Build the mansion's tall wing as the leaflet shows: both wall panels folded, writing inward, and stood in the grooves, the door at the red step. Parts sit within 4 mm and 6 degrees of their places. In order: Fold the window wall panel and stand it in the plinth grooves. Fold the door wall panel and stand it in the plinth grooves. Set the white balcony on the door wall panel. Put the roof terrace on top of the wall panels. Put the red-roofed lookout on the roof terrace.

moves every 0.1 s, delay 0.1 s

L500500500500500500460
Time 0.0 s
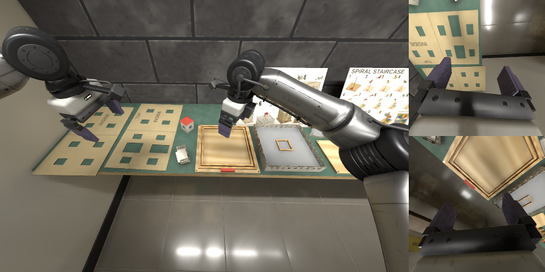C550 R523583331497600501561501580094e589558286 L431569318508600504472506404094e372542258

L496503502501502502460
L489509504503506504460
L481516507506509507500
L474520510508512510460
L471521511508513511460
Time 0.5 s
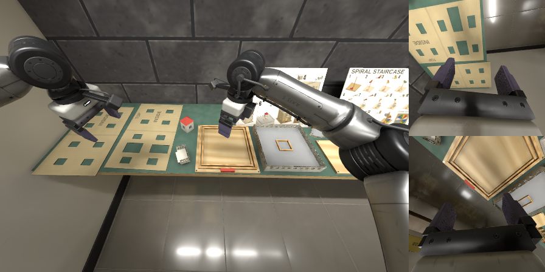C550 R523583331497600501561501579094e589558286 L425573320501600510462510408077e371544257

L472522511508514511467
L472522512508514511500
L472521512509514511500
L472521511509513511500e489511488
L472521511509513511500e489508486
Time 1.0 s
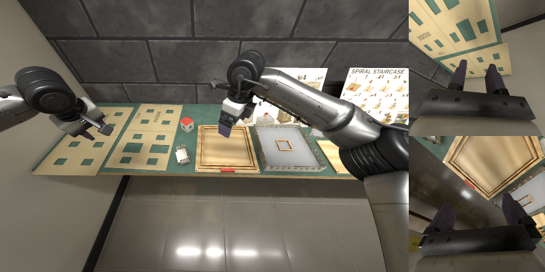C550 R523582331497600501561501579094e589558286 L410585326485595527437512423040e365551253

L472521511509514511500e489510486
L472521512508514511500
L473521512508514511500
L473521511509514511500
L473521510509513511500
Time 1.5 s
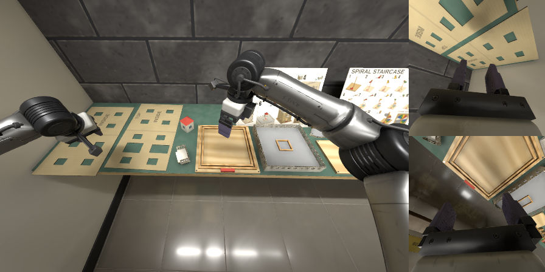C550 R523583331497600501561501579094e589558286 L395597333476585547418508444040e359557245

L474520510508513512500
L474519510508513512500
L474519508508513512500
L475518506508513512500
L476517505507513513500
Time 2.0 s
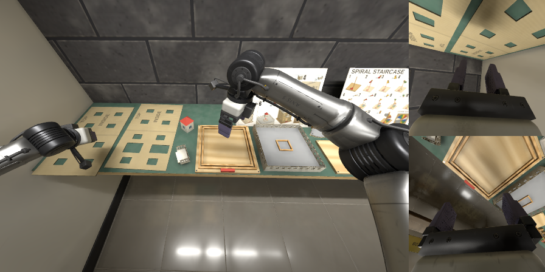C549 R523583331497600501561501579094e589558286 L381607338473571565406495466040e354565238

L477517504507513513500
L478516503507513513500
L478514501507512514500
L478513499506511514500
L480513498506511515500
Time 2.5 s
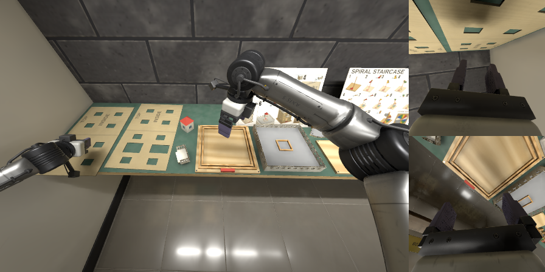C550 R523583331497600501561501579094e589558286 L368616339474555579405473487040e351570230

L481512496506511515500
L482510494506511515500
L483509492505510516500
L485508491505509516500
L486506489505509516500
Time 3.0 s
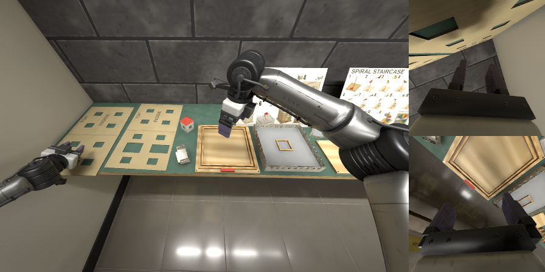C550 R523583331497600501561501579094e589558286 L359622337477539589415447501040e349574223

L487504487505509517500
L487503484505508517500
L489502482505508517500
L491501480505507517500
L492500479505507518500
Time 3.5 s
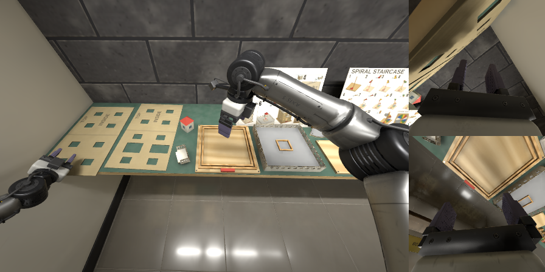C550 R523583331497600501561501579094e589558286 L352623328481524595436423507040e347576213

L493498478504507518500
L494497477504507518500
L494498477505507518500e500502477
L494499477505507517500e501503477
L494498477505508517500e501502479
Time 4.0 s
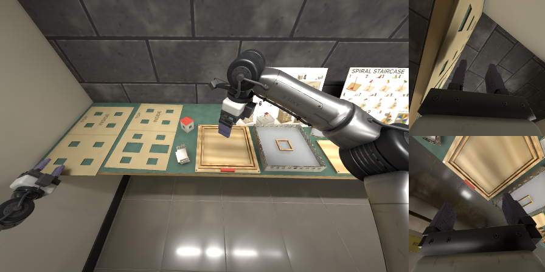C550 R523582331497600501561501579094e589558286 L348622316488511599466406506040e347575202

L494498477505508517500e502502479
L494499477504508517500e501500480
L495499481504507515500e502500484
L496500485503506512500e501499488
L498498491502504507500
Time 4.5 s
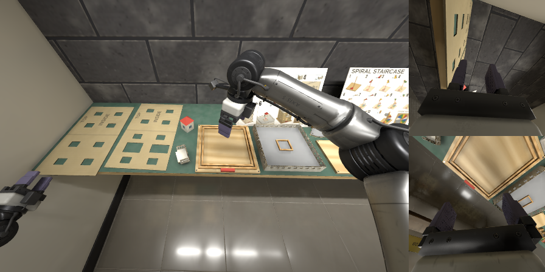C550 R523583331497600501561501579094e589558286 L345622305500501600496400501040e347577191

hold
hold
hold
hold
L500512498
L499524497
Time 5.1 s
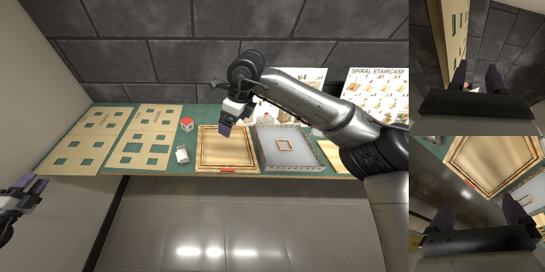C550 R523582331497600501561501579094e589558286 L345622303502500600500400500040e347576189

L498529500500500501500e497498525
L498529506e497499534
L499525513500500500500
L499519519
L500511524
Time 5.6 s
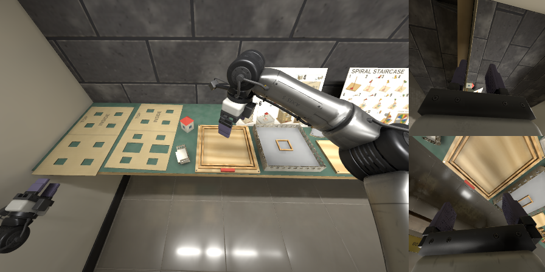C550 R523583331497600501561501579094e589558286 L344636305503500600500400500040e347576202

L500507526
L500503522
L500501515
L500500507
hold
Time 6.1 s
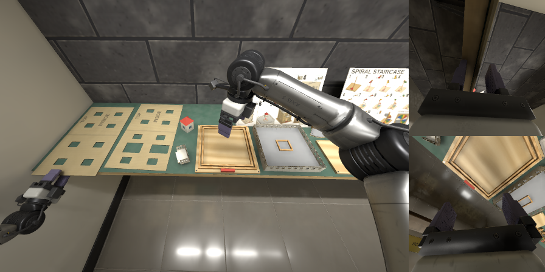C549 R523582331497600501561501579094e589558286 L344639316502500600500400500040e348579214

hold
hold
L500500500
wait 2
R500500500500500500460 L500500500500500500460
R500500500500500500460 L500500500
R500500500500500500460
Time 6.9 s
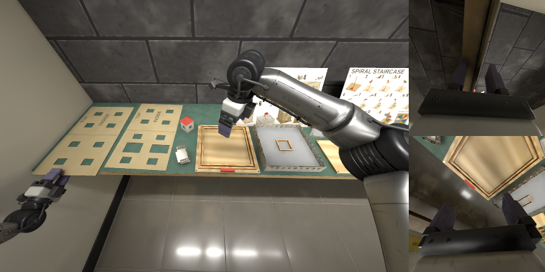C550 R523583331497600501561501579094e589558286 L344639317502500600500400500040e348579215

hold
hold
R500500500500500500462
hold
hold
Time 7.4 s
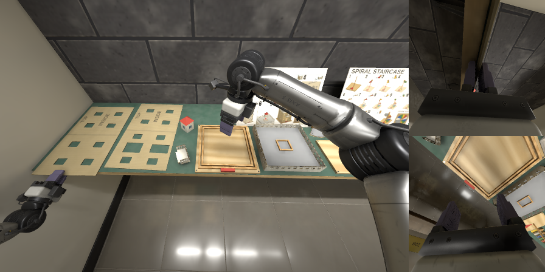C550 R523583331497600501561501579070e589558286 L344639317502500600500400500007e348579215

hold
hold
R502500499501499500500 L501497500
R506500498502498501500e509496496 L503491500500501501500
R511501496503496501500e517494492 L511483500502503502500
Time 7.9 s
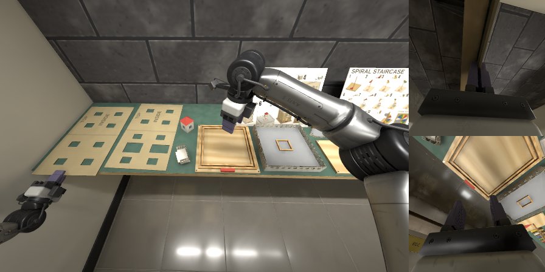C550 R524583331497600502560500580050e590558286 L344639317502500600500400500003e348579214

R516501495503494502500e521494490 L523475499505505504500
R518501495504493502500 L535471499507508506500
R517501495504493502500 L543472499508510508500
R514501495503494502500 L547475499509511508500
R512501496503495501500 L549477499509511508500
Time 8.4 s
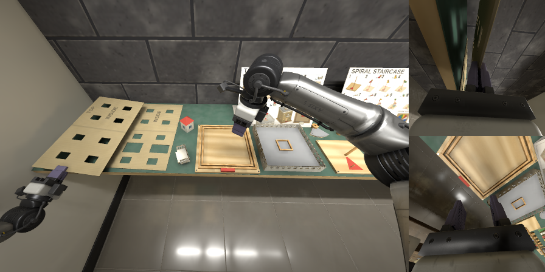C550 R531583328494600508552497586050e600557281 L358626316514493599509401492003e347577208

R511500497503496501500 L549479498509512509500
R510500497503496501500 L550481498510512510500
R510500496502496501500 L550482498510512509500
R510499496502495502500 L550483498509512509500
R510498496502495502500 L549484497509512509500
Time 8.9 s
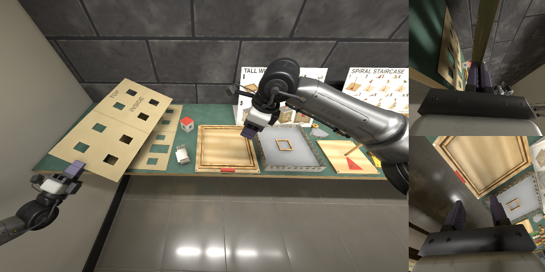C550 R537583326491599512544493589050e607558277 L385615315537482591522406473003e347577210

R510498495501495502500 L548485497510511509500
R511497495501496502500 L546486497510511509500
R511496494501495502500 L546487496510511509500
R511495494501495502500 L544488496511511509500
R511495493501495502500 L543489495511511508500
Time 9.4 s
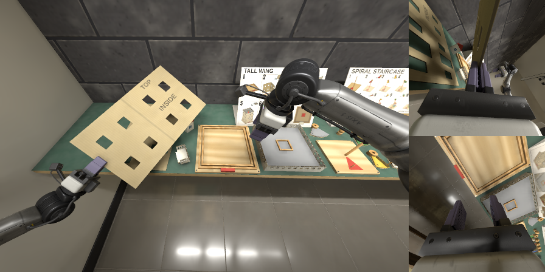C550 R543582323486598514536492593050e614560273 L411608313559476577530417452003e348578216

R511494493501495502500 L537491496509510507500
R509495495500496502500 L527494497507508506500e503499515
R505497497500497501500 L516496498505505504500e502496511
R501499498 L506497499e502500505
Le500500501
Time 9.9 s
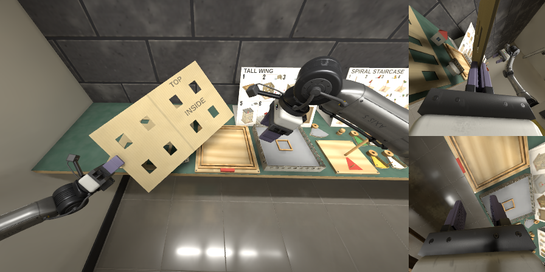C550 R548579321482597514529492595050e619560269 L428604311573475563531430436003e350578224

hold
L500500500501500499500
hold
hold
B500500495
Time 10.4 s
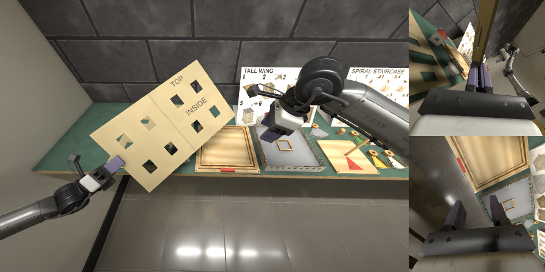C550 R548579320482597514529492595050e619560269 L428603311573474563530430435003e350578225

B500502481
B500504463
B500505449
B500505444
B499505450
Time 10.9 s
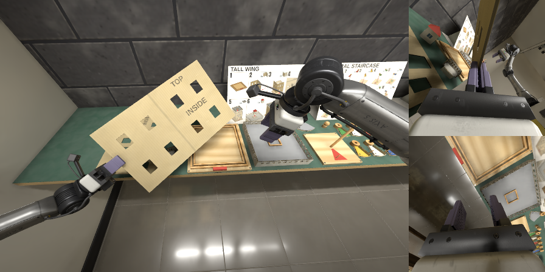C550 R548579320482597514529492595050e619560269 L428604311574474563531430435003e350578225

R500500500 B499504464
B500502483
hold
hold
hold
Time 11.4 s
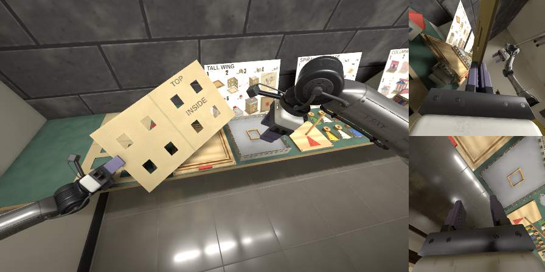C550 R548579320481597514529492595050e619560269 L428604311573474563531430435003e350578225

hold
hold
hold
R501498499500499501500 L507500499503502501500
R502496496499498502500 L515501497505504504500
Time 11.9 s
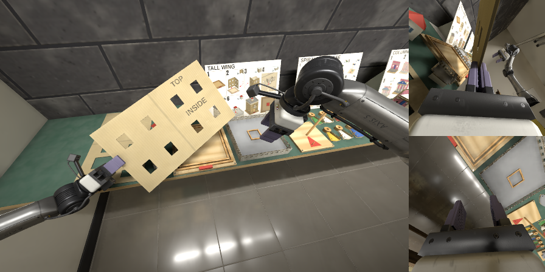C550 R548579320482597514529492595050e619560269 L428604311573474563531430435003e350578225

R504494494499497503500 L525502495508506507500
R504492492499496503500 L532503493510508508500
R505490491499495504500 L535503492511509509500
R506489492498495504500 L534502493512509509500
R508488491498494504500 L532502493512510509500
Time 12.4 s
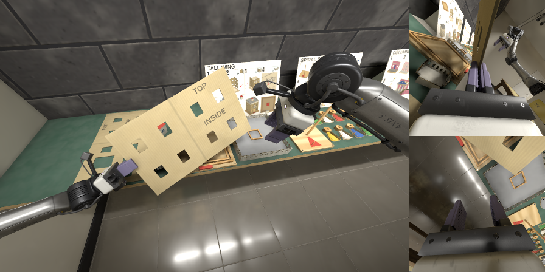C550 R550575317476596511523495597050e622560266 L442605308584476549530445422003e352579233

R510486490497493504500 L529502493512510508500
R514485488497492504500 L527502492512510508500
R516483488497492504500 L525502491512510508500
R518482487497491504500 L522501491512510507500e509493519
R519481487496491504500 L519501492512510507500
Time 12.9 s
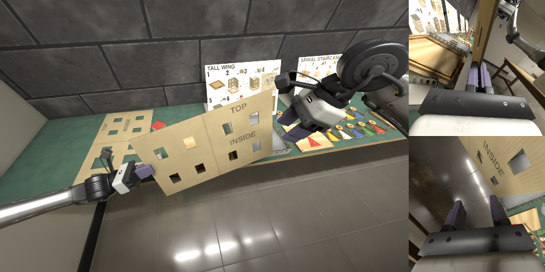C550 R556568311468595503510501599050e626560262 L457606304595483528522468408003e357579244

R516487489496492503500 L518501493512510507500
R510495491498494502500 L517501493511510506500
R501510493499496501500 L514500494509509505500
R493523495 L510500495507507504500
R488530497499499500500
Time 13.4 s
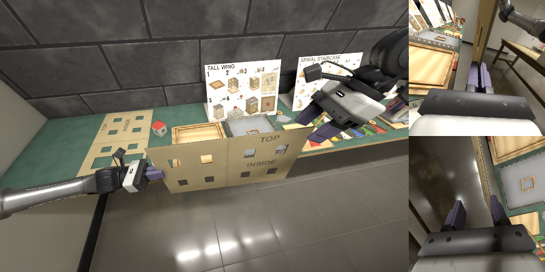C550 R562562306463593494498505600050e630560258 L466607300599491509508489401003e362575253

R488530498 L501500499
R491523498e502508499
R495513499e502502498
R498505500
R499502500
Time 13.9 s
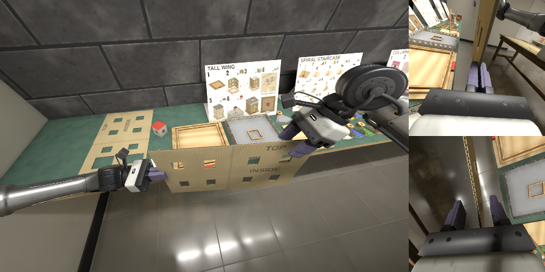C550 R557577304463593493496506600050e631566258 L468607299600494504503493400003e363574254

hold
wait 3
R500500500500500500460
R500500500500500500460
R500500500500500500460
hold
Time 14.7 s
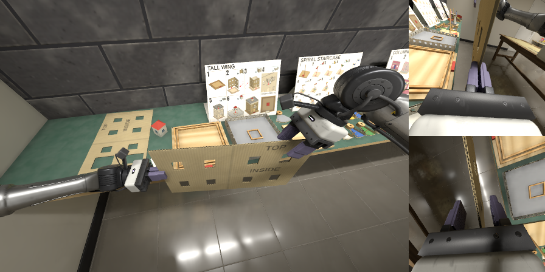C550 R557577304463593493496506600050e631565257 L468607299600494504504493400003e363574254

hold
R500500500500500500460
R500500500500500500465
hold
hold
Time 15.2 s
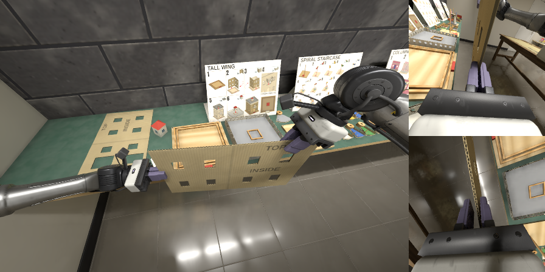C550 R557577304463593493496506600012e631565257 L468607299600494504504493400003e363574254

hold
hold
hold
R500496501500503500500 L500496503500499499500
R500490502501507500500 L500489506500497500500
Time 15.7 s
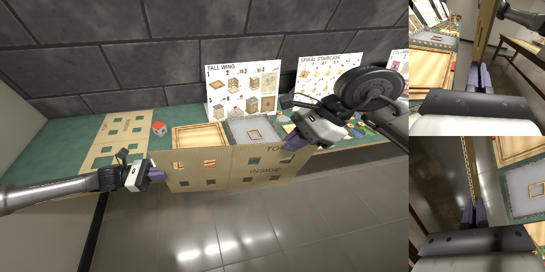C550 R557577304463593493497506600004e631565257 L468607299600494504503494400003e363574254

R499484503501512501500 L500481510500495501500
R499479504501516501500 L500476513500494501500
R497477504501518501500 L501473515500493501500
R496476505501520501500 L502472516500493501500
R495478506501520501500 L503473518500493501500
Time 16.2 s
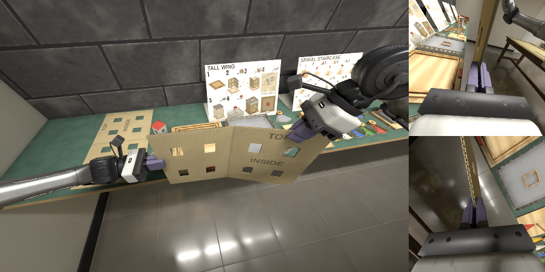C550 R556567306462593504521505598004e630561257 L468595306599496513513493401003e362570253

R493481509501520501500 L503476521500493501500
R490484512501520501500 L502481525500495501500
R488488515502520500500 L501484530501496501500
R486491518502520500500 L501487534501497501500
R484494520501520500500 L500491537501498501500
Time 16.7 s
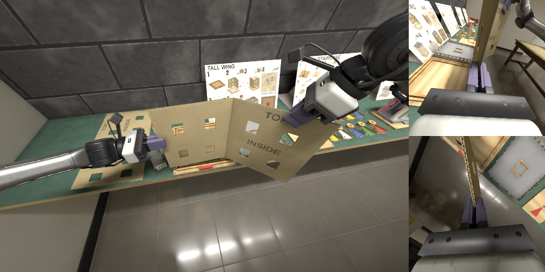C550 R552558312466592518554503584004e626554260 L469585319598499522522494403003e364563256

R483497523501519500500 L500494540
R482500525502519500500 L499497542501499501500
R480501527502519500500e479489515 L499499544
R479503529502519500500 L499501546501500500500
R478505531502519500500 L498503548502501500500
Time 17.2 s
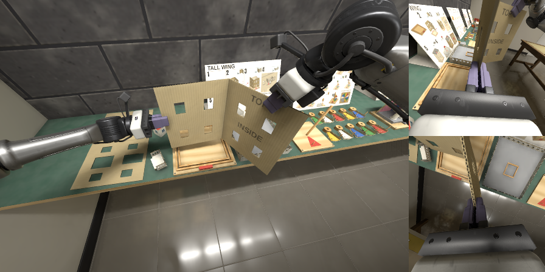C550 R542557325475592531580501560004e617549268 L468583341597500523523496403003e374559267

R477506533502518500500 L498505550502502500500
R476508534501518500500 L498507550
R476510535501518500500 L498509550501502500500
R478513533502517500500 L498511546502502500500
R481515529502515500500 L499514539
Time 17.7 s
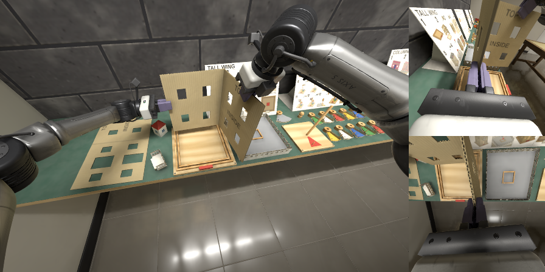C550 R530561343487591540595500530004e600546278 L466586367598499519519499402003e394563282

R486515520501511500500 L500514526501501500500
R492513511 L500513514
R497509504500502500500 L501509505
L501505501
R499501500
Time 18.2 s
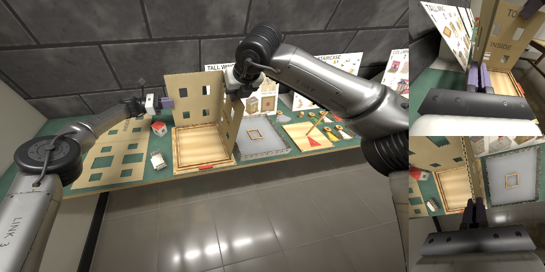C550 R525567350493590542599500517004e591547283 L466592377598499518518500402003e410572290

hold
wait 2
R501501500 L501501500
R502503500 L501502501
R502503501 L501502501
R501503501500500500500 L501502500
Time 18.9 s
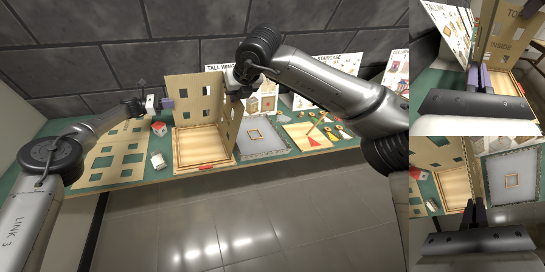C550 R525568350493590542598500518003e591548283 L466592378598499518518500402003e411573290

R500504500 L500503500
R499505500 L500505500
R500506500 L500506500500500500500
R500507500 L501507500
R500509501 L500508500
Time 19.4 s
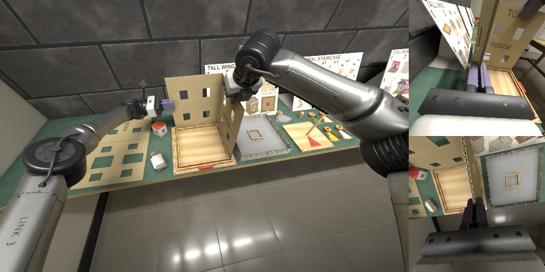C550 R525570350492590542598500518003e592549283 L466595378598499518518500402003e411575291

R500508501 L500508500
R500505500 L500505500
hold
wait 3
R500503500500500500530 L500504500500500501531
hold
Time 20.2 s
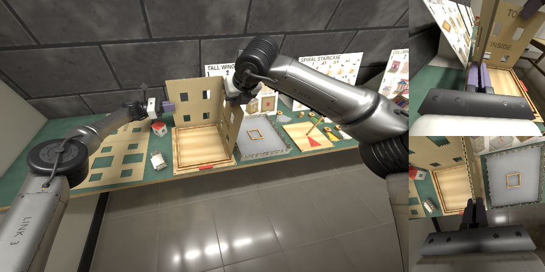C549 R525573350492590542598500518003e592550283 L466597377598499518518500402003e412576291

hold
L501501500
hold
R499499501
hold
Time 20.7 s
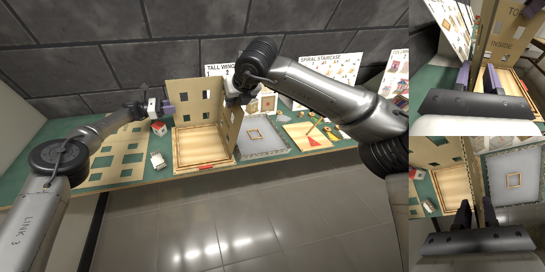C550 R525573350492590542598500518030e592551283 L466598378598500518518500402034e412576291

R500500500
R501497498 L496500499
R501491496 L490500498
R501482492500500499500 L482501497500498500500
R502473489 L475501495499494500500
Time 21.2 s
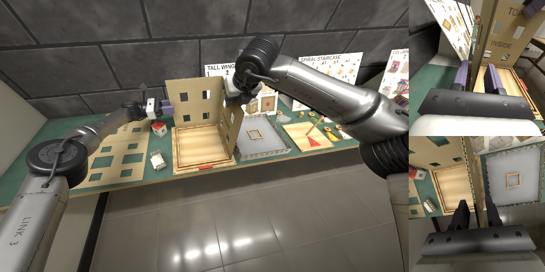C550 R525572350492590542598500518033e593550283 L465598377598500518518500402034e411576290

R502471491499500497500 L476501494497490499500
R501478495498500496500 L487502495495486499500
R500486500498500495500 L498502497495484500500
R501490503499500495500 L504503498495483500500
R500494503499500495500 L505502498495485500500
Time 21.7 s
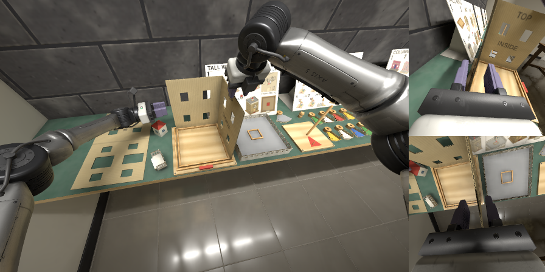C550 R526559346497591541598495518033e590543282 L456598375593501538538494407034e394571283

R500497503499500496500 L505502498496488500500
R500498502 L503501499498492500500
hold
hold
hold
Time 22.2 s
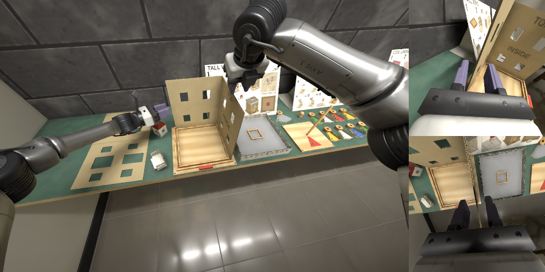C550 R526557347502592540598490519033e587540282 L458599374584504554554489417034e387571279

hold
hold
B500500502
B500499507
B501497515
B501496524
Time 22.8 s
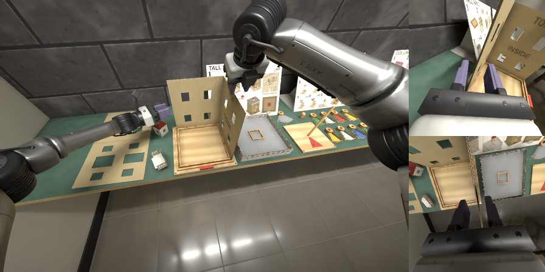C550 R526557347502592540598490518033e587540282 L458599374584503554554489417034e388571279

B501495533
B501493540
B501491547
B501490553
B501489560
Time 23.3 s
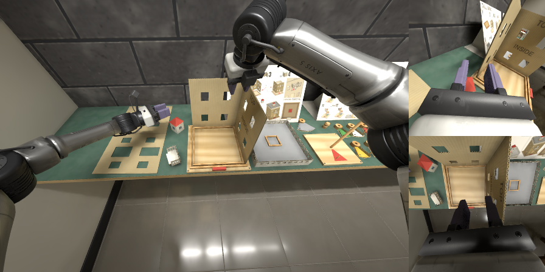C550 R526558347502592539598490519033e588540280 L458599374584504554554489417034e389571281

B500488565
B500487570
B499486574
B498484578
B497483581
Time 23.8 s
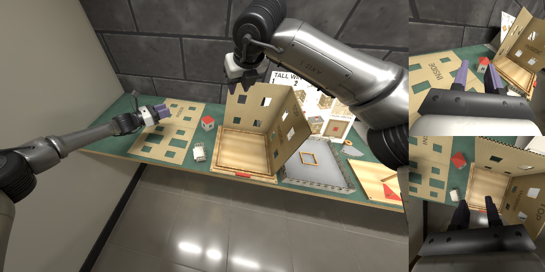C549 R526557347502592539598490518033e589541279 L458599374584503554554489417034e389571282

B496484582
B495484584
B494484584
B493485583
B492485581
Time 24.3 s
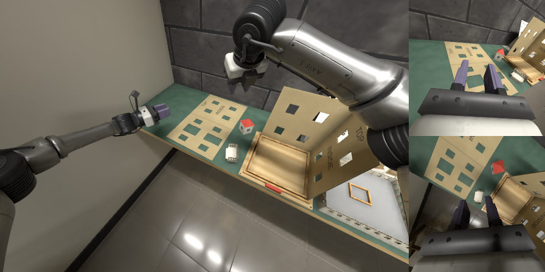C549 R526557347502592539598490518033e589541280 L458599374584504554554489417034e390571283

B492486579
B491488576
B491489573
B492490568
B492492563
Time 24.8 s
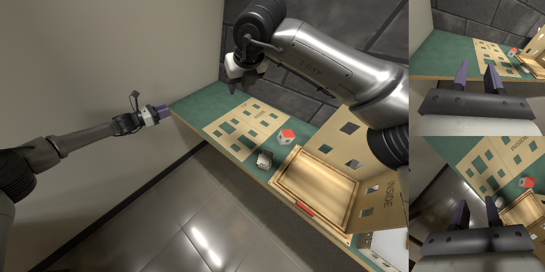C550 R526558347502592539598490518033e587540282 L458599374584504554554489417034e388571279

B492493556
B493494550
B494496544
B495497536
B496497528
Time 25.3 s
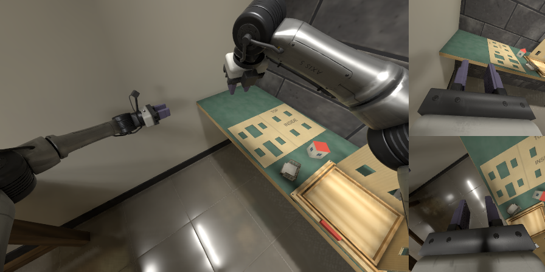C550 R526558347502592539598490518033e588540281 L458599374584504554554489417034e389571281

B497498520
B498499512
hold
hold
hold
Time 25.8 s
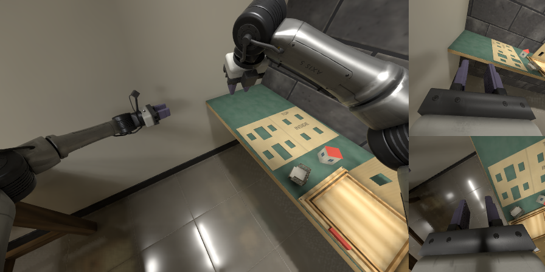C550 R526558347502592540598490518033e587540282 L458599374584504554554489417034e388571279

hold
hold
R507512504499499498506 L503502502498497500500
R516524509498497495500 L506504506495493500500
R525535513497496492500 L510506509492490499500
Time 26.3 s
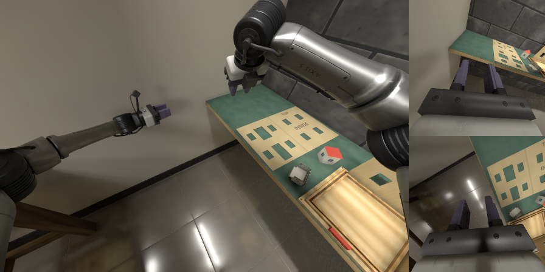C550 R528561349504592539597488520033e587541282 L459600375582505556557488418034e388571279

R529541515496495491500 L512507511491488499500
R530545516495495490500 L512508511491487499500
R530545516496496490500 L511508510491487499500
R531545516496497489500 L511508510490487499500
R531546515496497488500 L512508510490487499500
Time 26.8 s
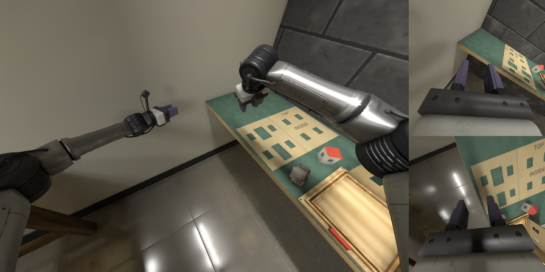C550 R544584357517593532592473529039e592551284 L465604381568514572573474436034e390576280

R530545515496498487500 L512508510490487499500
R530545514496499486500 L511508510490487499500
R530546514496499486500 L510508510491486499500
R529544514496499486500 L509508510491487500500
R524535511497499488500 L508507508493489500500
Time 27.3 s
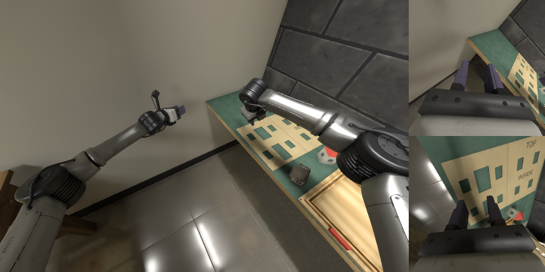C550 R560608365539588526582454535039e590562286 L471608386549528582585463462034e398595282

R516524508498499492500 L506503506495492499500
R508513504499500496500 L503502503497495499500
L501501501
R500500500
hold
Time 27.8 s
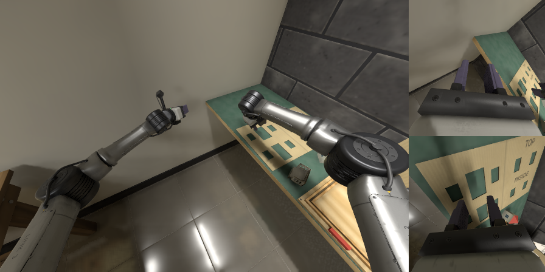C550 R566617367548585523576447537039e587568288 L473610388541533585588460473034e405599284

hold
hold
R501513501501500499500
R503527502501500497500
R504537502501500497500
R503536502501500497500
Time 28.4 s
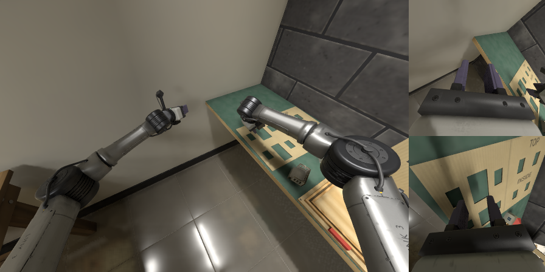C550 R567625368550583524575445536039e586571288 L473610388541533585588460473034e405599284

R499528499501500498500
R492515496
R486505492
R481502489
R478501488
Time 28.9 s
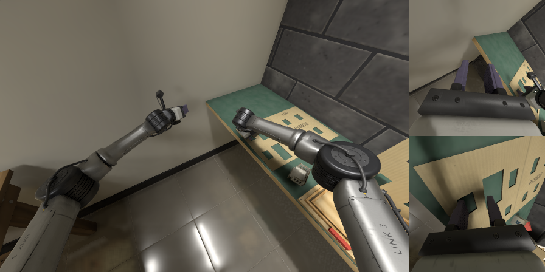C549 R564635366552582525574442536039e584577289 L473610388541533585588460473034e405599284

R478501488
R483501490
R488501493
R494501496
hold
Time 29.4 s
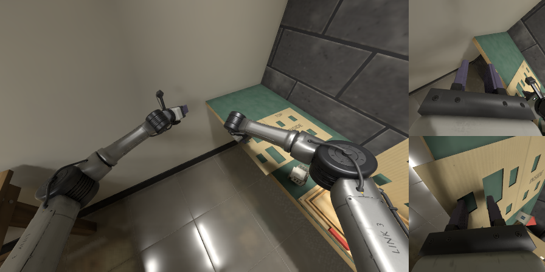C549 R555635361552582525574442536039e582576289 L473610388541533585588460473034e405599284

hold
R500492501
R498483503501499499500
R487480510504498496500
R475484516506497492500
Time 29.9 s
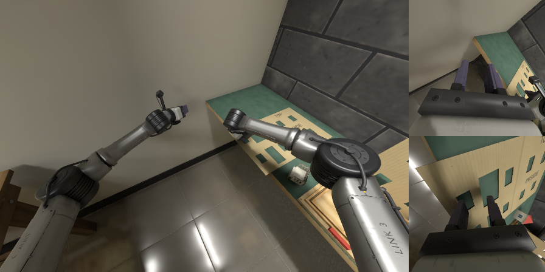C550 R554630362553581527573441536039e582574289 L473610388541533585588460473034e405599284

R470491514508497487500
R473497508509498485500
R479503501509499484500
R484506497509500483500
R487508495509500482500
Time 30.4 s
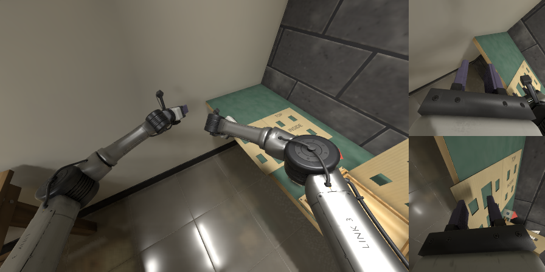C550 R541628367569560539554420528039e564574292 L473610388541533585588460473034e405599284

R488510494509501482500
R489511492508502483500
R491511490508502483500
R493511489509502483500
R494513489508502483500
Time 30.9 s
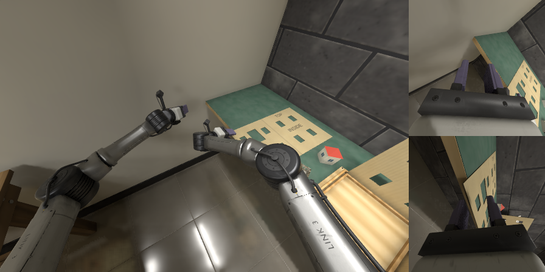C550 R535633363585528545525404513039e549582292 L473610388541533585588460473034e405599284

R499513492508502483500
R507511496508502484500
R519507505505501489500
R528503512
R526500512
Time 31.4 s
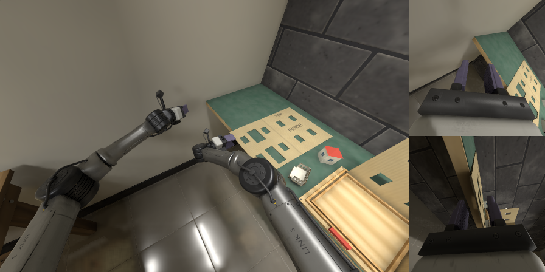C550 R539639361590500544500400500039e541594288 L473610388541533585588460473034e405599284

R516500508500500500500
R506500503
hold
hold
hold
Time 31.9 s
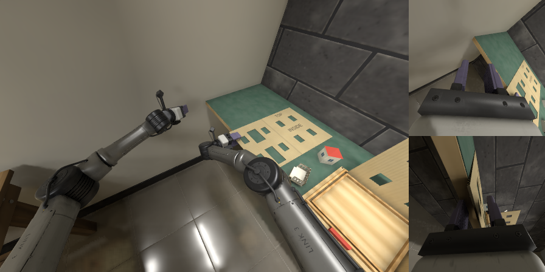C550 R545639364590500544500400500039e544594289 L473610388541533585588460473034e405599284

hold
hold
hold
R500500500500500500460 L500500500500500500516
hold
hold
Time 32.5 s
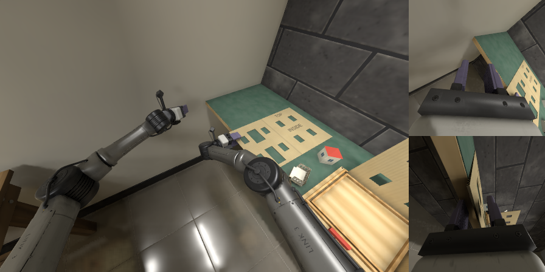C550 R545639364590500544500400500039e544594289 L473610388541533585588460473034e405599284

hold
hold
hold
hold
hold
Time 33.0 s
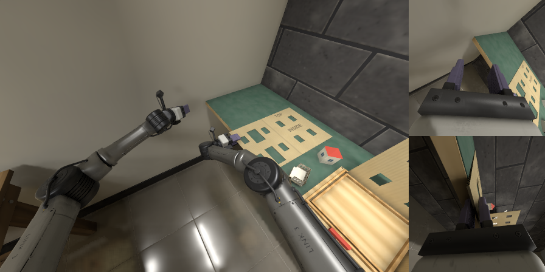C550 R545639364590500544500400500008e544594289 L473610388541533585588460473050e405599284

hold
hold
R499497500 L498497500499499500500
R499490500500499501500 L496493500496498500500
R497477499499497502500 L494489500493496499500
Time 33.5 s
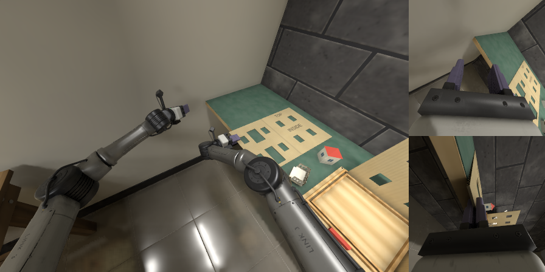C550 R545638364590501544500400500003e544594289 L473609388540534585588460474050e404599284

R494463497499495504500 L492485500490494498500e497481504
R492454495498494506500 L491483499489494498500
R489450493497493508500 L491484499490494499500
R487449492496491509500 L492487499491494499500
R486450491496490510500 L493488499492495499500
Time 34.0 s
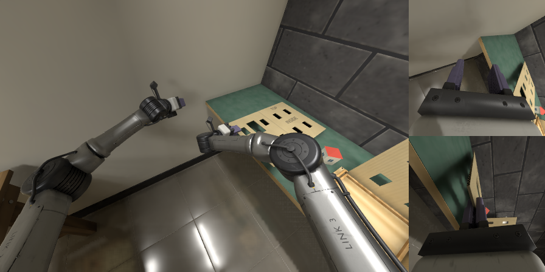C549 R540617361583513554512401505003e556572292 L468601388533548582589455491050e403590285

R485449491496490510500 L494489499493496499500
R484449491496490511500 L494490499493496499500
R484450491496489511500 L494490499493496499500
R484450490497489511500 L494490499494496499500
R484450489497489511500e517465487 L494490499494496499500
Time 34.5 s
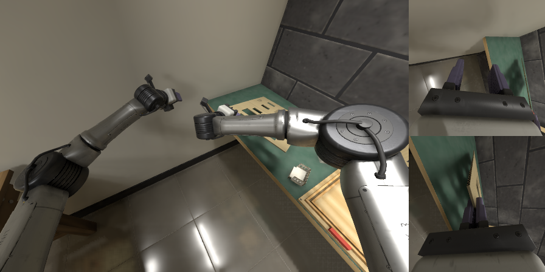C550 R532590356566534567530406517003e568549289 L465595387528558577588452504050e404584287

R483450488496488512500 L494489499493495499500
R483450488496488512500 L493487498492495499500
R483452487497488512500 L493487498492495499500
R483453485497488513500 L492486497492495498500
R484455484497488513500 L492486497492495498500
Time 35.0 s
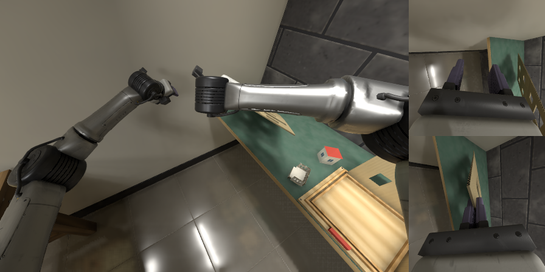C550 R523566350543550576545416530003e578534282 L462590386523566572586452517050e405579288

R485458484498488513500 L492484496491495499500
R486461483499488514500 L492483496491495499500
R487464481499488514500 L492482495490494498500
R487468480499488514500 L491481494490493498500
R489473479500489514500 L490479493489493498500
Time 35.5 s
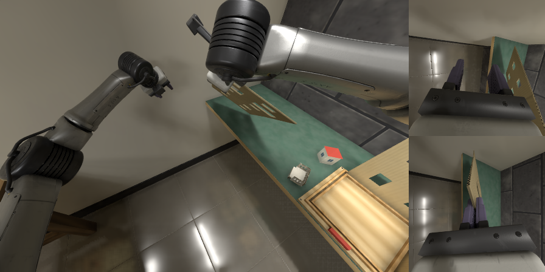C550 R515542339506561579557433547003e587528276 L457580384518578560581453535050e408571289

R491479477500489514500e519499491 L489477493489493499500
R493487474501490515500 L489475491488493498500
R495496472501490516500 L488473489487493498500
R497505470502491516500 L487472488487493498500
R499512469502492516500 L488473489487493498500
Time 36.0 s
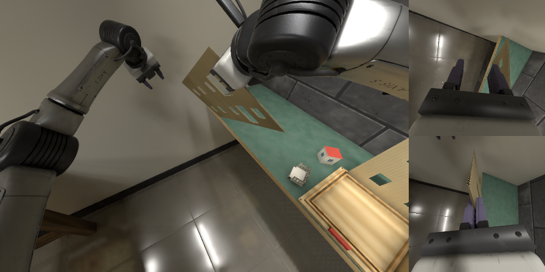C550 R510535326473557578563450559003e598530272 L450567379514589544574461555050e412560290

R501516468502492516500 L490478491489493498500
R502518467502492516500 L494486494492495499500
R502516469502492515500 L496499498494496499500
R501514475502493512500e521520492 L500513503
R500509483501496508500 L502524507499499500500
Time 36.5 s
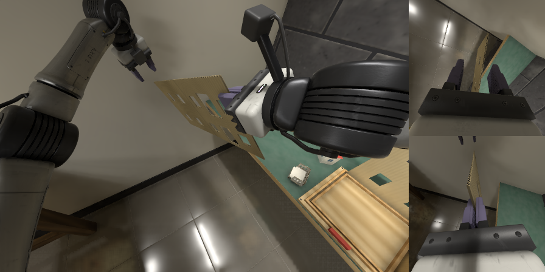C550 R511542308447542574566466567003e613543268 L446560375514594530566469568050e419550290

R500504492501498504500 L504531510
R500501499 L504529510
L503521507
L502510503
L500504501
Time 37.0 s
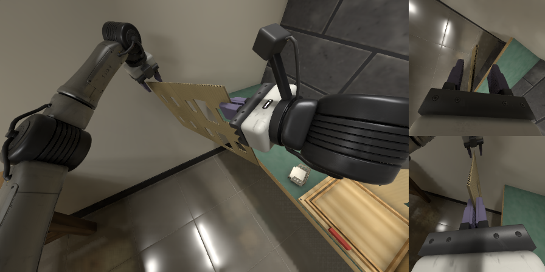C550 R511544305443538572566469569003e617546267 L448573379513594530566469568050e421557292

hold
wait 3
L500500500500500500460
L500500500500500500460
L500500500500500500460
L500500500500500500460
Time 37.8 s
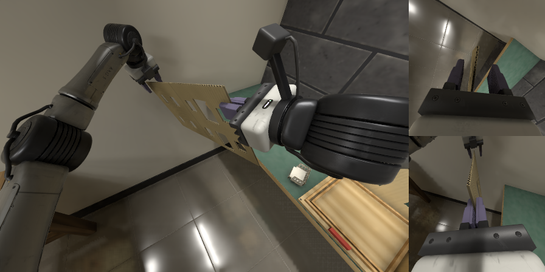C550 R511544305443538572566469569003e617546267 L448574380513594530566469568045e421558292

L500500500500500500464
hold
hold
hold
hold
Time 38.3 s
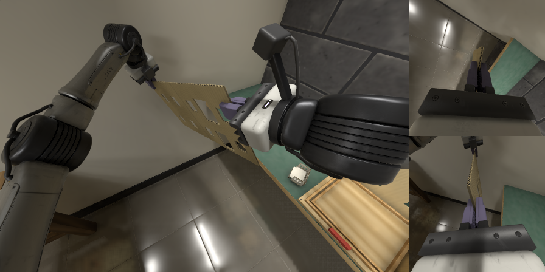C550 R511544305443538573566469568003e617546267 L448574380513594530566469568004e420558292

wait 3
R500500500500500500540
R500500500500500500540
R500500500500500500540
R500500500500500500540
R500500500500500500532
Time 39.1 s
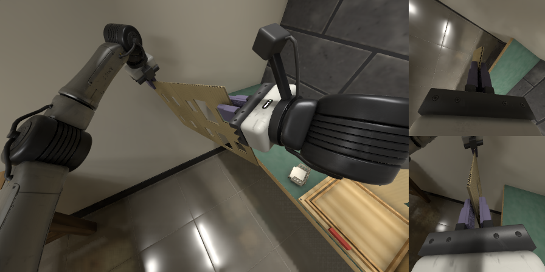C550 R511544305443538573566469568018e617546267 L448574380513594530566469568003e420558292

hold
hold
hold
R502499498
R506496493
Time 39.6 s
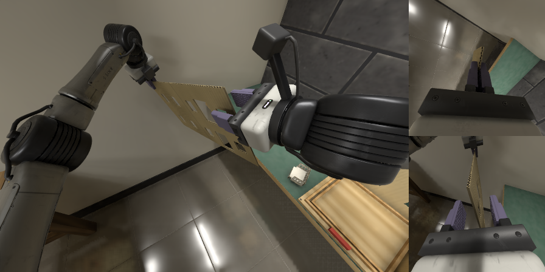C550 R511544305443538573566469568050e617546267 L448574380513594530566469568003e420558292

R512493486499500500500 L500499500500500501500
R517492480497501499500 L499497499500500502500
R512499487493503497500 L498495497502499505500
R499512504488504494500 L494491495504497509500
R488520517484504493500 L492488495505497512500
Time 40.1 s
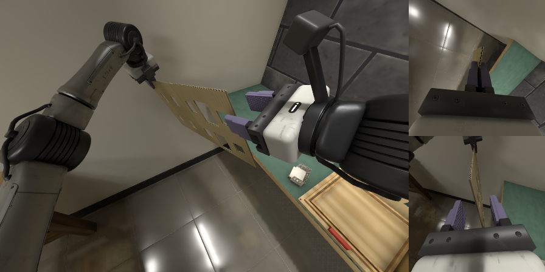C550 R517542299445543572567471568050e621544262 L448573379509594532567471568003e419557292

R485520520484504493500e474492518 L491486495504497512500
R487516516484504492500e475488515 L493487494503498511500
R489511510484504491500 L494487493503498510500
R490504504484504491500 L493487493504498510500
R491497498485503491500 L493485493503498510500
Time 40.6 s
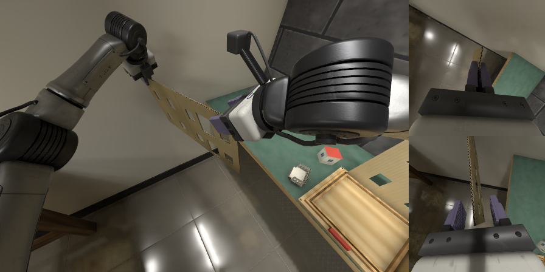C550 R510551307458569559569482570050e608539270 L444566376487591540569480569003e415554290

R491500499487502492500 L493485493503498510500
R489514505491501494500 L494486493503498509500
R488526511495500497500 L496489494502498507500
R488530514498500499500
R491525513
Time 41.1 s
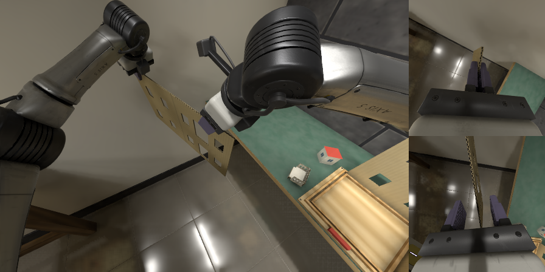C550 R505556309469584544569488571050e597537276 L440559372469584544570488571003e413550288

R494517509
R497509505
hold
hold
hold
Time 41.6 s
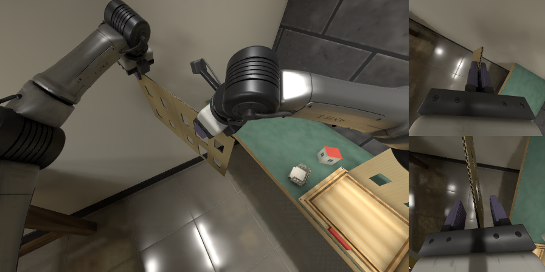C550 R502564313469585544569488571050e595541279 L440559372469584544570488571003e413550288

R500500500
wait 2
R500500500500500500460
R500500500500500500460
R500500500500500500460
hold
R500500500500500500460
L500499500
hold
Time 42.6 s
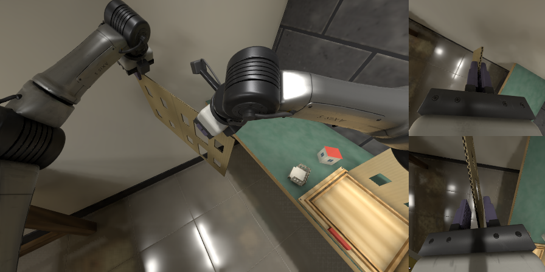C550 R502564313469585544569488571023e595541279 L440559372469584544570488571003e413550288

hold
hold
hold
R502496497499498499500 L503498498499502500500
R506490493498494499500 L508493494499505501500
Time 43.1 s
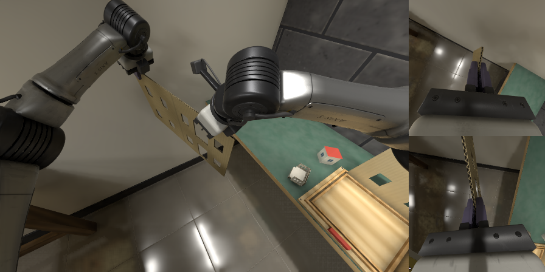C550 R502564313469585544569488571004e595541279 L440559372469584544570488571003e413549288

R510484488498491499500 L514487490498508501500
R513479484497488499500 L520484487498512502500
R512479484496487499500 L520485486498513501500
R509483488497489499500 L516488488498511501500
R505489493498492499500 L510492493499507501500
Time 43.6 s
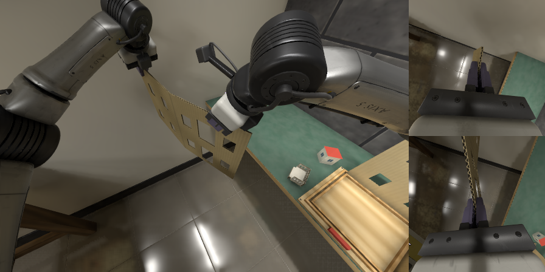C550 R507556307465587534557491581004e600539276 L448552367475585545580492560003e413546287

L504496497500504501500
hold
hold
hold
B500500498
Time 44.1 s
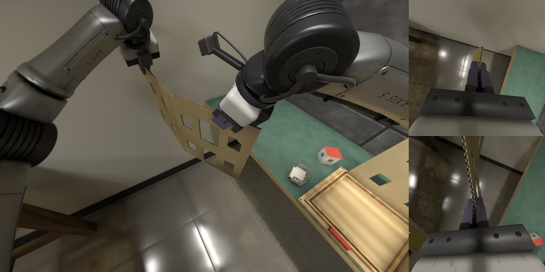C550 R508553305463588531552492585004e601539275 L450550365477586546583493555003e413545287

B501501492
B503502484
B505503475
B506503467
B507504459
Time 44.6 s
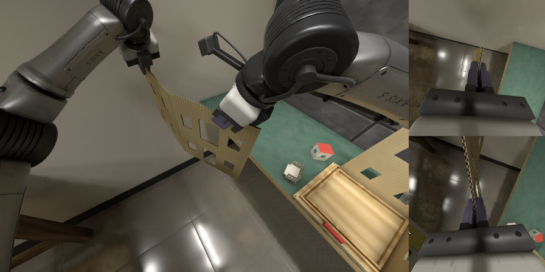C550 R508553305463588531552492585004e601539275 L450550365477586546583493555003e413545287

B508506451
B510507444
B511508438
B512510433
B512511428
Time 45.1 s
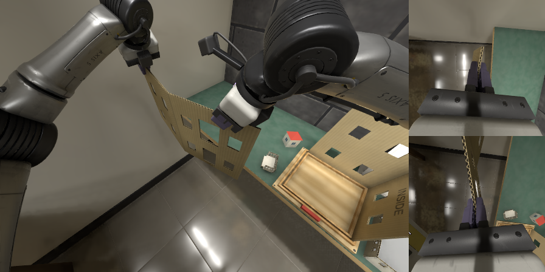C549 R508553305463588531552492585004e599539277 L450550365477586546583493555003e411545284

B512513425
B512514421
B512515419
B511516417
B510517417
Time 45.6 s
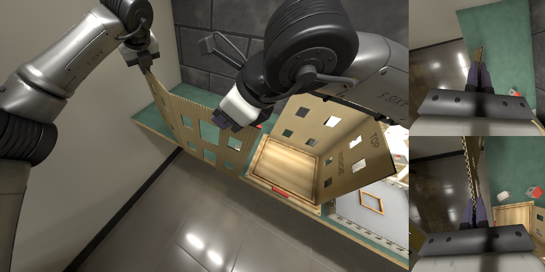C549 R508553305463588531553492585004e599539277 L450550365477586546583493555003e411545284

B509517417
B507518418
B506518421
B505516425
B504515429
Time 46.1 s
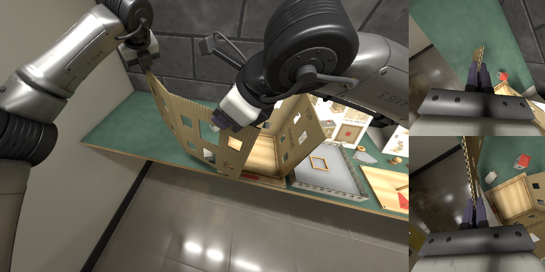C550 R508553305463588531553492585004e600539278 L450550365477586546583493555003e412545285

L501500500 B503515433
B501514438
B500512445
R499500499 B501510452
B500508460
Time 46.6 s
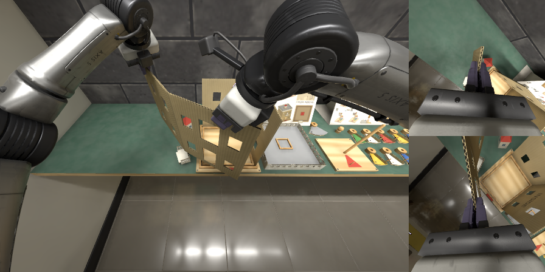C550 R508553305463588531553492585004e600539277 L450551365477586546583493555003e412545286

B499506468
B500504476
B500503484
B500502493
hold
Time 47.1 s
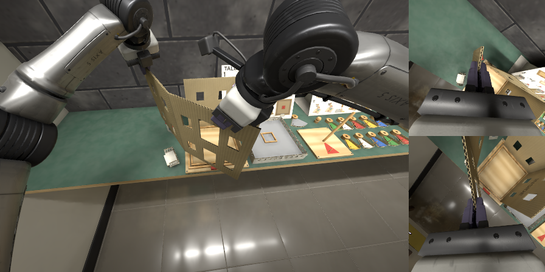C550 R508553305463588531552492585004e601539275 L450550365477586546583493555003e413545287

hold
hold
hold
hold
hold
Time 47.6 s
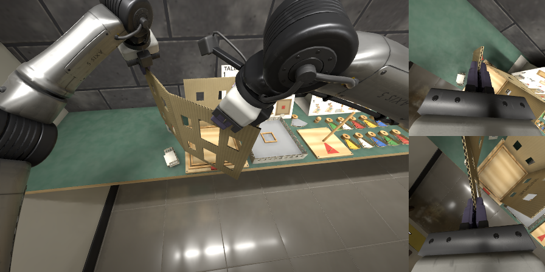C550 R508553305463588531552492585004e601539275 L450550365477586546583493555003e413545287

hold
R503497498499496500500 L506498497499504500500
R506494497498491500500 L512496493499508501500
R509491496498486500500 L519494490498512501500
R510491497497483500500 L523495488498514501500
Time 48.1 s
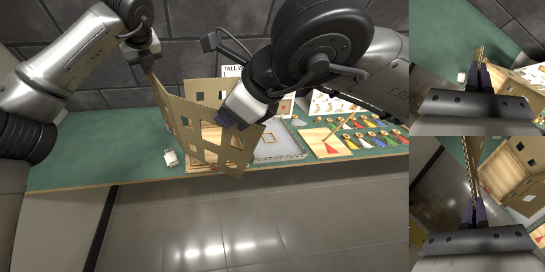C550 R510551304461588526545494589004e602539275 L453549363479586546587495549003e414545287

R509495501497482500500 L525498490498515501500
R508501506497482500500 L525504493498515501500
R507510513498482501500 L525512498498514501500
R507518520498482501500 L524519503499513502500
R506526527499482501500 L524526509499512502500
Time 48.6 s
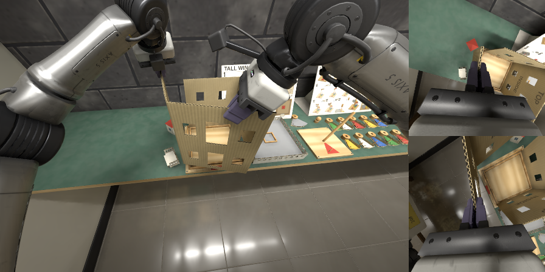C550 R515552307455589508514499599004e604546276 L466552360489588547597498526003e416546288

R505531530499483501500 L523530513500511501500
R506530528500487501500 L520529515500508501500
R507525524500491500500 L517524514500505501500
R507517516500495500500 L513517510500503500500
R505511509500498500500 L508510507
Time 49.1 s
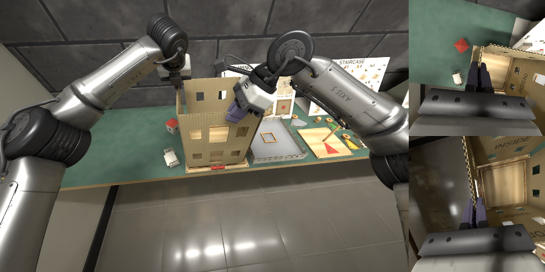C550 R518565320453588496491500600004e602558280 L476565366494588547599500512003e423552291

R502505504 L503504504
hold
R500500501
hold
R500500500
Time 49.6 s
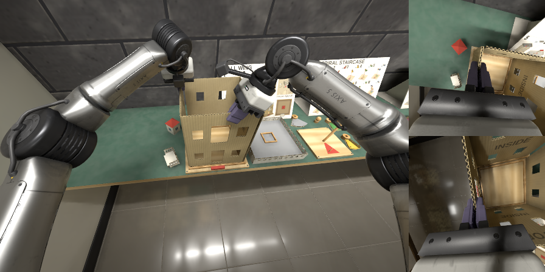C550 R519568322453588495490500599004e602560281 L478568368495588548599500511003e425554292

L501500499500501500500
hold
L500500500
hold
R502500503 L503500502
R505500505500499500500 L505501504
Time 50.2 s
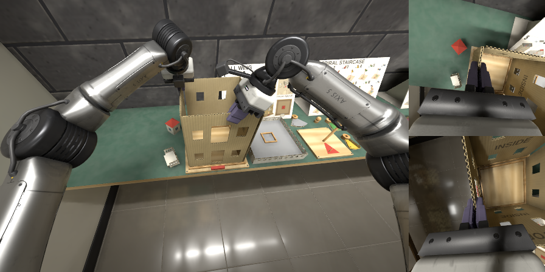C550 R519568322453588495490500599004e602560281 L478568368495588548599500511003e425554292

R504501504 L504501503
L502502501
R500503500 L500504500
R499505500 L500505499
R500507500 L500506500
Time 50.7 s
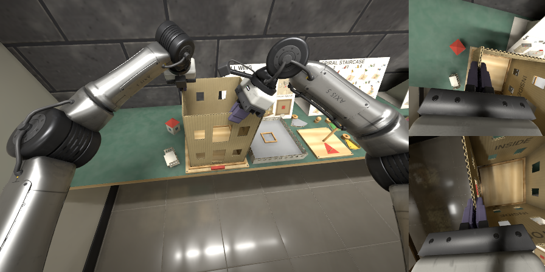C550 R521569324453588495489500599004e602560281 L480569369495588547599500511003e427554292

R500507500 L500506500
L500504500
hold
hold
R500504500 L500504500
R500507500 L500507500
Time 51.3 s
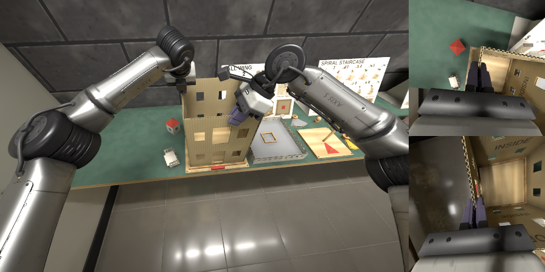C550 R521571324453588495489500599004e603562280 L480571369495588548599500511003e426555293

R500506500
L500501499
hold
hold
hold
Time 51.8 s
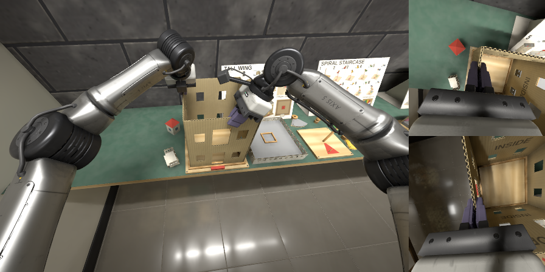C549 R521573324453588495489500599004e603563280 L480572369495588548599500511003e426556293

R499501500500500500530 L500502500500500500530
hold
hold
hold
hold
R501500500 L500499500
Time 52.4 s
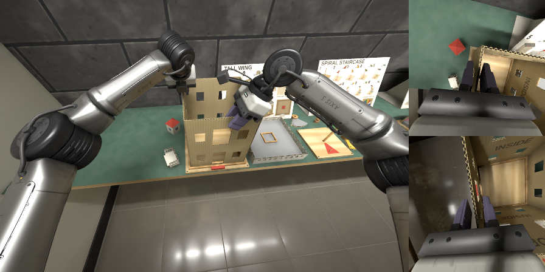C550 R520573324453588495489500599030e603563280 L480573369495588548599500511021e426557293

hold
hold
R501497500 L500497498
R503493500 L500493496
R507485501 L501486493
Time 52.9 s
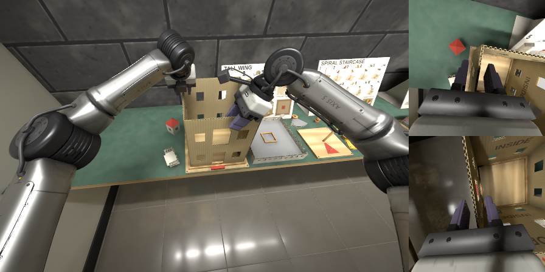C550 R521573324453588495489500599034e603563280 L480572369495588548599500511033e426556293

R512477501 L502478488
R514475501 L502474486
R513478502e503486496 L501477488
R508485501 L500485492
R504493500 L500493496
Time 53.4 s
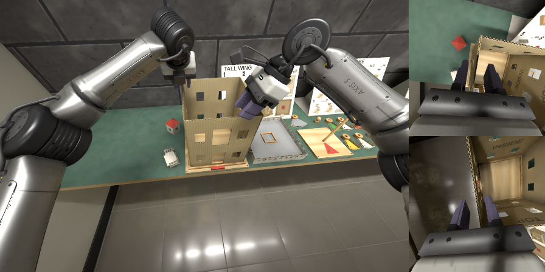C550 R527562324453588495489500599034e604557279 L480561363495588548599500511033e425551291

R501499500
hold
hold
hold
R494499497501501501500 L494501496499504499540
R488498494502502502500 L486501491498509498540
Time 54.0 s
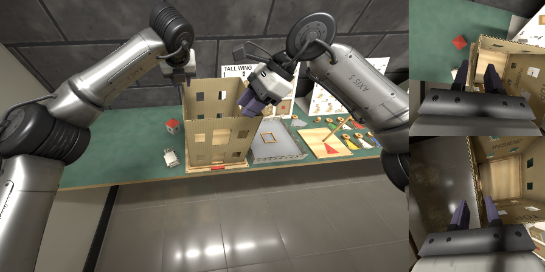C550 R527561324453588495489500599034e604556278 L480560362495588548599500511033e425550291

R482497490503503503500 L478502486498514497540
R479496489503504504500 L475503483498516497540
R479495489503504504500 L475506482497517497540
R480495489503503504500 L478509482497518497540
R482495489504503504500 L482515483498518497500
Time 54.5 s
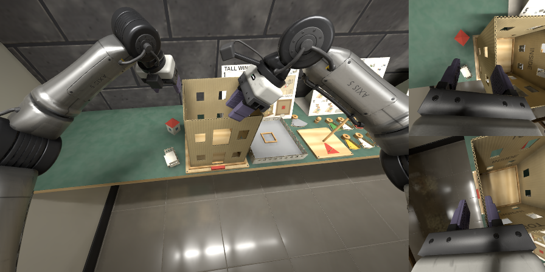C550 R517559319448585503495494600034e604556279 L469562354512589543598495483067e408555288

R483496490503503504500 L485522483499518498500
R484497490503503503500 L488528482500518499500
R484497491503503503500 L490531482500518500500
R485496492503503503500 L493535483501518500500
R486496493502502503500 L495538484501518500500
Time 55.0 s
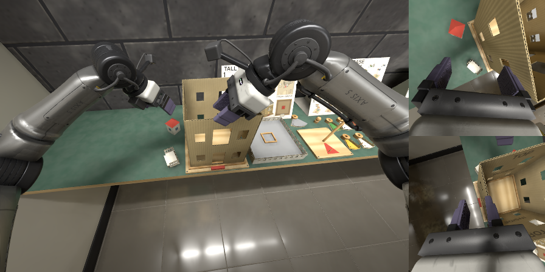C550 R508557314443581511502488599034e602555279 L462576344528589536587493451094e392566281

R487497493502502502500 L497541484502518501500
R487497493502502502500 L498542483502518501500
R488497493502503503500 L499543483502518501500
R488497493502503503500 L499544484502518501500
R488497493502502502500 L499544484502518501500
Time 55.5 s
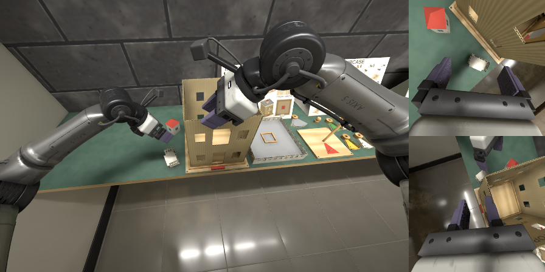C550 R501555310440578517507484598034e600553280 L460598335537588528566497425094e382580275

R488498493502502502500 L498542484502517501500
R490498495502502502500 L498534487501514501500
R493498496 L499525490501510501500
R497499498501500501500 L500513495
L500504499500502500500
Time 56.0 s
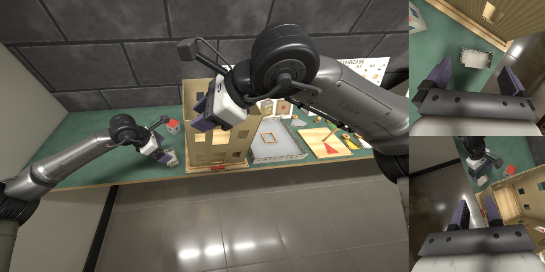C550 R496554307438576521511481598034e598552281 L460616329542588521545500411094e378590269

R500500500
hold
hold
L503509501500499500500
L506520503
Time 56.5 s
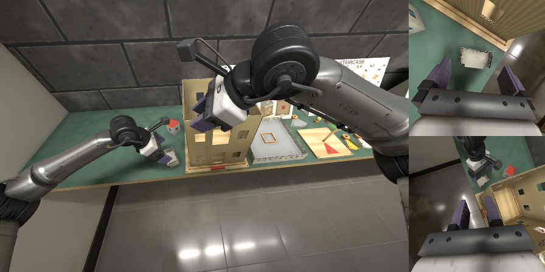C550 R496554307438575521511481598034e598552281 L460617329542588521544500410094e377590269

L510528504
L512530505
L511528505
L509522505
L507515503
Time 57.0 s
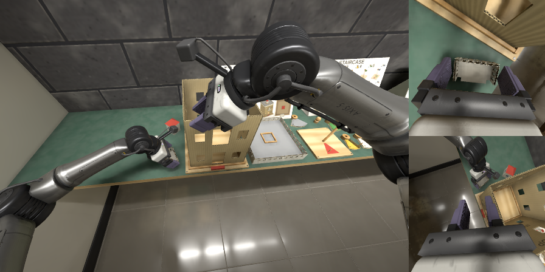C550 R496554307438575521511481598034e598552281 L465631331542588521544500410094e381597270

L504509502
hold
hold
L500500500
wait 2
L500500500500500500495
hold
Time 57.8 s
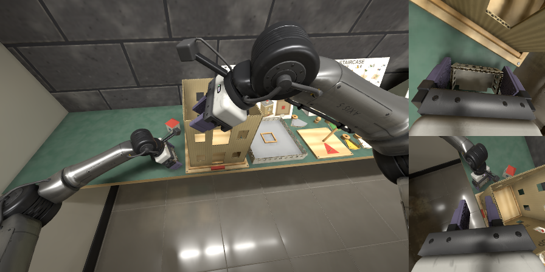C550 R496554307438575521511481598034e598552281 L466635332542588521544500410094e384599271

hold
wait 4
L500500500500500500495
L500500500500500500495
L500500500500500500495
L500500500500500500495
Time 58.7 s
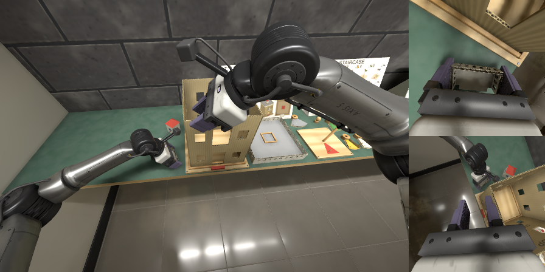C550 R496554307438575521511481598034e598552281 L466635332542588521544500410084e384599271

L500500500500500500495
hold
L500500500500500500495
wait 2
L500496500
L500490499500501500500
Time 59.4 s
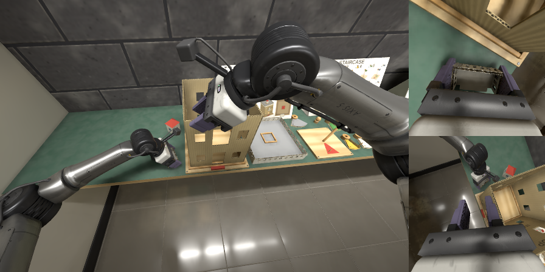C550 R496554307438575521511481598034e598552281 L466635332542588521544500410078e384599271

L497485498500505500500
L493483496500511500500
L490486495500515500500
L488494494500517500500
L487500493500518500500
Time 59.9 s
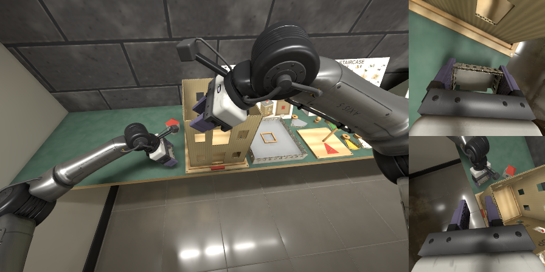C550 R496554307438575521511481598034e598552281 L464628330544588515531500405078e382596271

L487501493500519500500
L487501493500518500500
L486500493500518500500
L484500493500518500500
L483500493500518500500
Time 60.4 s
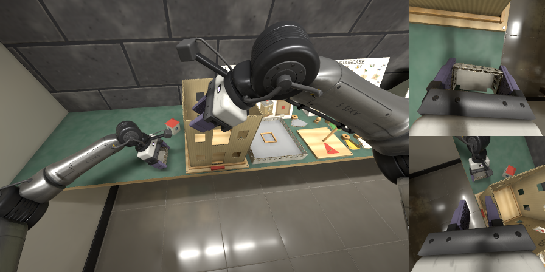C550 R496554307438575521511481598034e598552281 L457628326547588500498501400078e379595268

L483500493499518500500
L483500493499518501500
L482501493500518501500e496495498
Re501496498 L482503493500518500500e496496498
L485506494499515500500
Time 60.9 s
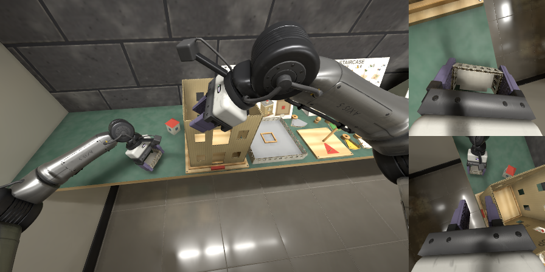C550 R496554307438575521511481598034e598552281 L448628323544588484464500407078e376594266

L491509496499509500500
L496508498500504500500
L499504499
hold
hold
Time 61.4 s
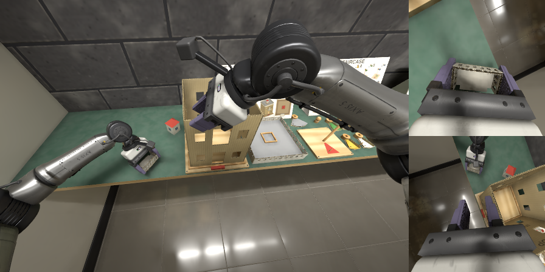C550 R496553307438575521511481598034e598550280 L443631321541588477450500413078e376594266

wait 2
L500504500
L499508500
L499509500500500501500
L500507501
L501505501
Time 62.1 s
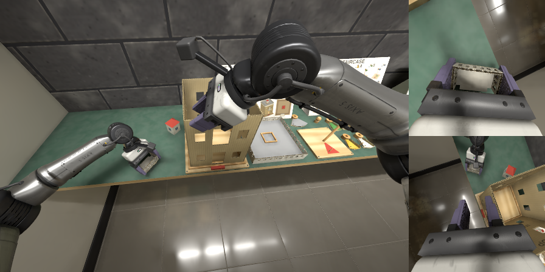C550 R496553307438575521511481598034e598550280 L443633321540588477450500413078e376595265

hold
L500502500
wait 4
L500502499500500500516
hold
hold
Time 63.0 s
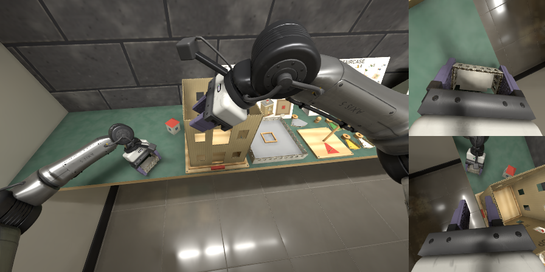C549 R496553307438575521511481598034e598550280 L443634321541588477450500413078e376595265

R500500500
hold
hold
L499497501
L497492502
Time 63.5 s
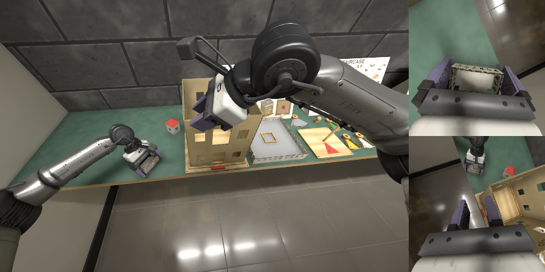C550 R496553307438575521511481598034e598550280 L443635321540589477450500413094e376596265

L493484504
L489474507500498500500
L490467508501495500500
L494463507503490500500
L499468505503489501500
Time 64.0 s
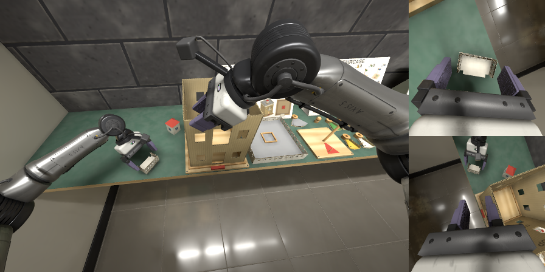C549 R496553307438575521511481598034e598550280 L439622324542589480455501411094e375591265

L501479502502490501500
L502489501502494500500
L501496500501497500500
L501499500
hold
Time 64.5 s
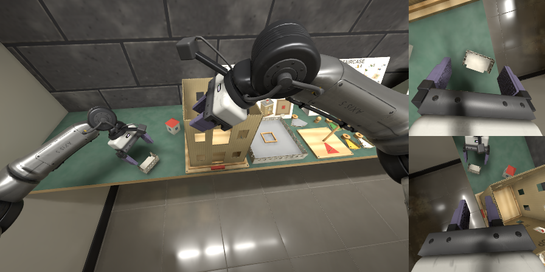C550 R496553307438575521511481598034e598550281 L439614325543590489467504406094e373587264

hold
hold
R494507497499501501540 L501501505500496499500
R487515494499503501540 L504502511501491499500
R482523492498504502540 L506503516501487499500
R479527490498504503540 L507503519501484498500
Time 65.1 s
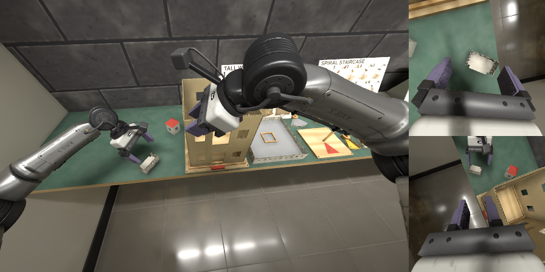C550 R492557306437575522513482597038e597551281 L440615328544589493475505403094e373587265

R477529489498504503540 L507504521501482498500
R476530489497505503540 L507504521501482498500
R476530492497505504534 L507503521501482498500
R477530494498505504500 L506503521502482498500
R477531498499505504500 L507504520502482498500e505499505
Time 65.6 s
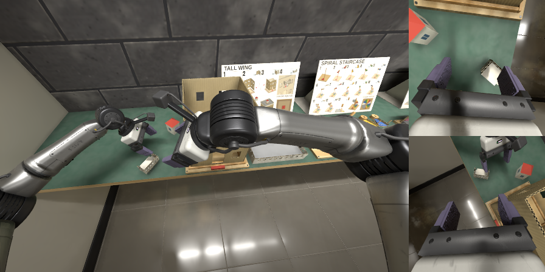C550 R480573301435572524523488597083e590558285 L444616339547588509508506401094e376589268

R477533501499505504500 L507504520501483498500
R477535504498506505500 L506503521501483498500
R477535508499506505500 L506503521502482498500
R477536511499506505500 L507503520502482498500
R477537514499506506500 L506504520501482498500
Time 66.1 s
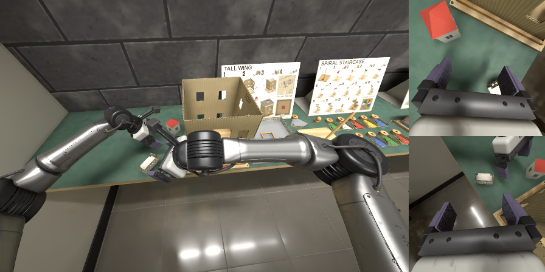C550 R468590302432567529533492594094e581570290 L448618349545586525537508407094e380590271

R477538517500506506500e480532502 L506503521501482498500
R477539520500507506500e480533500 L506503521502482498500
R477539521500507506500e479536498 L506503520502483498500
R478539520500507506500e480536496 L505503519501483499500
R482532516501506505500 L505503516501486499500
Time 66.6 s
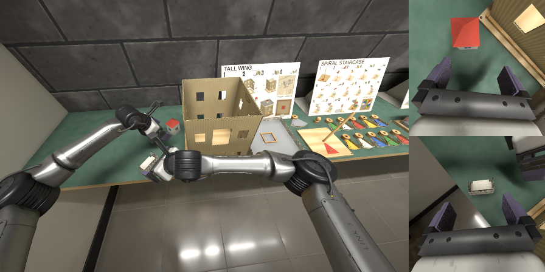C549 R456611311429560536544498590094e570588290 L451620360537583541566507425094e386591275

R487522512501504504500 L504502511501490499500
R494511507500502502500 L502501506
R499504503 L500500502500498500500
hold
hold
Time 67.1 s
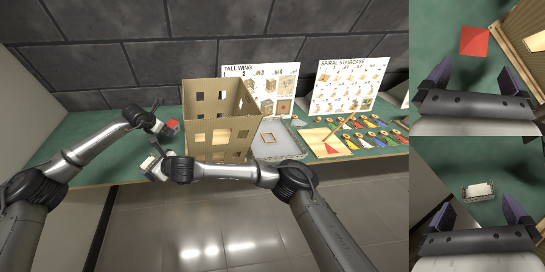C550 R450621317428556541549500587094e564598289 L452621366531583547577507437094e390591278

hold
R493511505
R485522510
R478526513
R476524514
R482517511
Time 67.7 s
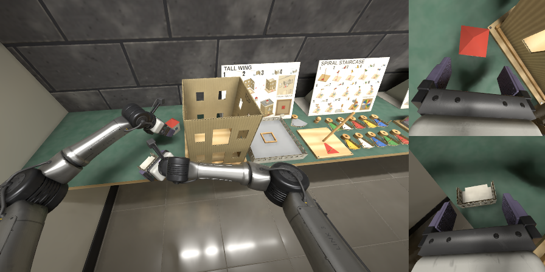C550 R444628320428556541549500587094e558602288 L452621365531583547577507437094e390591278

R490510507
R496504503
hold
hold
hold
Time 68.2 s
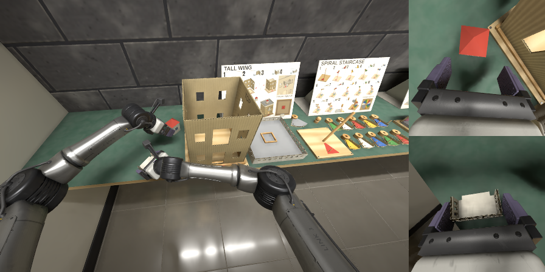C550 R439634323428556541549500587094e552604287 L452621365531583547577507437094e390591278

hold
R500500500500500500495
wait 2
R500500500500500500495
hold
R500500500500500500495
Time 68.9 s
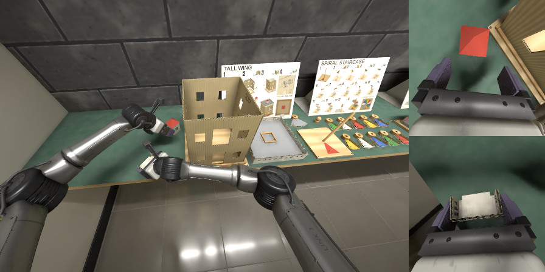C550 R439634324428556541550500587084e552604287 L452621365531583547577507437094e390591278

hold
R500500500500500500495
hold
hold
R501496500500501500500e501495502
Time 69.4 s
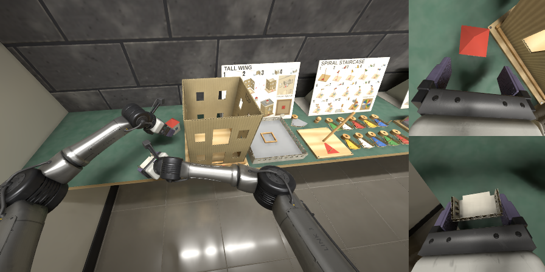C550 R439634323428556541550500587078e552604287 L452621365531583547577507437094e390591278

R502490499500501500495
R507481493499503499500
R515473483498507497500
R525470474497511495500
R532474468496514494500
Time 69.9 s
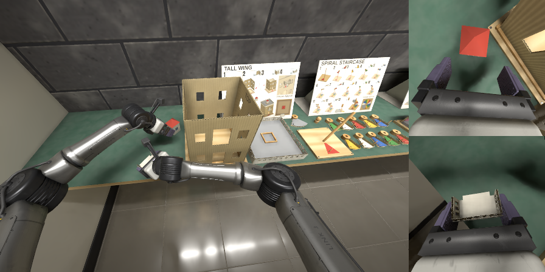C549 R442626320432558544554500584078e555601288 L452621365531583547577507437094e390591278

R537477468496516495500e516489503
R540477472497518495500
R545476478498518496500
R549477484499518497500
R551477490501518499500
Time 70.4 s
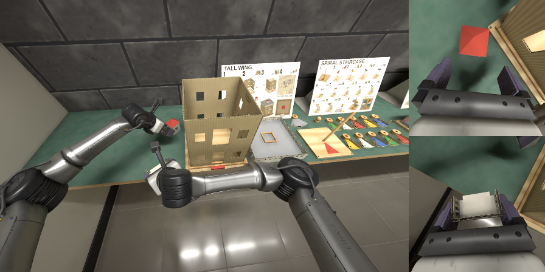C550 R462612305452566558576499565078e564596289 L452621365531583547577507437094e390591278

R552477496502518500500e528487499
R553479502502518500500e530488497
R554479507503518501500e533487495
R553480511504517502500e538476494
R553481514505516502500e541473492
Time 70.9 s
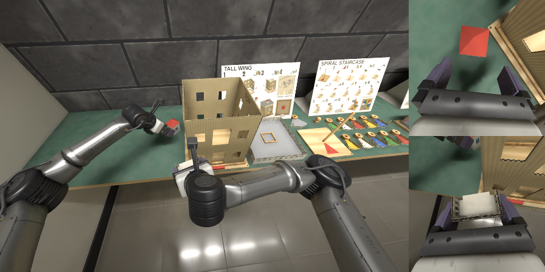C550 R490601303473563573593498537078e580590288 L452621365531583547577507437094e390591278

R550482516504515502500e536483489
R542485516504513502500e532491489
R529488515503509502500
R515494512502505501500
R506497508
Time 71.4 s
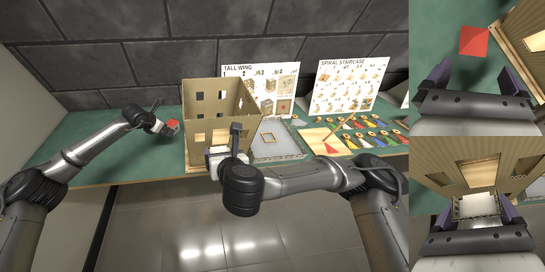C550 R512592310488557581599500514078e598581283 L452621365531583547577507437094e390591278

R502500504500501500500
hold
hold
hold
hold
R499501506503500500500
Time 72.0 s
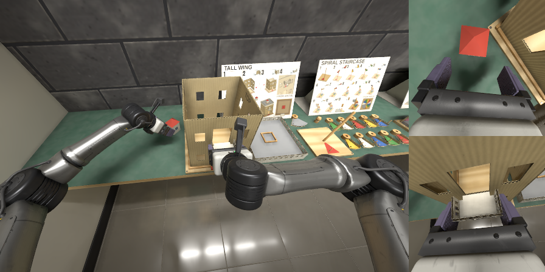C550 R515591313491556582599500511078e599581282 L452621365531583547577507437094e390591278

R499503511506501500500
R500504512505501500500
R500503511503500500500
R500502507
R500502502
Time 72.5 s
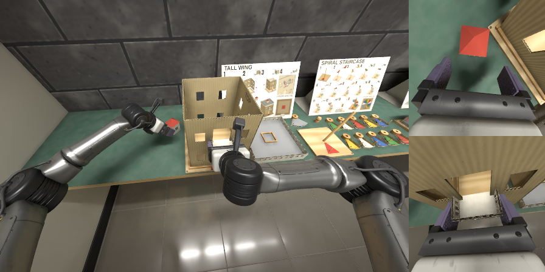C550 R515592318491551586599500510078e600582282 L452621365531583547577507437094e390591278

R500503500499500500500
R499503500498500500500
R500501500496500500500
R500501500493500499500
R500501500493500499500
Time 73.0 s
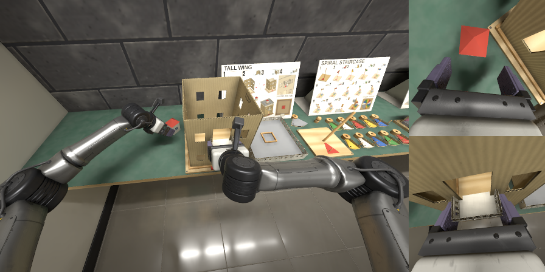C549 R515593318491553585599500510078e599583282 L452621365531583547577507437094e390591278

R499501500494500499500
R500501500
R500501500500500500500
R500503500501500500500
R500502500502500500500
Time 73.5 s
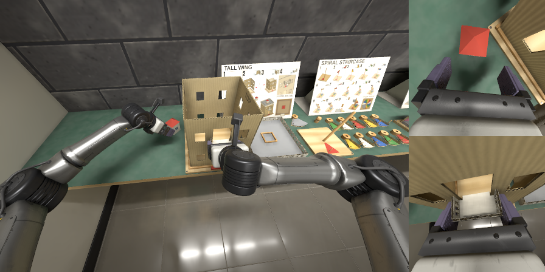C550 R515593318492559580600500510078e599582282 L452621365531583547577507437094e390591278

R500501500
hold
hold
R500503500
R500506500
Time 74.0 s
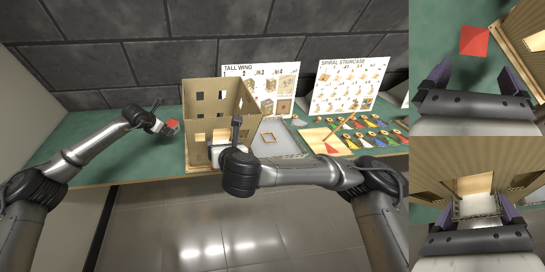C550 R515594319492557581600500510078e599583282 L452621365531583547577507437094e390591278

R500507500
R500506500
R500505499501500500500
R500504499502500501500
hold
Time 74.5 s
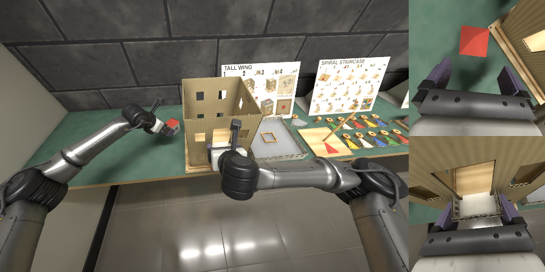C550 R515597318492557582600500510078e599585282 L452621365531583547577507437094e390591278

hold
hold
R500501500500500500500
hold
hold
R500501500499500500516
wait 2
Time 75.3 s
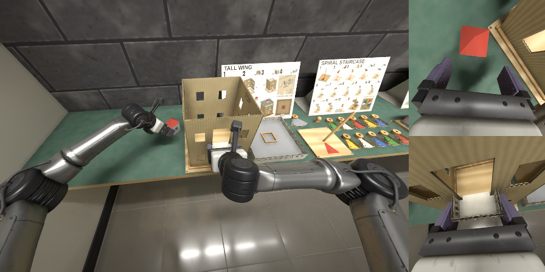C549 R515597318492555583599500510078e599585282 L452621365531583547577507437094e390591278

hold
hold
hold
R500499499
R501497495
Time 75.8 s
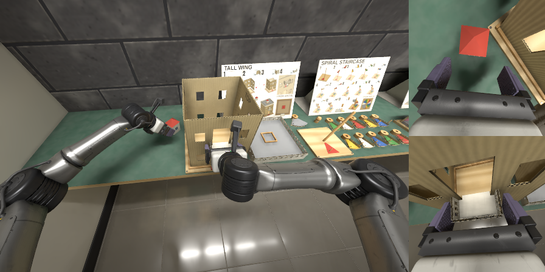C550 R515598318492556583599500510094e599585282 L452621365531583547577507437094e390591278

R501493490
R502488484e501489501
R503483480499500500500e502479501
R506478482495500501500e506470500
R507476488492499502500e508473498 Le500502500
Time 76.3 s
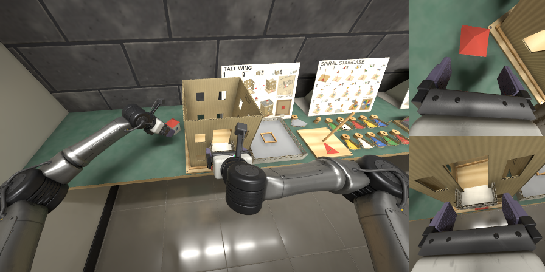C550 R516594312491556582599500510094e600581282 L452622365531583547577507437094e390591278

R507479495492499502500
R505484501493499502500
R502494502
R500497501499500501500
hold
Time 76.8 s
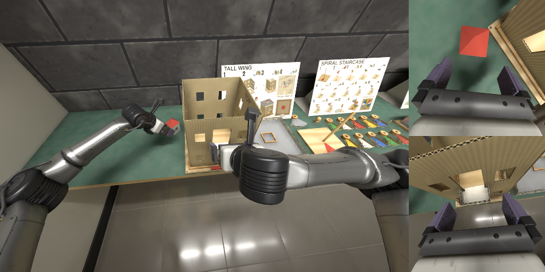C549 R519584309488565575599505511094e603572281 L452621365531583547577507437094e390591278

R500500500
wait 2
R513503503497500500495
R528506507493501501500
R542508511490501502500
R549509513489500502500
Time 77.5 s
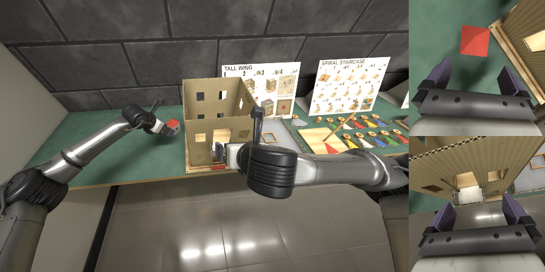C550 R524585310488569572599506510094e609574277 L452621365531583547577507437094e390591278

R552510515488500502500
R551510516489501501495e535501467
R550512517490501500500
R549513519492500500495
R549515521494500499500
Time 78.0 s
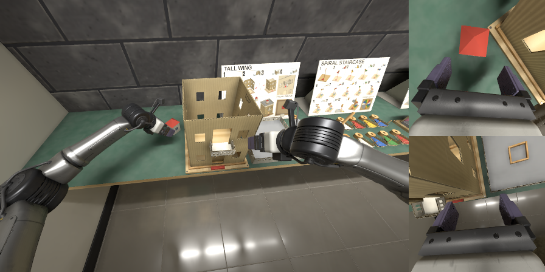C550 R551591319487581556599511508084e628576260 L452621365531582547577507437094e390591278

R548515522496500499495
R547516523497500498500
R547517524498499497495
R546518525499499497500
R545518526499499497495
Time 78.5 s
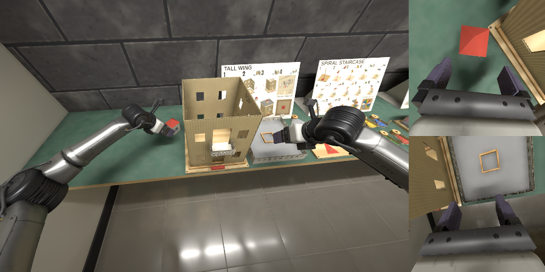C550 R577599331488586549599509508069e636579250 L452621365531583547577507437094e390591278

R545518527500499497500
R544519527501499496495e501502498
R544519527501499496500
R543517526501499497495
R535515522500500497500
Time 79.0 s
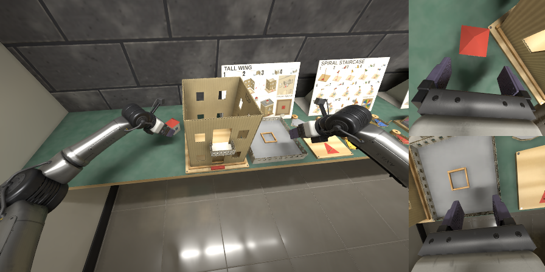C550 R601609345492587549599503510059e637581248 L452621365531583547577507437094e390591278

R524510516500500497495
R512505508
R503502503501500500495
hold
R499500500500500500496
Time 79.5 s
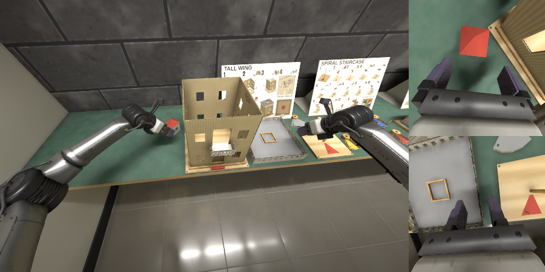C549 R613614352494587549599500511045e635583250 L452621365531583547577507437094e390591278

hold
hold
hold
R499508506499500500500
R499518512498500499500
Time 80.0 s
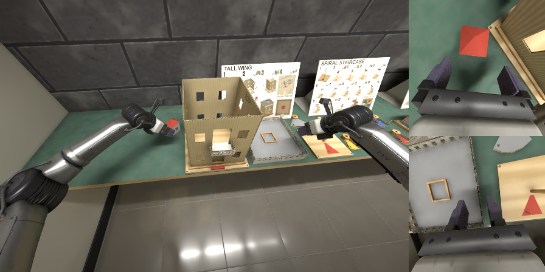C550 R613614352494587549599500511040e635583251 L452621365531583547577507437094e390591278

R498527517497500499500
R498530519497500500500
R498528517
R499523513
R500516508
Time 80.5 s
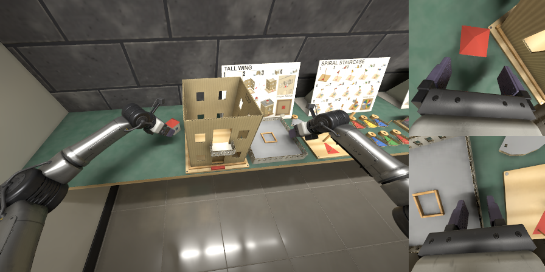C549 R612628361494589545599501511040e628588259 L452621365531583547577507437094e390591278

R500509504
R499504502
hold
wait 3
R501500500500500500460
hold
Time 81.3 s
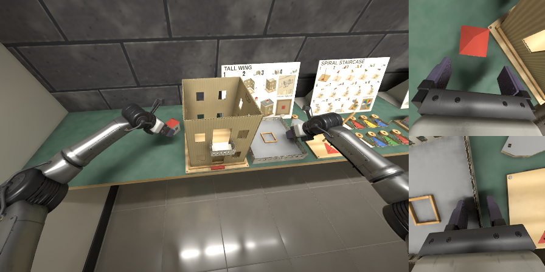C550 R612632363495589545599500511040e626590261 L452621365531583547577507437094e390591278

R500500500
hold
hold
hold
hold
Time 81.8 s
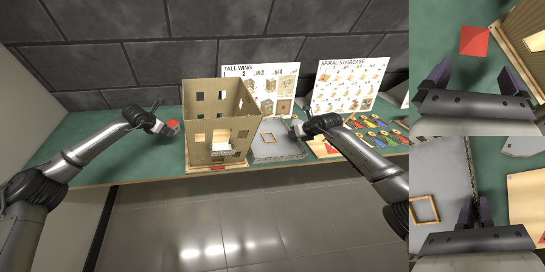C550 R612632363495589545599500511011e626590261 L452621365531583547577507437094e390591278

hold
hold
hold
R500495500
R500486500
R500473500
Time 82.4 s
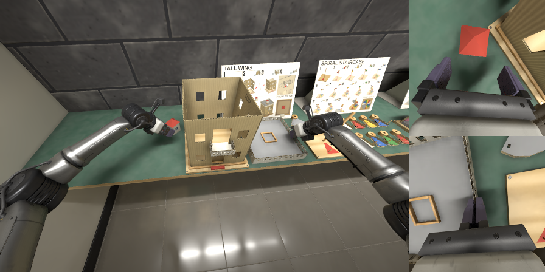C550 R612631363495589545599500511003e626589261 L452621365531583547577507437094e390591278

R500460500
R500452501
R500447501
R500446500
R500445500
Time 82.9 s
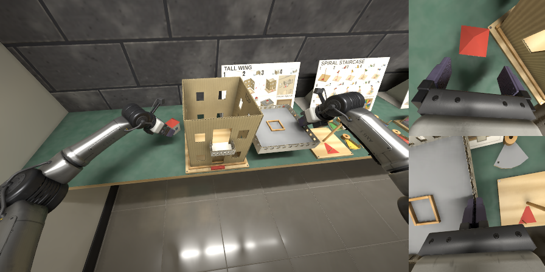C550 R612607363495589545599500511003e626581262 L452621365531583547577507437094e390591278

R500445500
R500445500
R500445500500501500500
R499445500
R500448500
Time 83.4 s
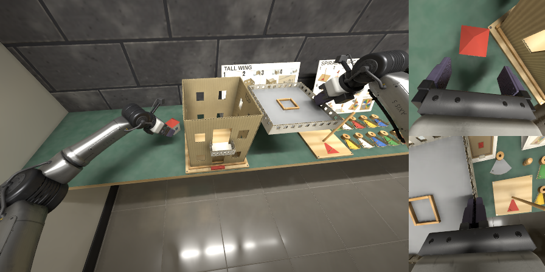C550 R612577363495589545599500510003e623568266 L452621365531583547577507437094e390591278

R500451500
R500458500
R500466500500501500500
R494476499
R486485497500502500500
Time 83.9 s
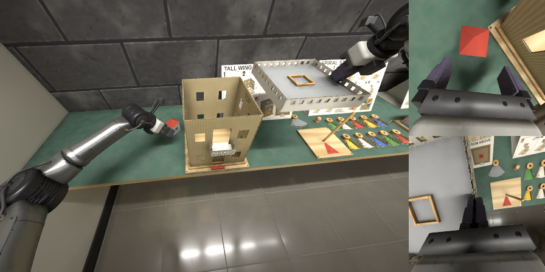C550 R612555362495589545600500510003e616554270 L452621365531583547577507437094e390591278

R474492496
R463496496
R453498496
R448499495e492497506
R445500495
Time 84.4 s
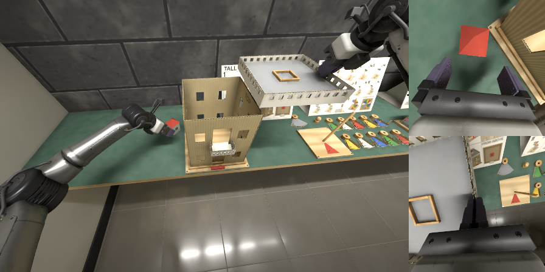C550 R593551360497589545600500508003e613552271 L452621365531583547577507437094e390591278

R445499496
R445500496
R445500496500498500500
R445501496
R445502496
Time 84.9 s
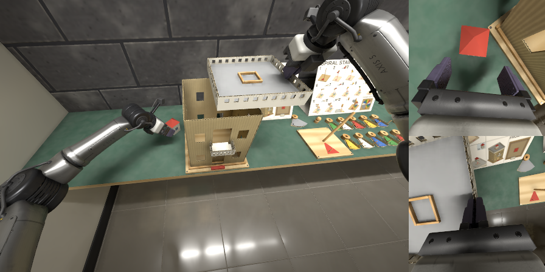C550 R564551358496589545600499509003e605551277 L452621365531583547577507437094e390591278

R449504496500499501500
R457506497
R468508498
R481508499
R493506499
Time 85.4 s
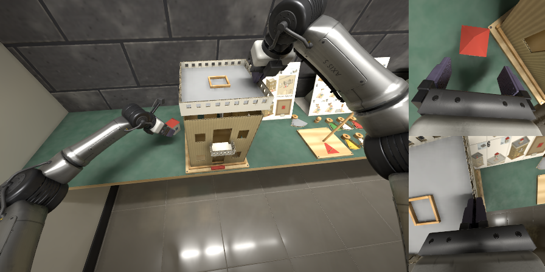C550 R541554356496589545599500510003e593550283 L452621365531583547577507437094e390591278

R498502500
R500500500
hold
hold
hold
R500499500498499498500
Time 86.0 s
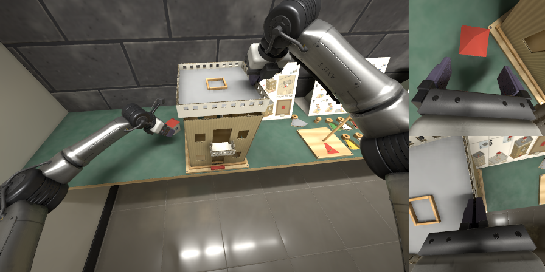C550 R540555356495589545599500510003e593551283 L452621365531583547577507437094e390591278

R499499501496499497500
R499502501497500497500
R500505500
R501505499
R503502498
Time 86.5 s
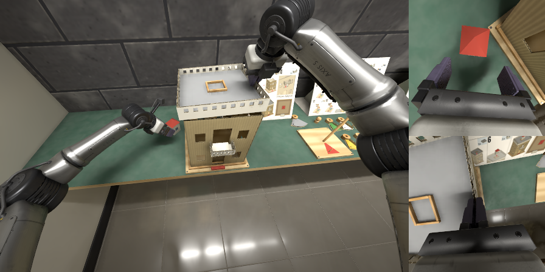C550 R540557356499591542599496511003e591550284 L452621365531583547577507437094e390591278

R504500497
R505500496500500501500
R504501497
R503503498501500501500
R501505499501500501500
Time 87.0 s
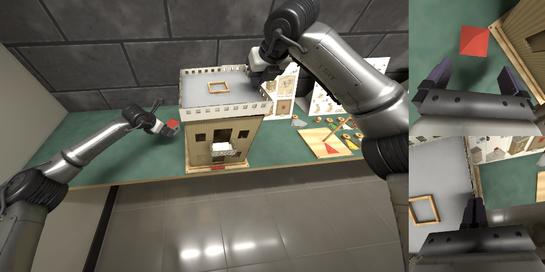C550 R541557355498591542599497511003e593551283 L452621365531583547577507437094e390591278

R501506499501500502500
R500506500501499502500
R498507502501499502500
R498507502
R498507501500500500500
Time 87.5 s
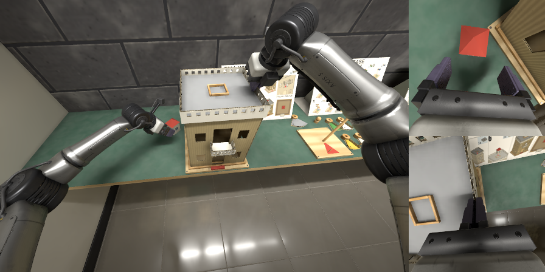C550 R541561355495589544599500511003e596554283 L452621365531583547577507437094e390591278

R499506500501500499500
R500506500501500499500
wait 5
R500501500500500499531
hold
hold
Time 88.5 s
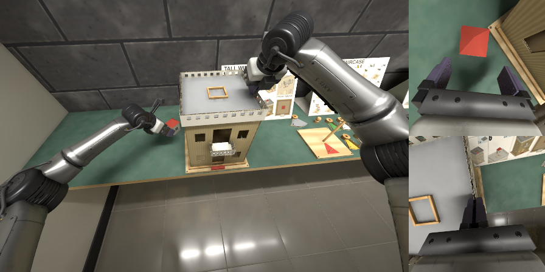C550 R541563355496589545599499511003e596556283 L452621365531583547577507437094e390591278

hold
hold
hold
hold
hold
hold
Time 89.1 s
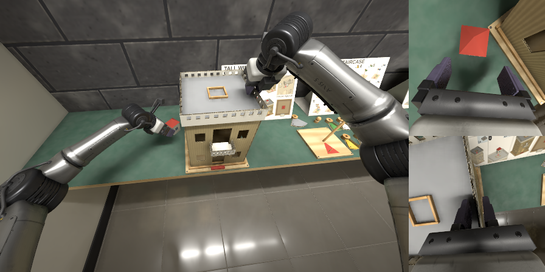C550 R541563355496589545599499511029e596556283 L452621365531583547577507437094e390591278

hold
R500498499
R500493497
R501485493
R502477488
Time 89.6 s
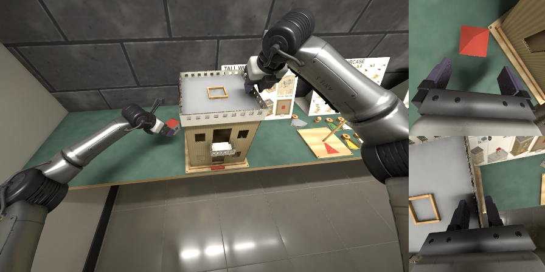C550 R541561354496589545599499511034e596555283 L452621365531583547577507437094e390591278

R502474487
R501477488
R500484492
hold
hold
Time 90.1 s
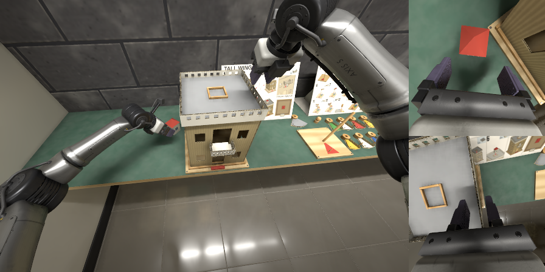C550 R542550349496589545599499511034e597549281 L452621365531583547577507437094e390591278

R500500500
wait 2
L504502509499499499500
L508504519497498498500
L513508526495498497500
L515513528496498498500
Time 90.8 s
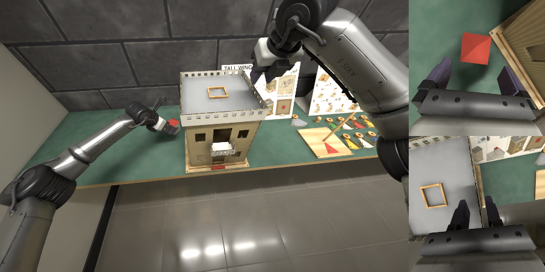C550 R542551349496589545599499511034e597549281 L454623371532583545578503438094e394591281

L513517523498498499500
L509517515
L505513509500500500500
L503509505
hold
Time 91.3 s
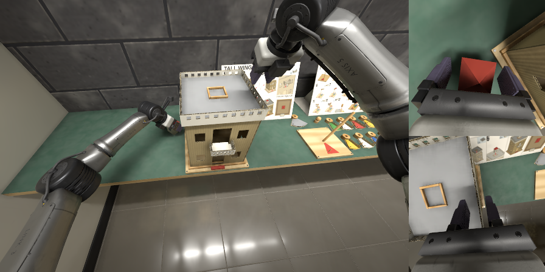C550 R542550349496589545599499511034e597549281 L460630380533584542579500439094e408593287

hold
L500500500
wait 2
L500500500500500500496
hold
L500500500
hold
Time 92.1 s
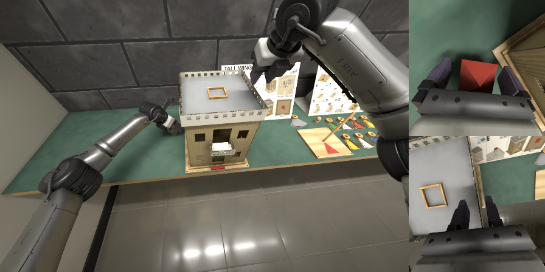C550 R542550349496589545599499511034e597549281 L460631380533584543579500439094e409593287

L500500500500500500496
hold
L500500500500500500496
hold
L500500500500500500496
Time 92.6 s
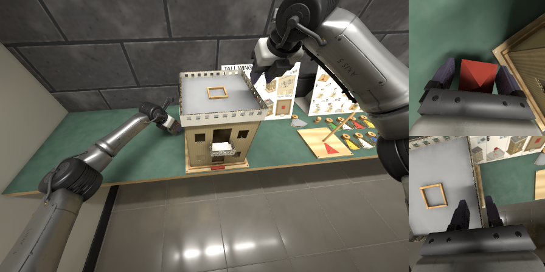C550 R542550349496589545599499511034e597549281 L460631380533584543579500439082e409593287

hold
L500500500500500500496
hold
L500500500500500500496
hold
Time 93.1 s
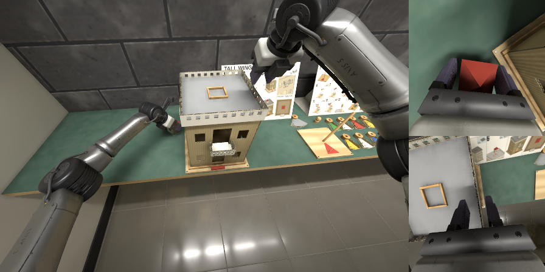C550 R542550349496589545599499511034e597549281 L460631380533584543579500439074e409593287

L500500500500500500496
hold
L500500500500500500496
hold
L500500500500500500496
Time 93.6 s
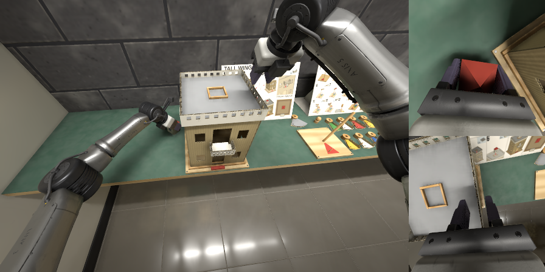C550 R542550349496589545599499511034e597549281 L460631380533584543579500439062e409593287

hold
L500500500500500500496
hold
L500500500500500500496
hold
L500499500500500500496
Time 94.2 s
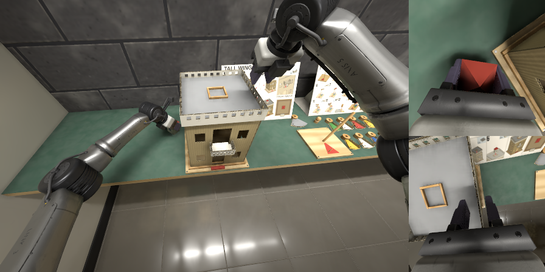C550 R542550349496589545599499511034e597549281 L460631380533584543579500439054e409593287

R502500500 L500493500
R504500501 L500484499500499500500
R506501501500500501500 L499471498501497500506
R507501501501500502500 L497459496501495500500
R507501501 L496452494501494500500
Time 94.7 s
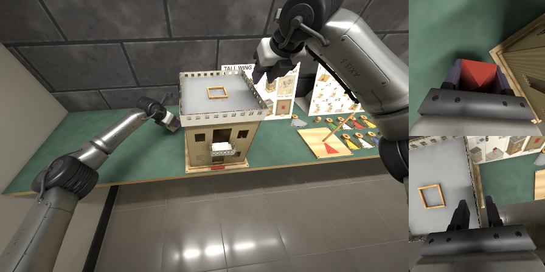C550 R544551349495589545599500511034e598549280 L460622380532584545581501441054e407590287

R507501501501500501500 L496449493502493500500
R507502501 L495448493502492500500
R506502500501500501500 L495448492502492500500
R505501500 L496449492501492500500
R505501501 L497449492501491500500
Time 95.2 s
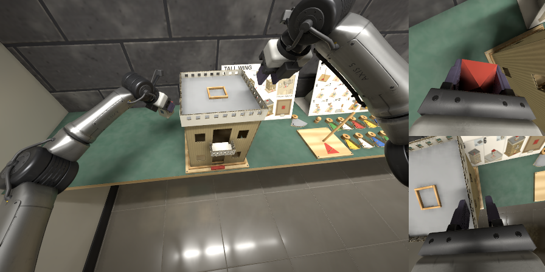C550 R547551349494588547599501511034e601551279 L457594375525582551588502453054e401578286

R505501501500500501500 L499448492502491500500
R506501501501500501500 L500448491502491500500
R506500500 L504449490501490500500
R507501500501500501500 L508450489501489500500
R508501501 L513452488501489500500
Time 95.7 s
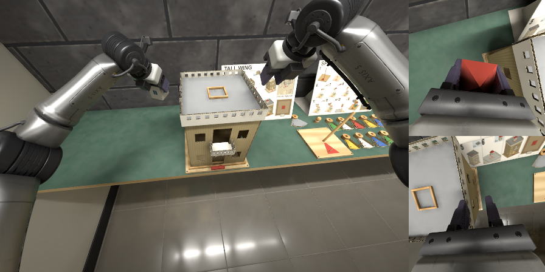C550 R550552350492587548599502511034e604552278 L458566370515581557595503470054e402564287

R509501501501500501500 L518454488501489500500
R509501501501499502500 L527459487500488500500
R509502501501499502500 L535467486500488499500
R509502501501500501500 L542478487499489499500
R510502501501500501500 L546487488498490499500
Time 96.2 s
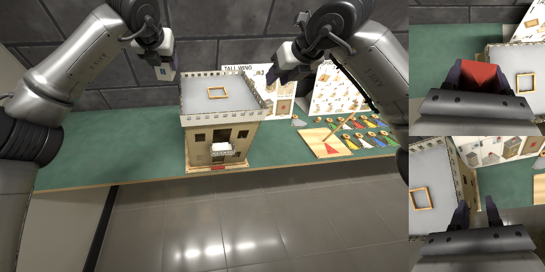C550 R555553350490586550599505512034e607554276 L471545363503580560600502491054e414548288

R509501501501500501500 L550497488498492500500
R508501501501500501500 L551505489498493500500
R508501501502500501500 L550511491497493499500
R508502501502500502500 L548514492497494498500
R509502501 L542515493498496499500
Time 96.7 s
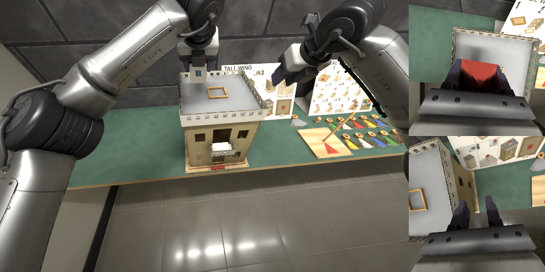C550 R559553351488585552599507512034e611556274 L498546358496583555600501506054e436543290

R509501501501499501500 L532515494499497500500
R508501501501500501500 L520513496499498500500
R506502501501500501500 L510510498499499499500
R503501500500500501500
R501500500 L500501500500500500500
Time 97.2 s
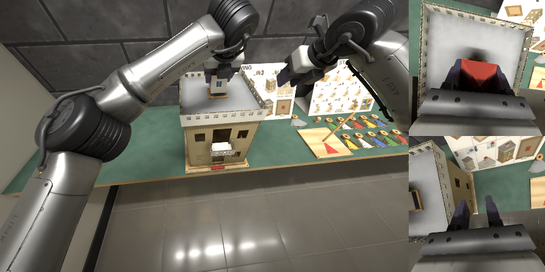C550 R563554351486584553599509513034e614557272 L510553355494584553599500511054e449545291

hold
hold
hold
L500502499500499500500
L500504499500498501500
L500505500
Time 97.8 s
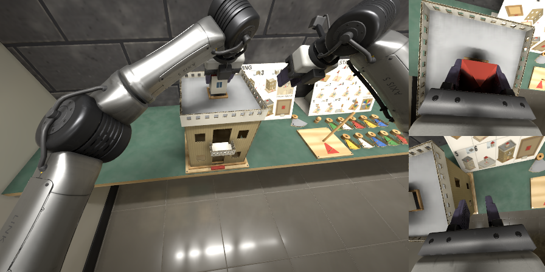C550 R564554351485584553599509513034e614557272 L510553355494584554599500512054e449545291

L500505500
L500506500
L500506500
L500505500
L500504500
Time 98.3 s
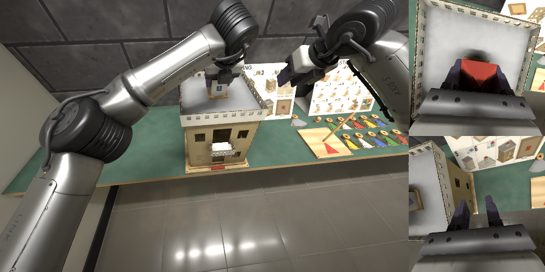C550 R563554351485584553599509513034e614557272 L510556355493584553599501512054e449547291

L500503500
hold
hold
hold
hold
L500501500500500500532
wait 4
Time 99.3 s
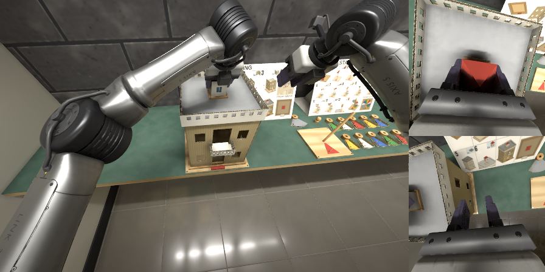C550 R564554351486584553599509513034e614557272 L510557355493584553599500512054e448547292

hold
hold
hold
L500496498
L501491494
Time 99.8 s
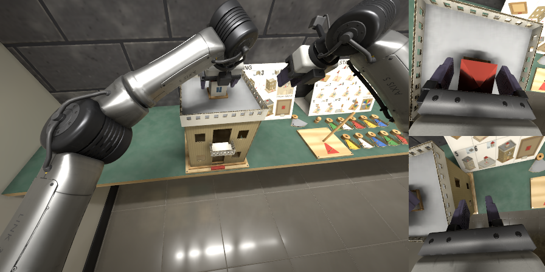C550 R564554351486584553599509513034e614557272 L510557355493584553599501512086e448548292

L502481488
L502470481
L501462477501501498500
L499459478502503494500
L494470487503506490500
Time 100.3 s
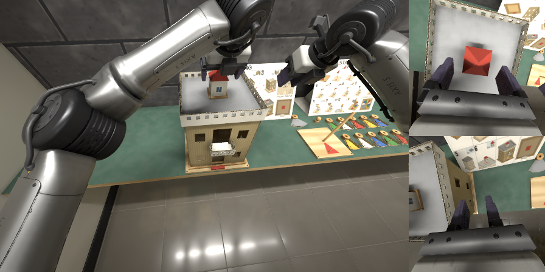C550 R564554351486584553599509513034e614557272 L511545348494584554599499512086e447541289

L490487500504507487500
L488501509504507487500
L490506510504506489500
L494506507503504493500
hold
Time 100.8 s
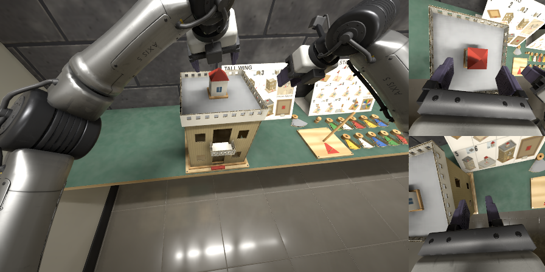C550 R563554351485584553599509513034e614557272 L507538347517579559598479500086e435543290

L500501501500500499500
L500500501
hold
hold
hold
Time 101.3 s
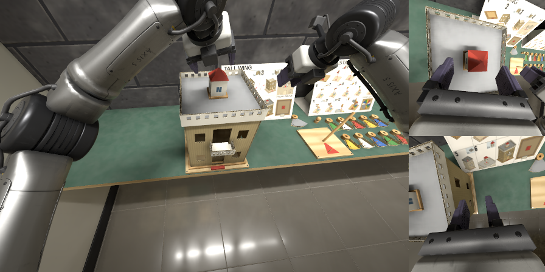C550 R564554351486584553599509513034e614557272 L506539348521578560597476498086e433545291

R506499496 L494498490
R513497491 L486496478
R519496486 L480494468
R521495484 L477493464
R520496486 L480493468
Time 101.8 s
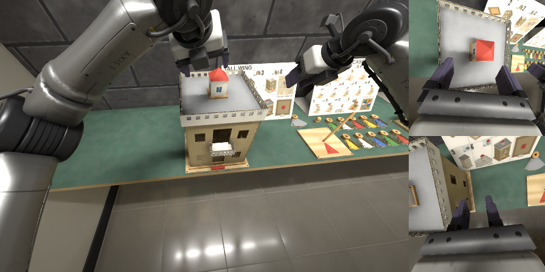C550 R568553348486584553599509513034e618558269 L501537340520577560597476498086e426545290

R514497491 L485495476e481494494
R507498496 L492498487e488494495
hold
R500500500
hold
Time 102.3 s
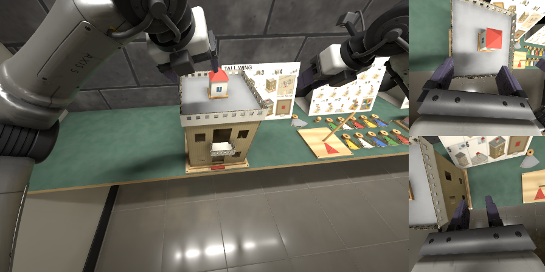C550 R575551344485584553599509513034e623558265 L494535329520577560597476498086e417543288

hold
hold
hold
hold
hold
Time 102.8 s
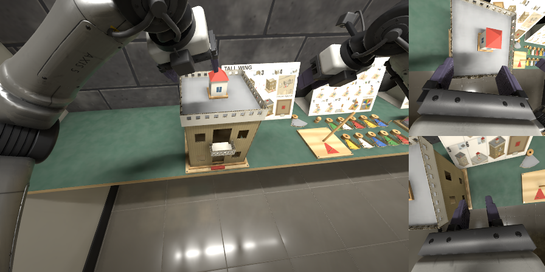C550 R575551344486584553599509513034e623558265 L494535329520578560597476498086e417543288

hold
hold
hold
hold
hold
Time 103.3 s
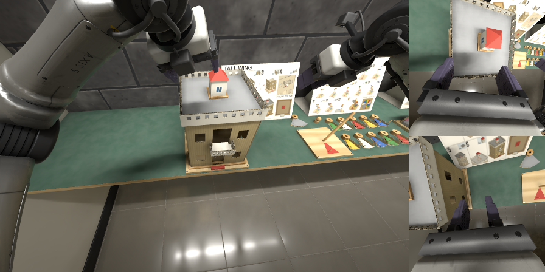C550 R575551344486584553599509513034e623558265 L494535329520578560597476498086e417543288

done
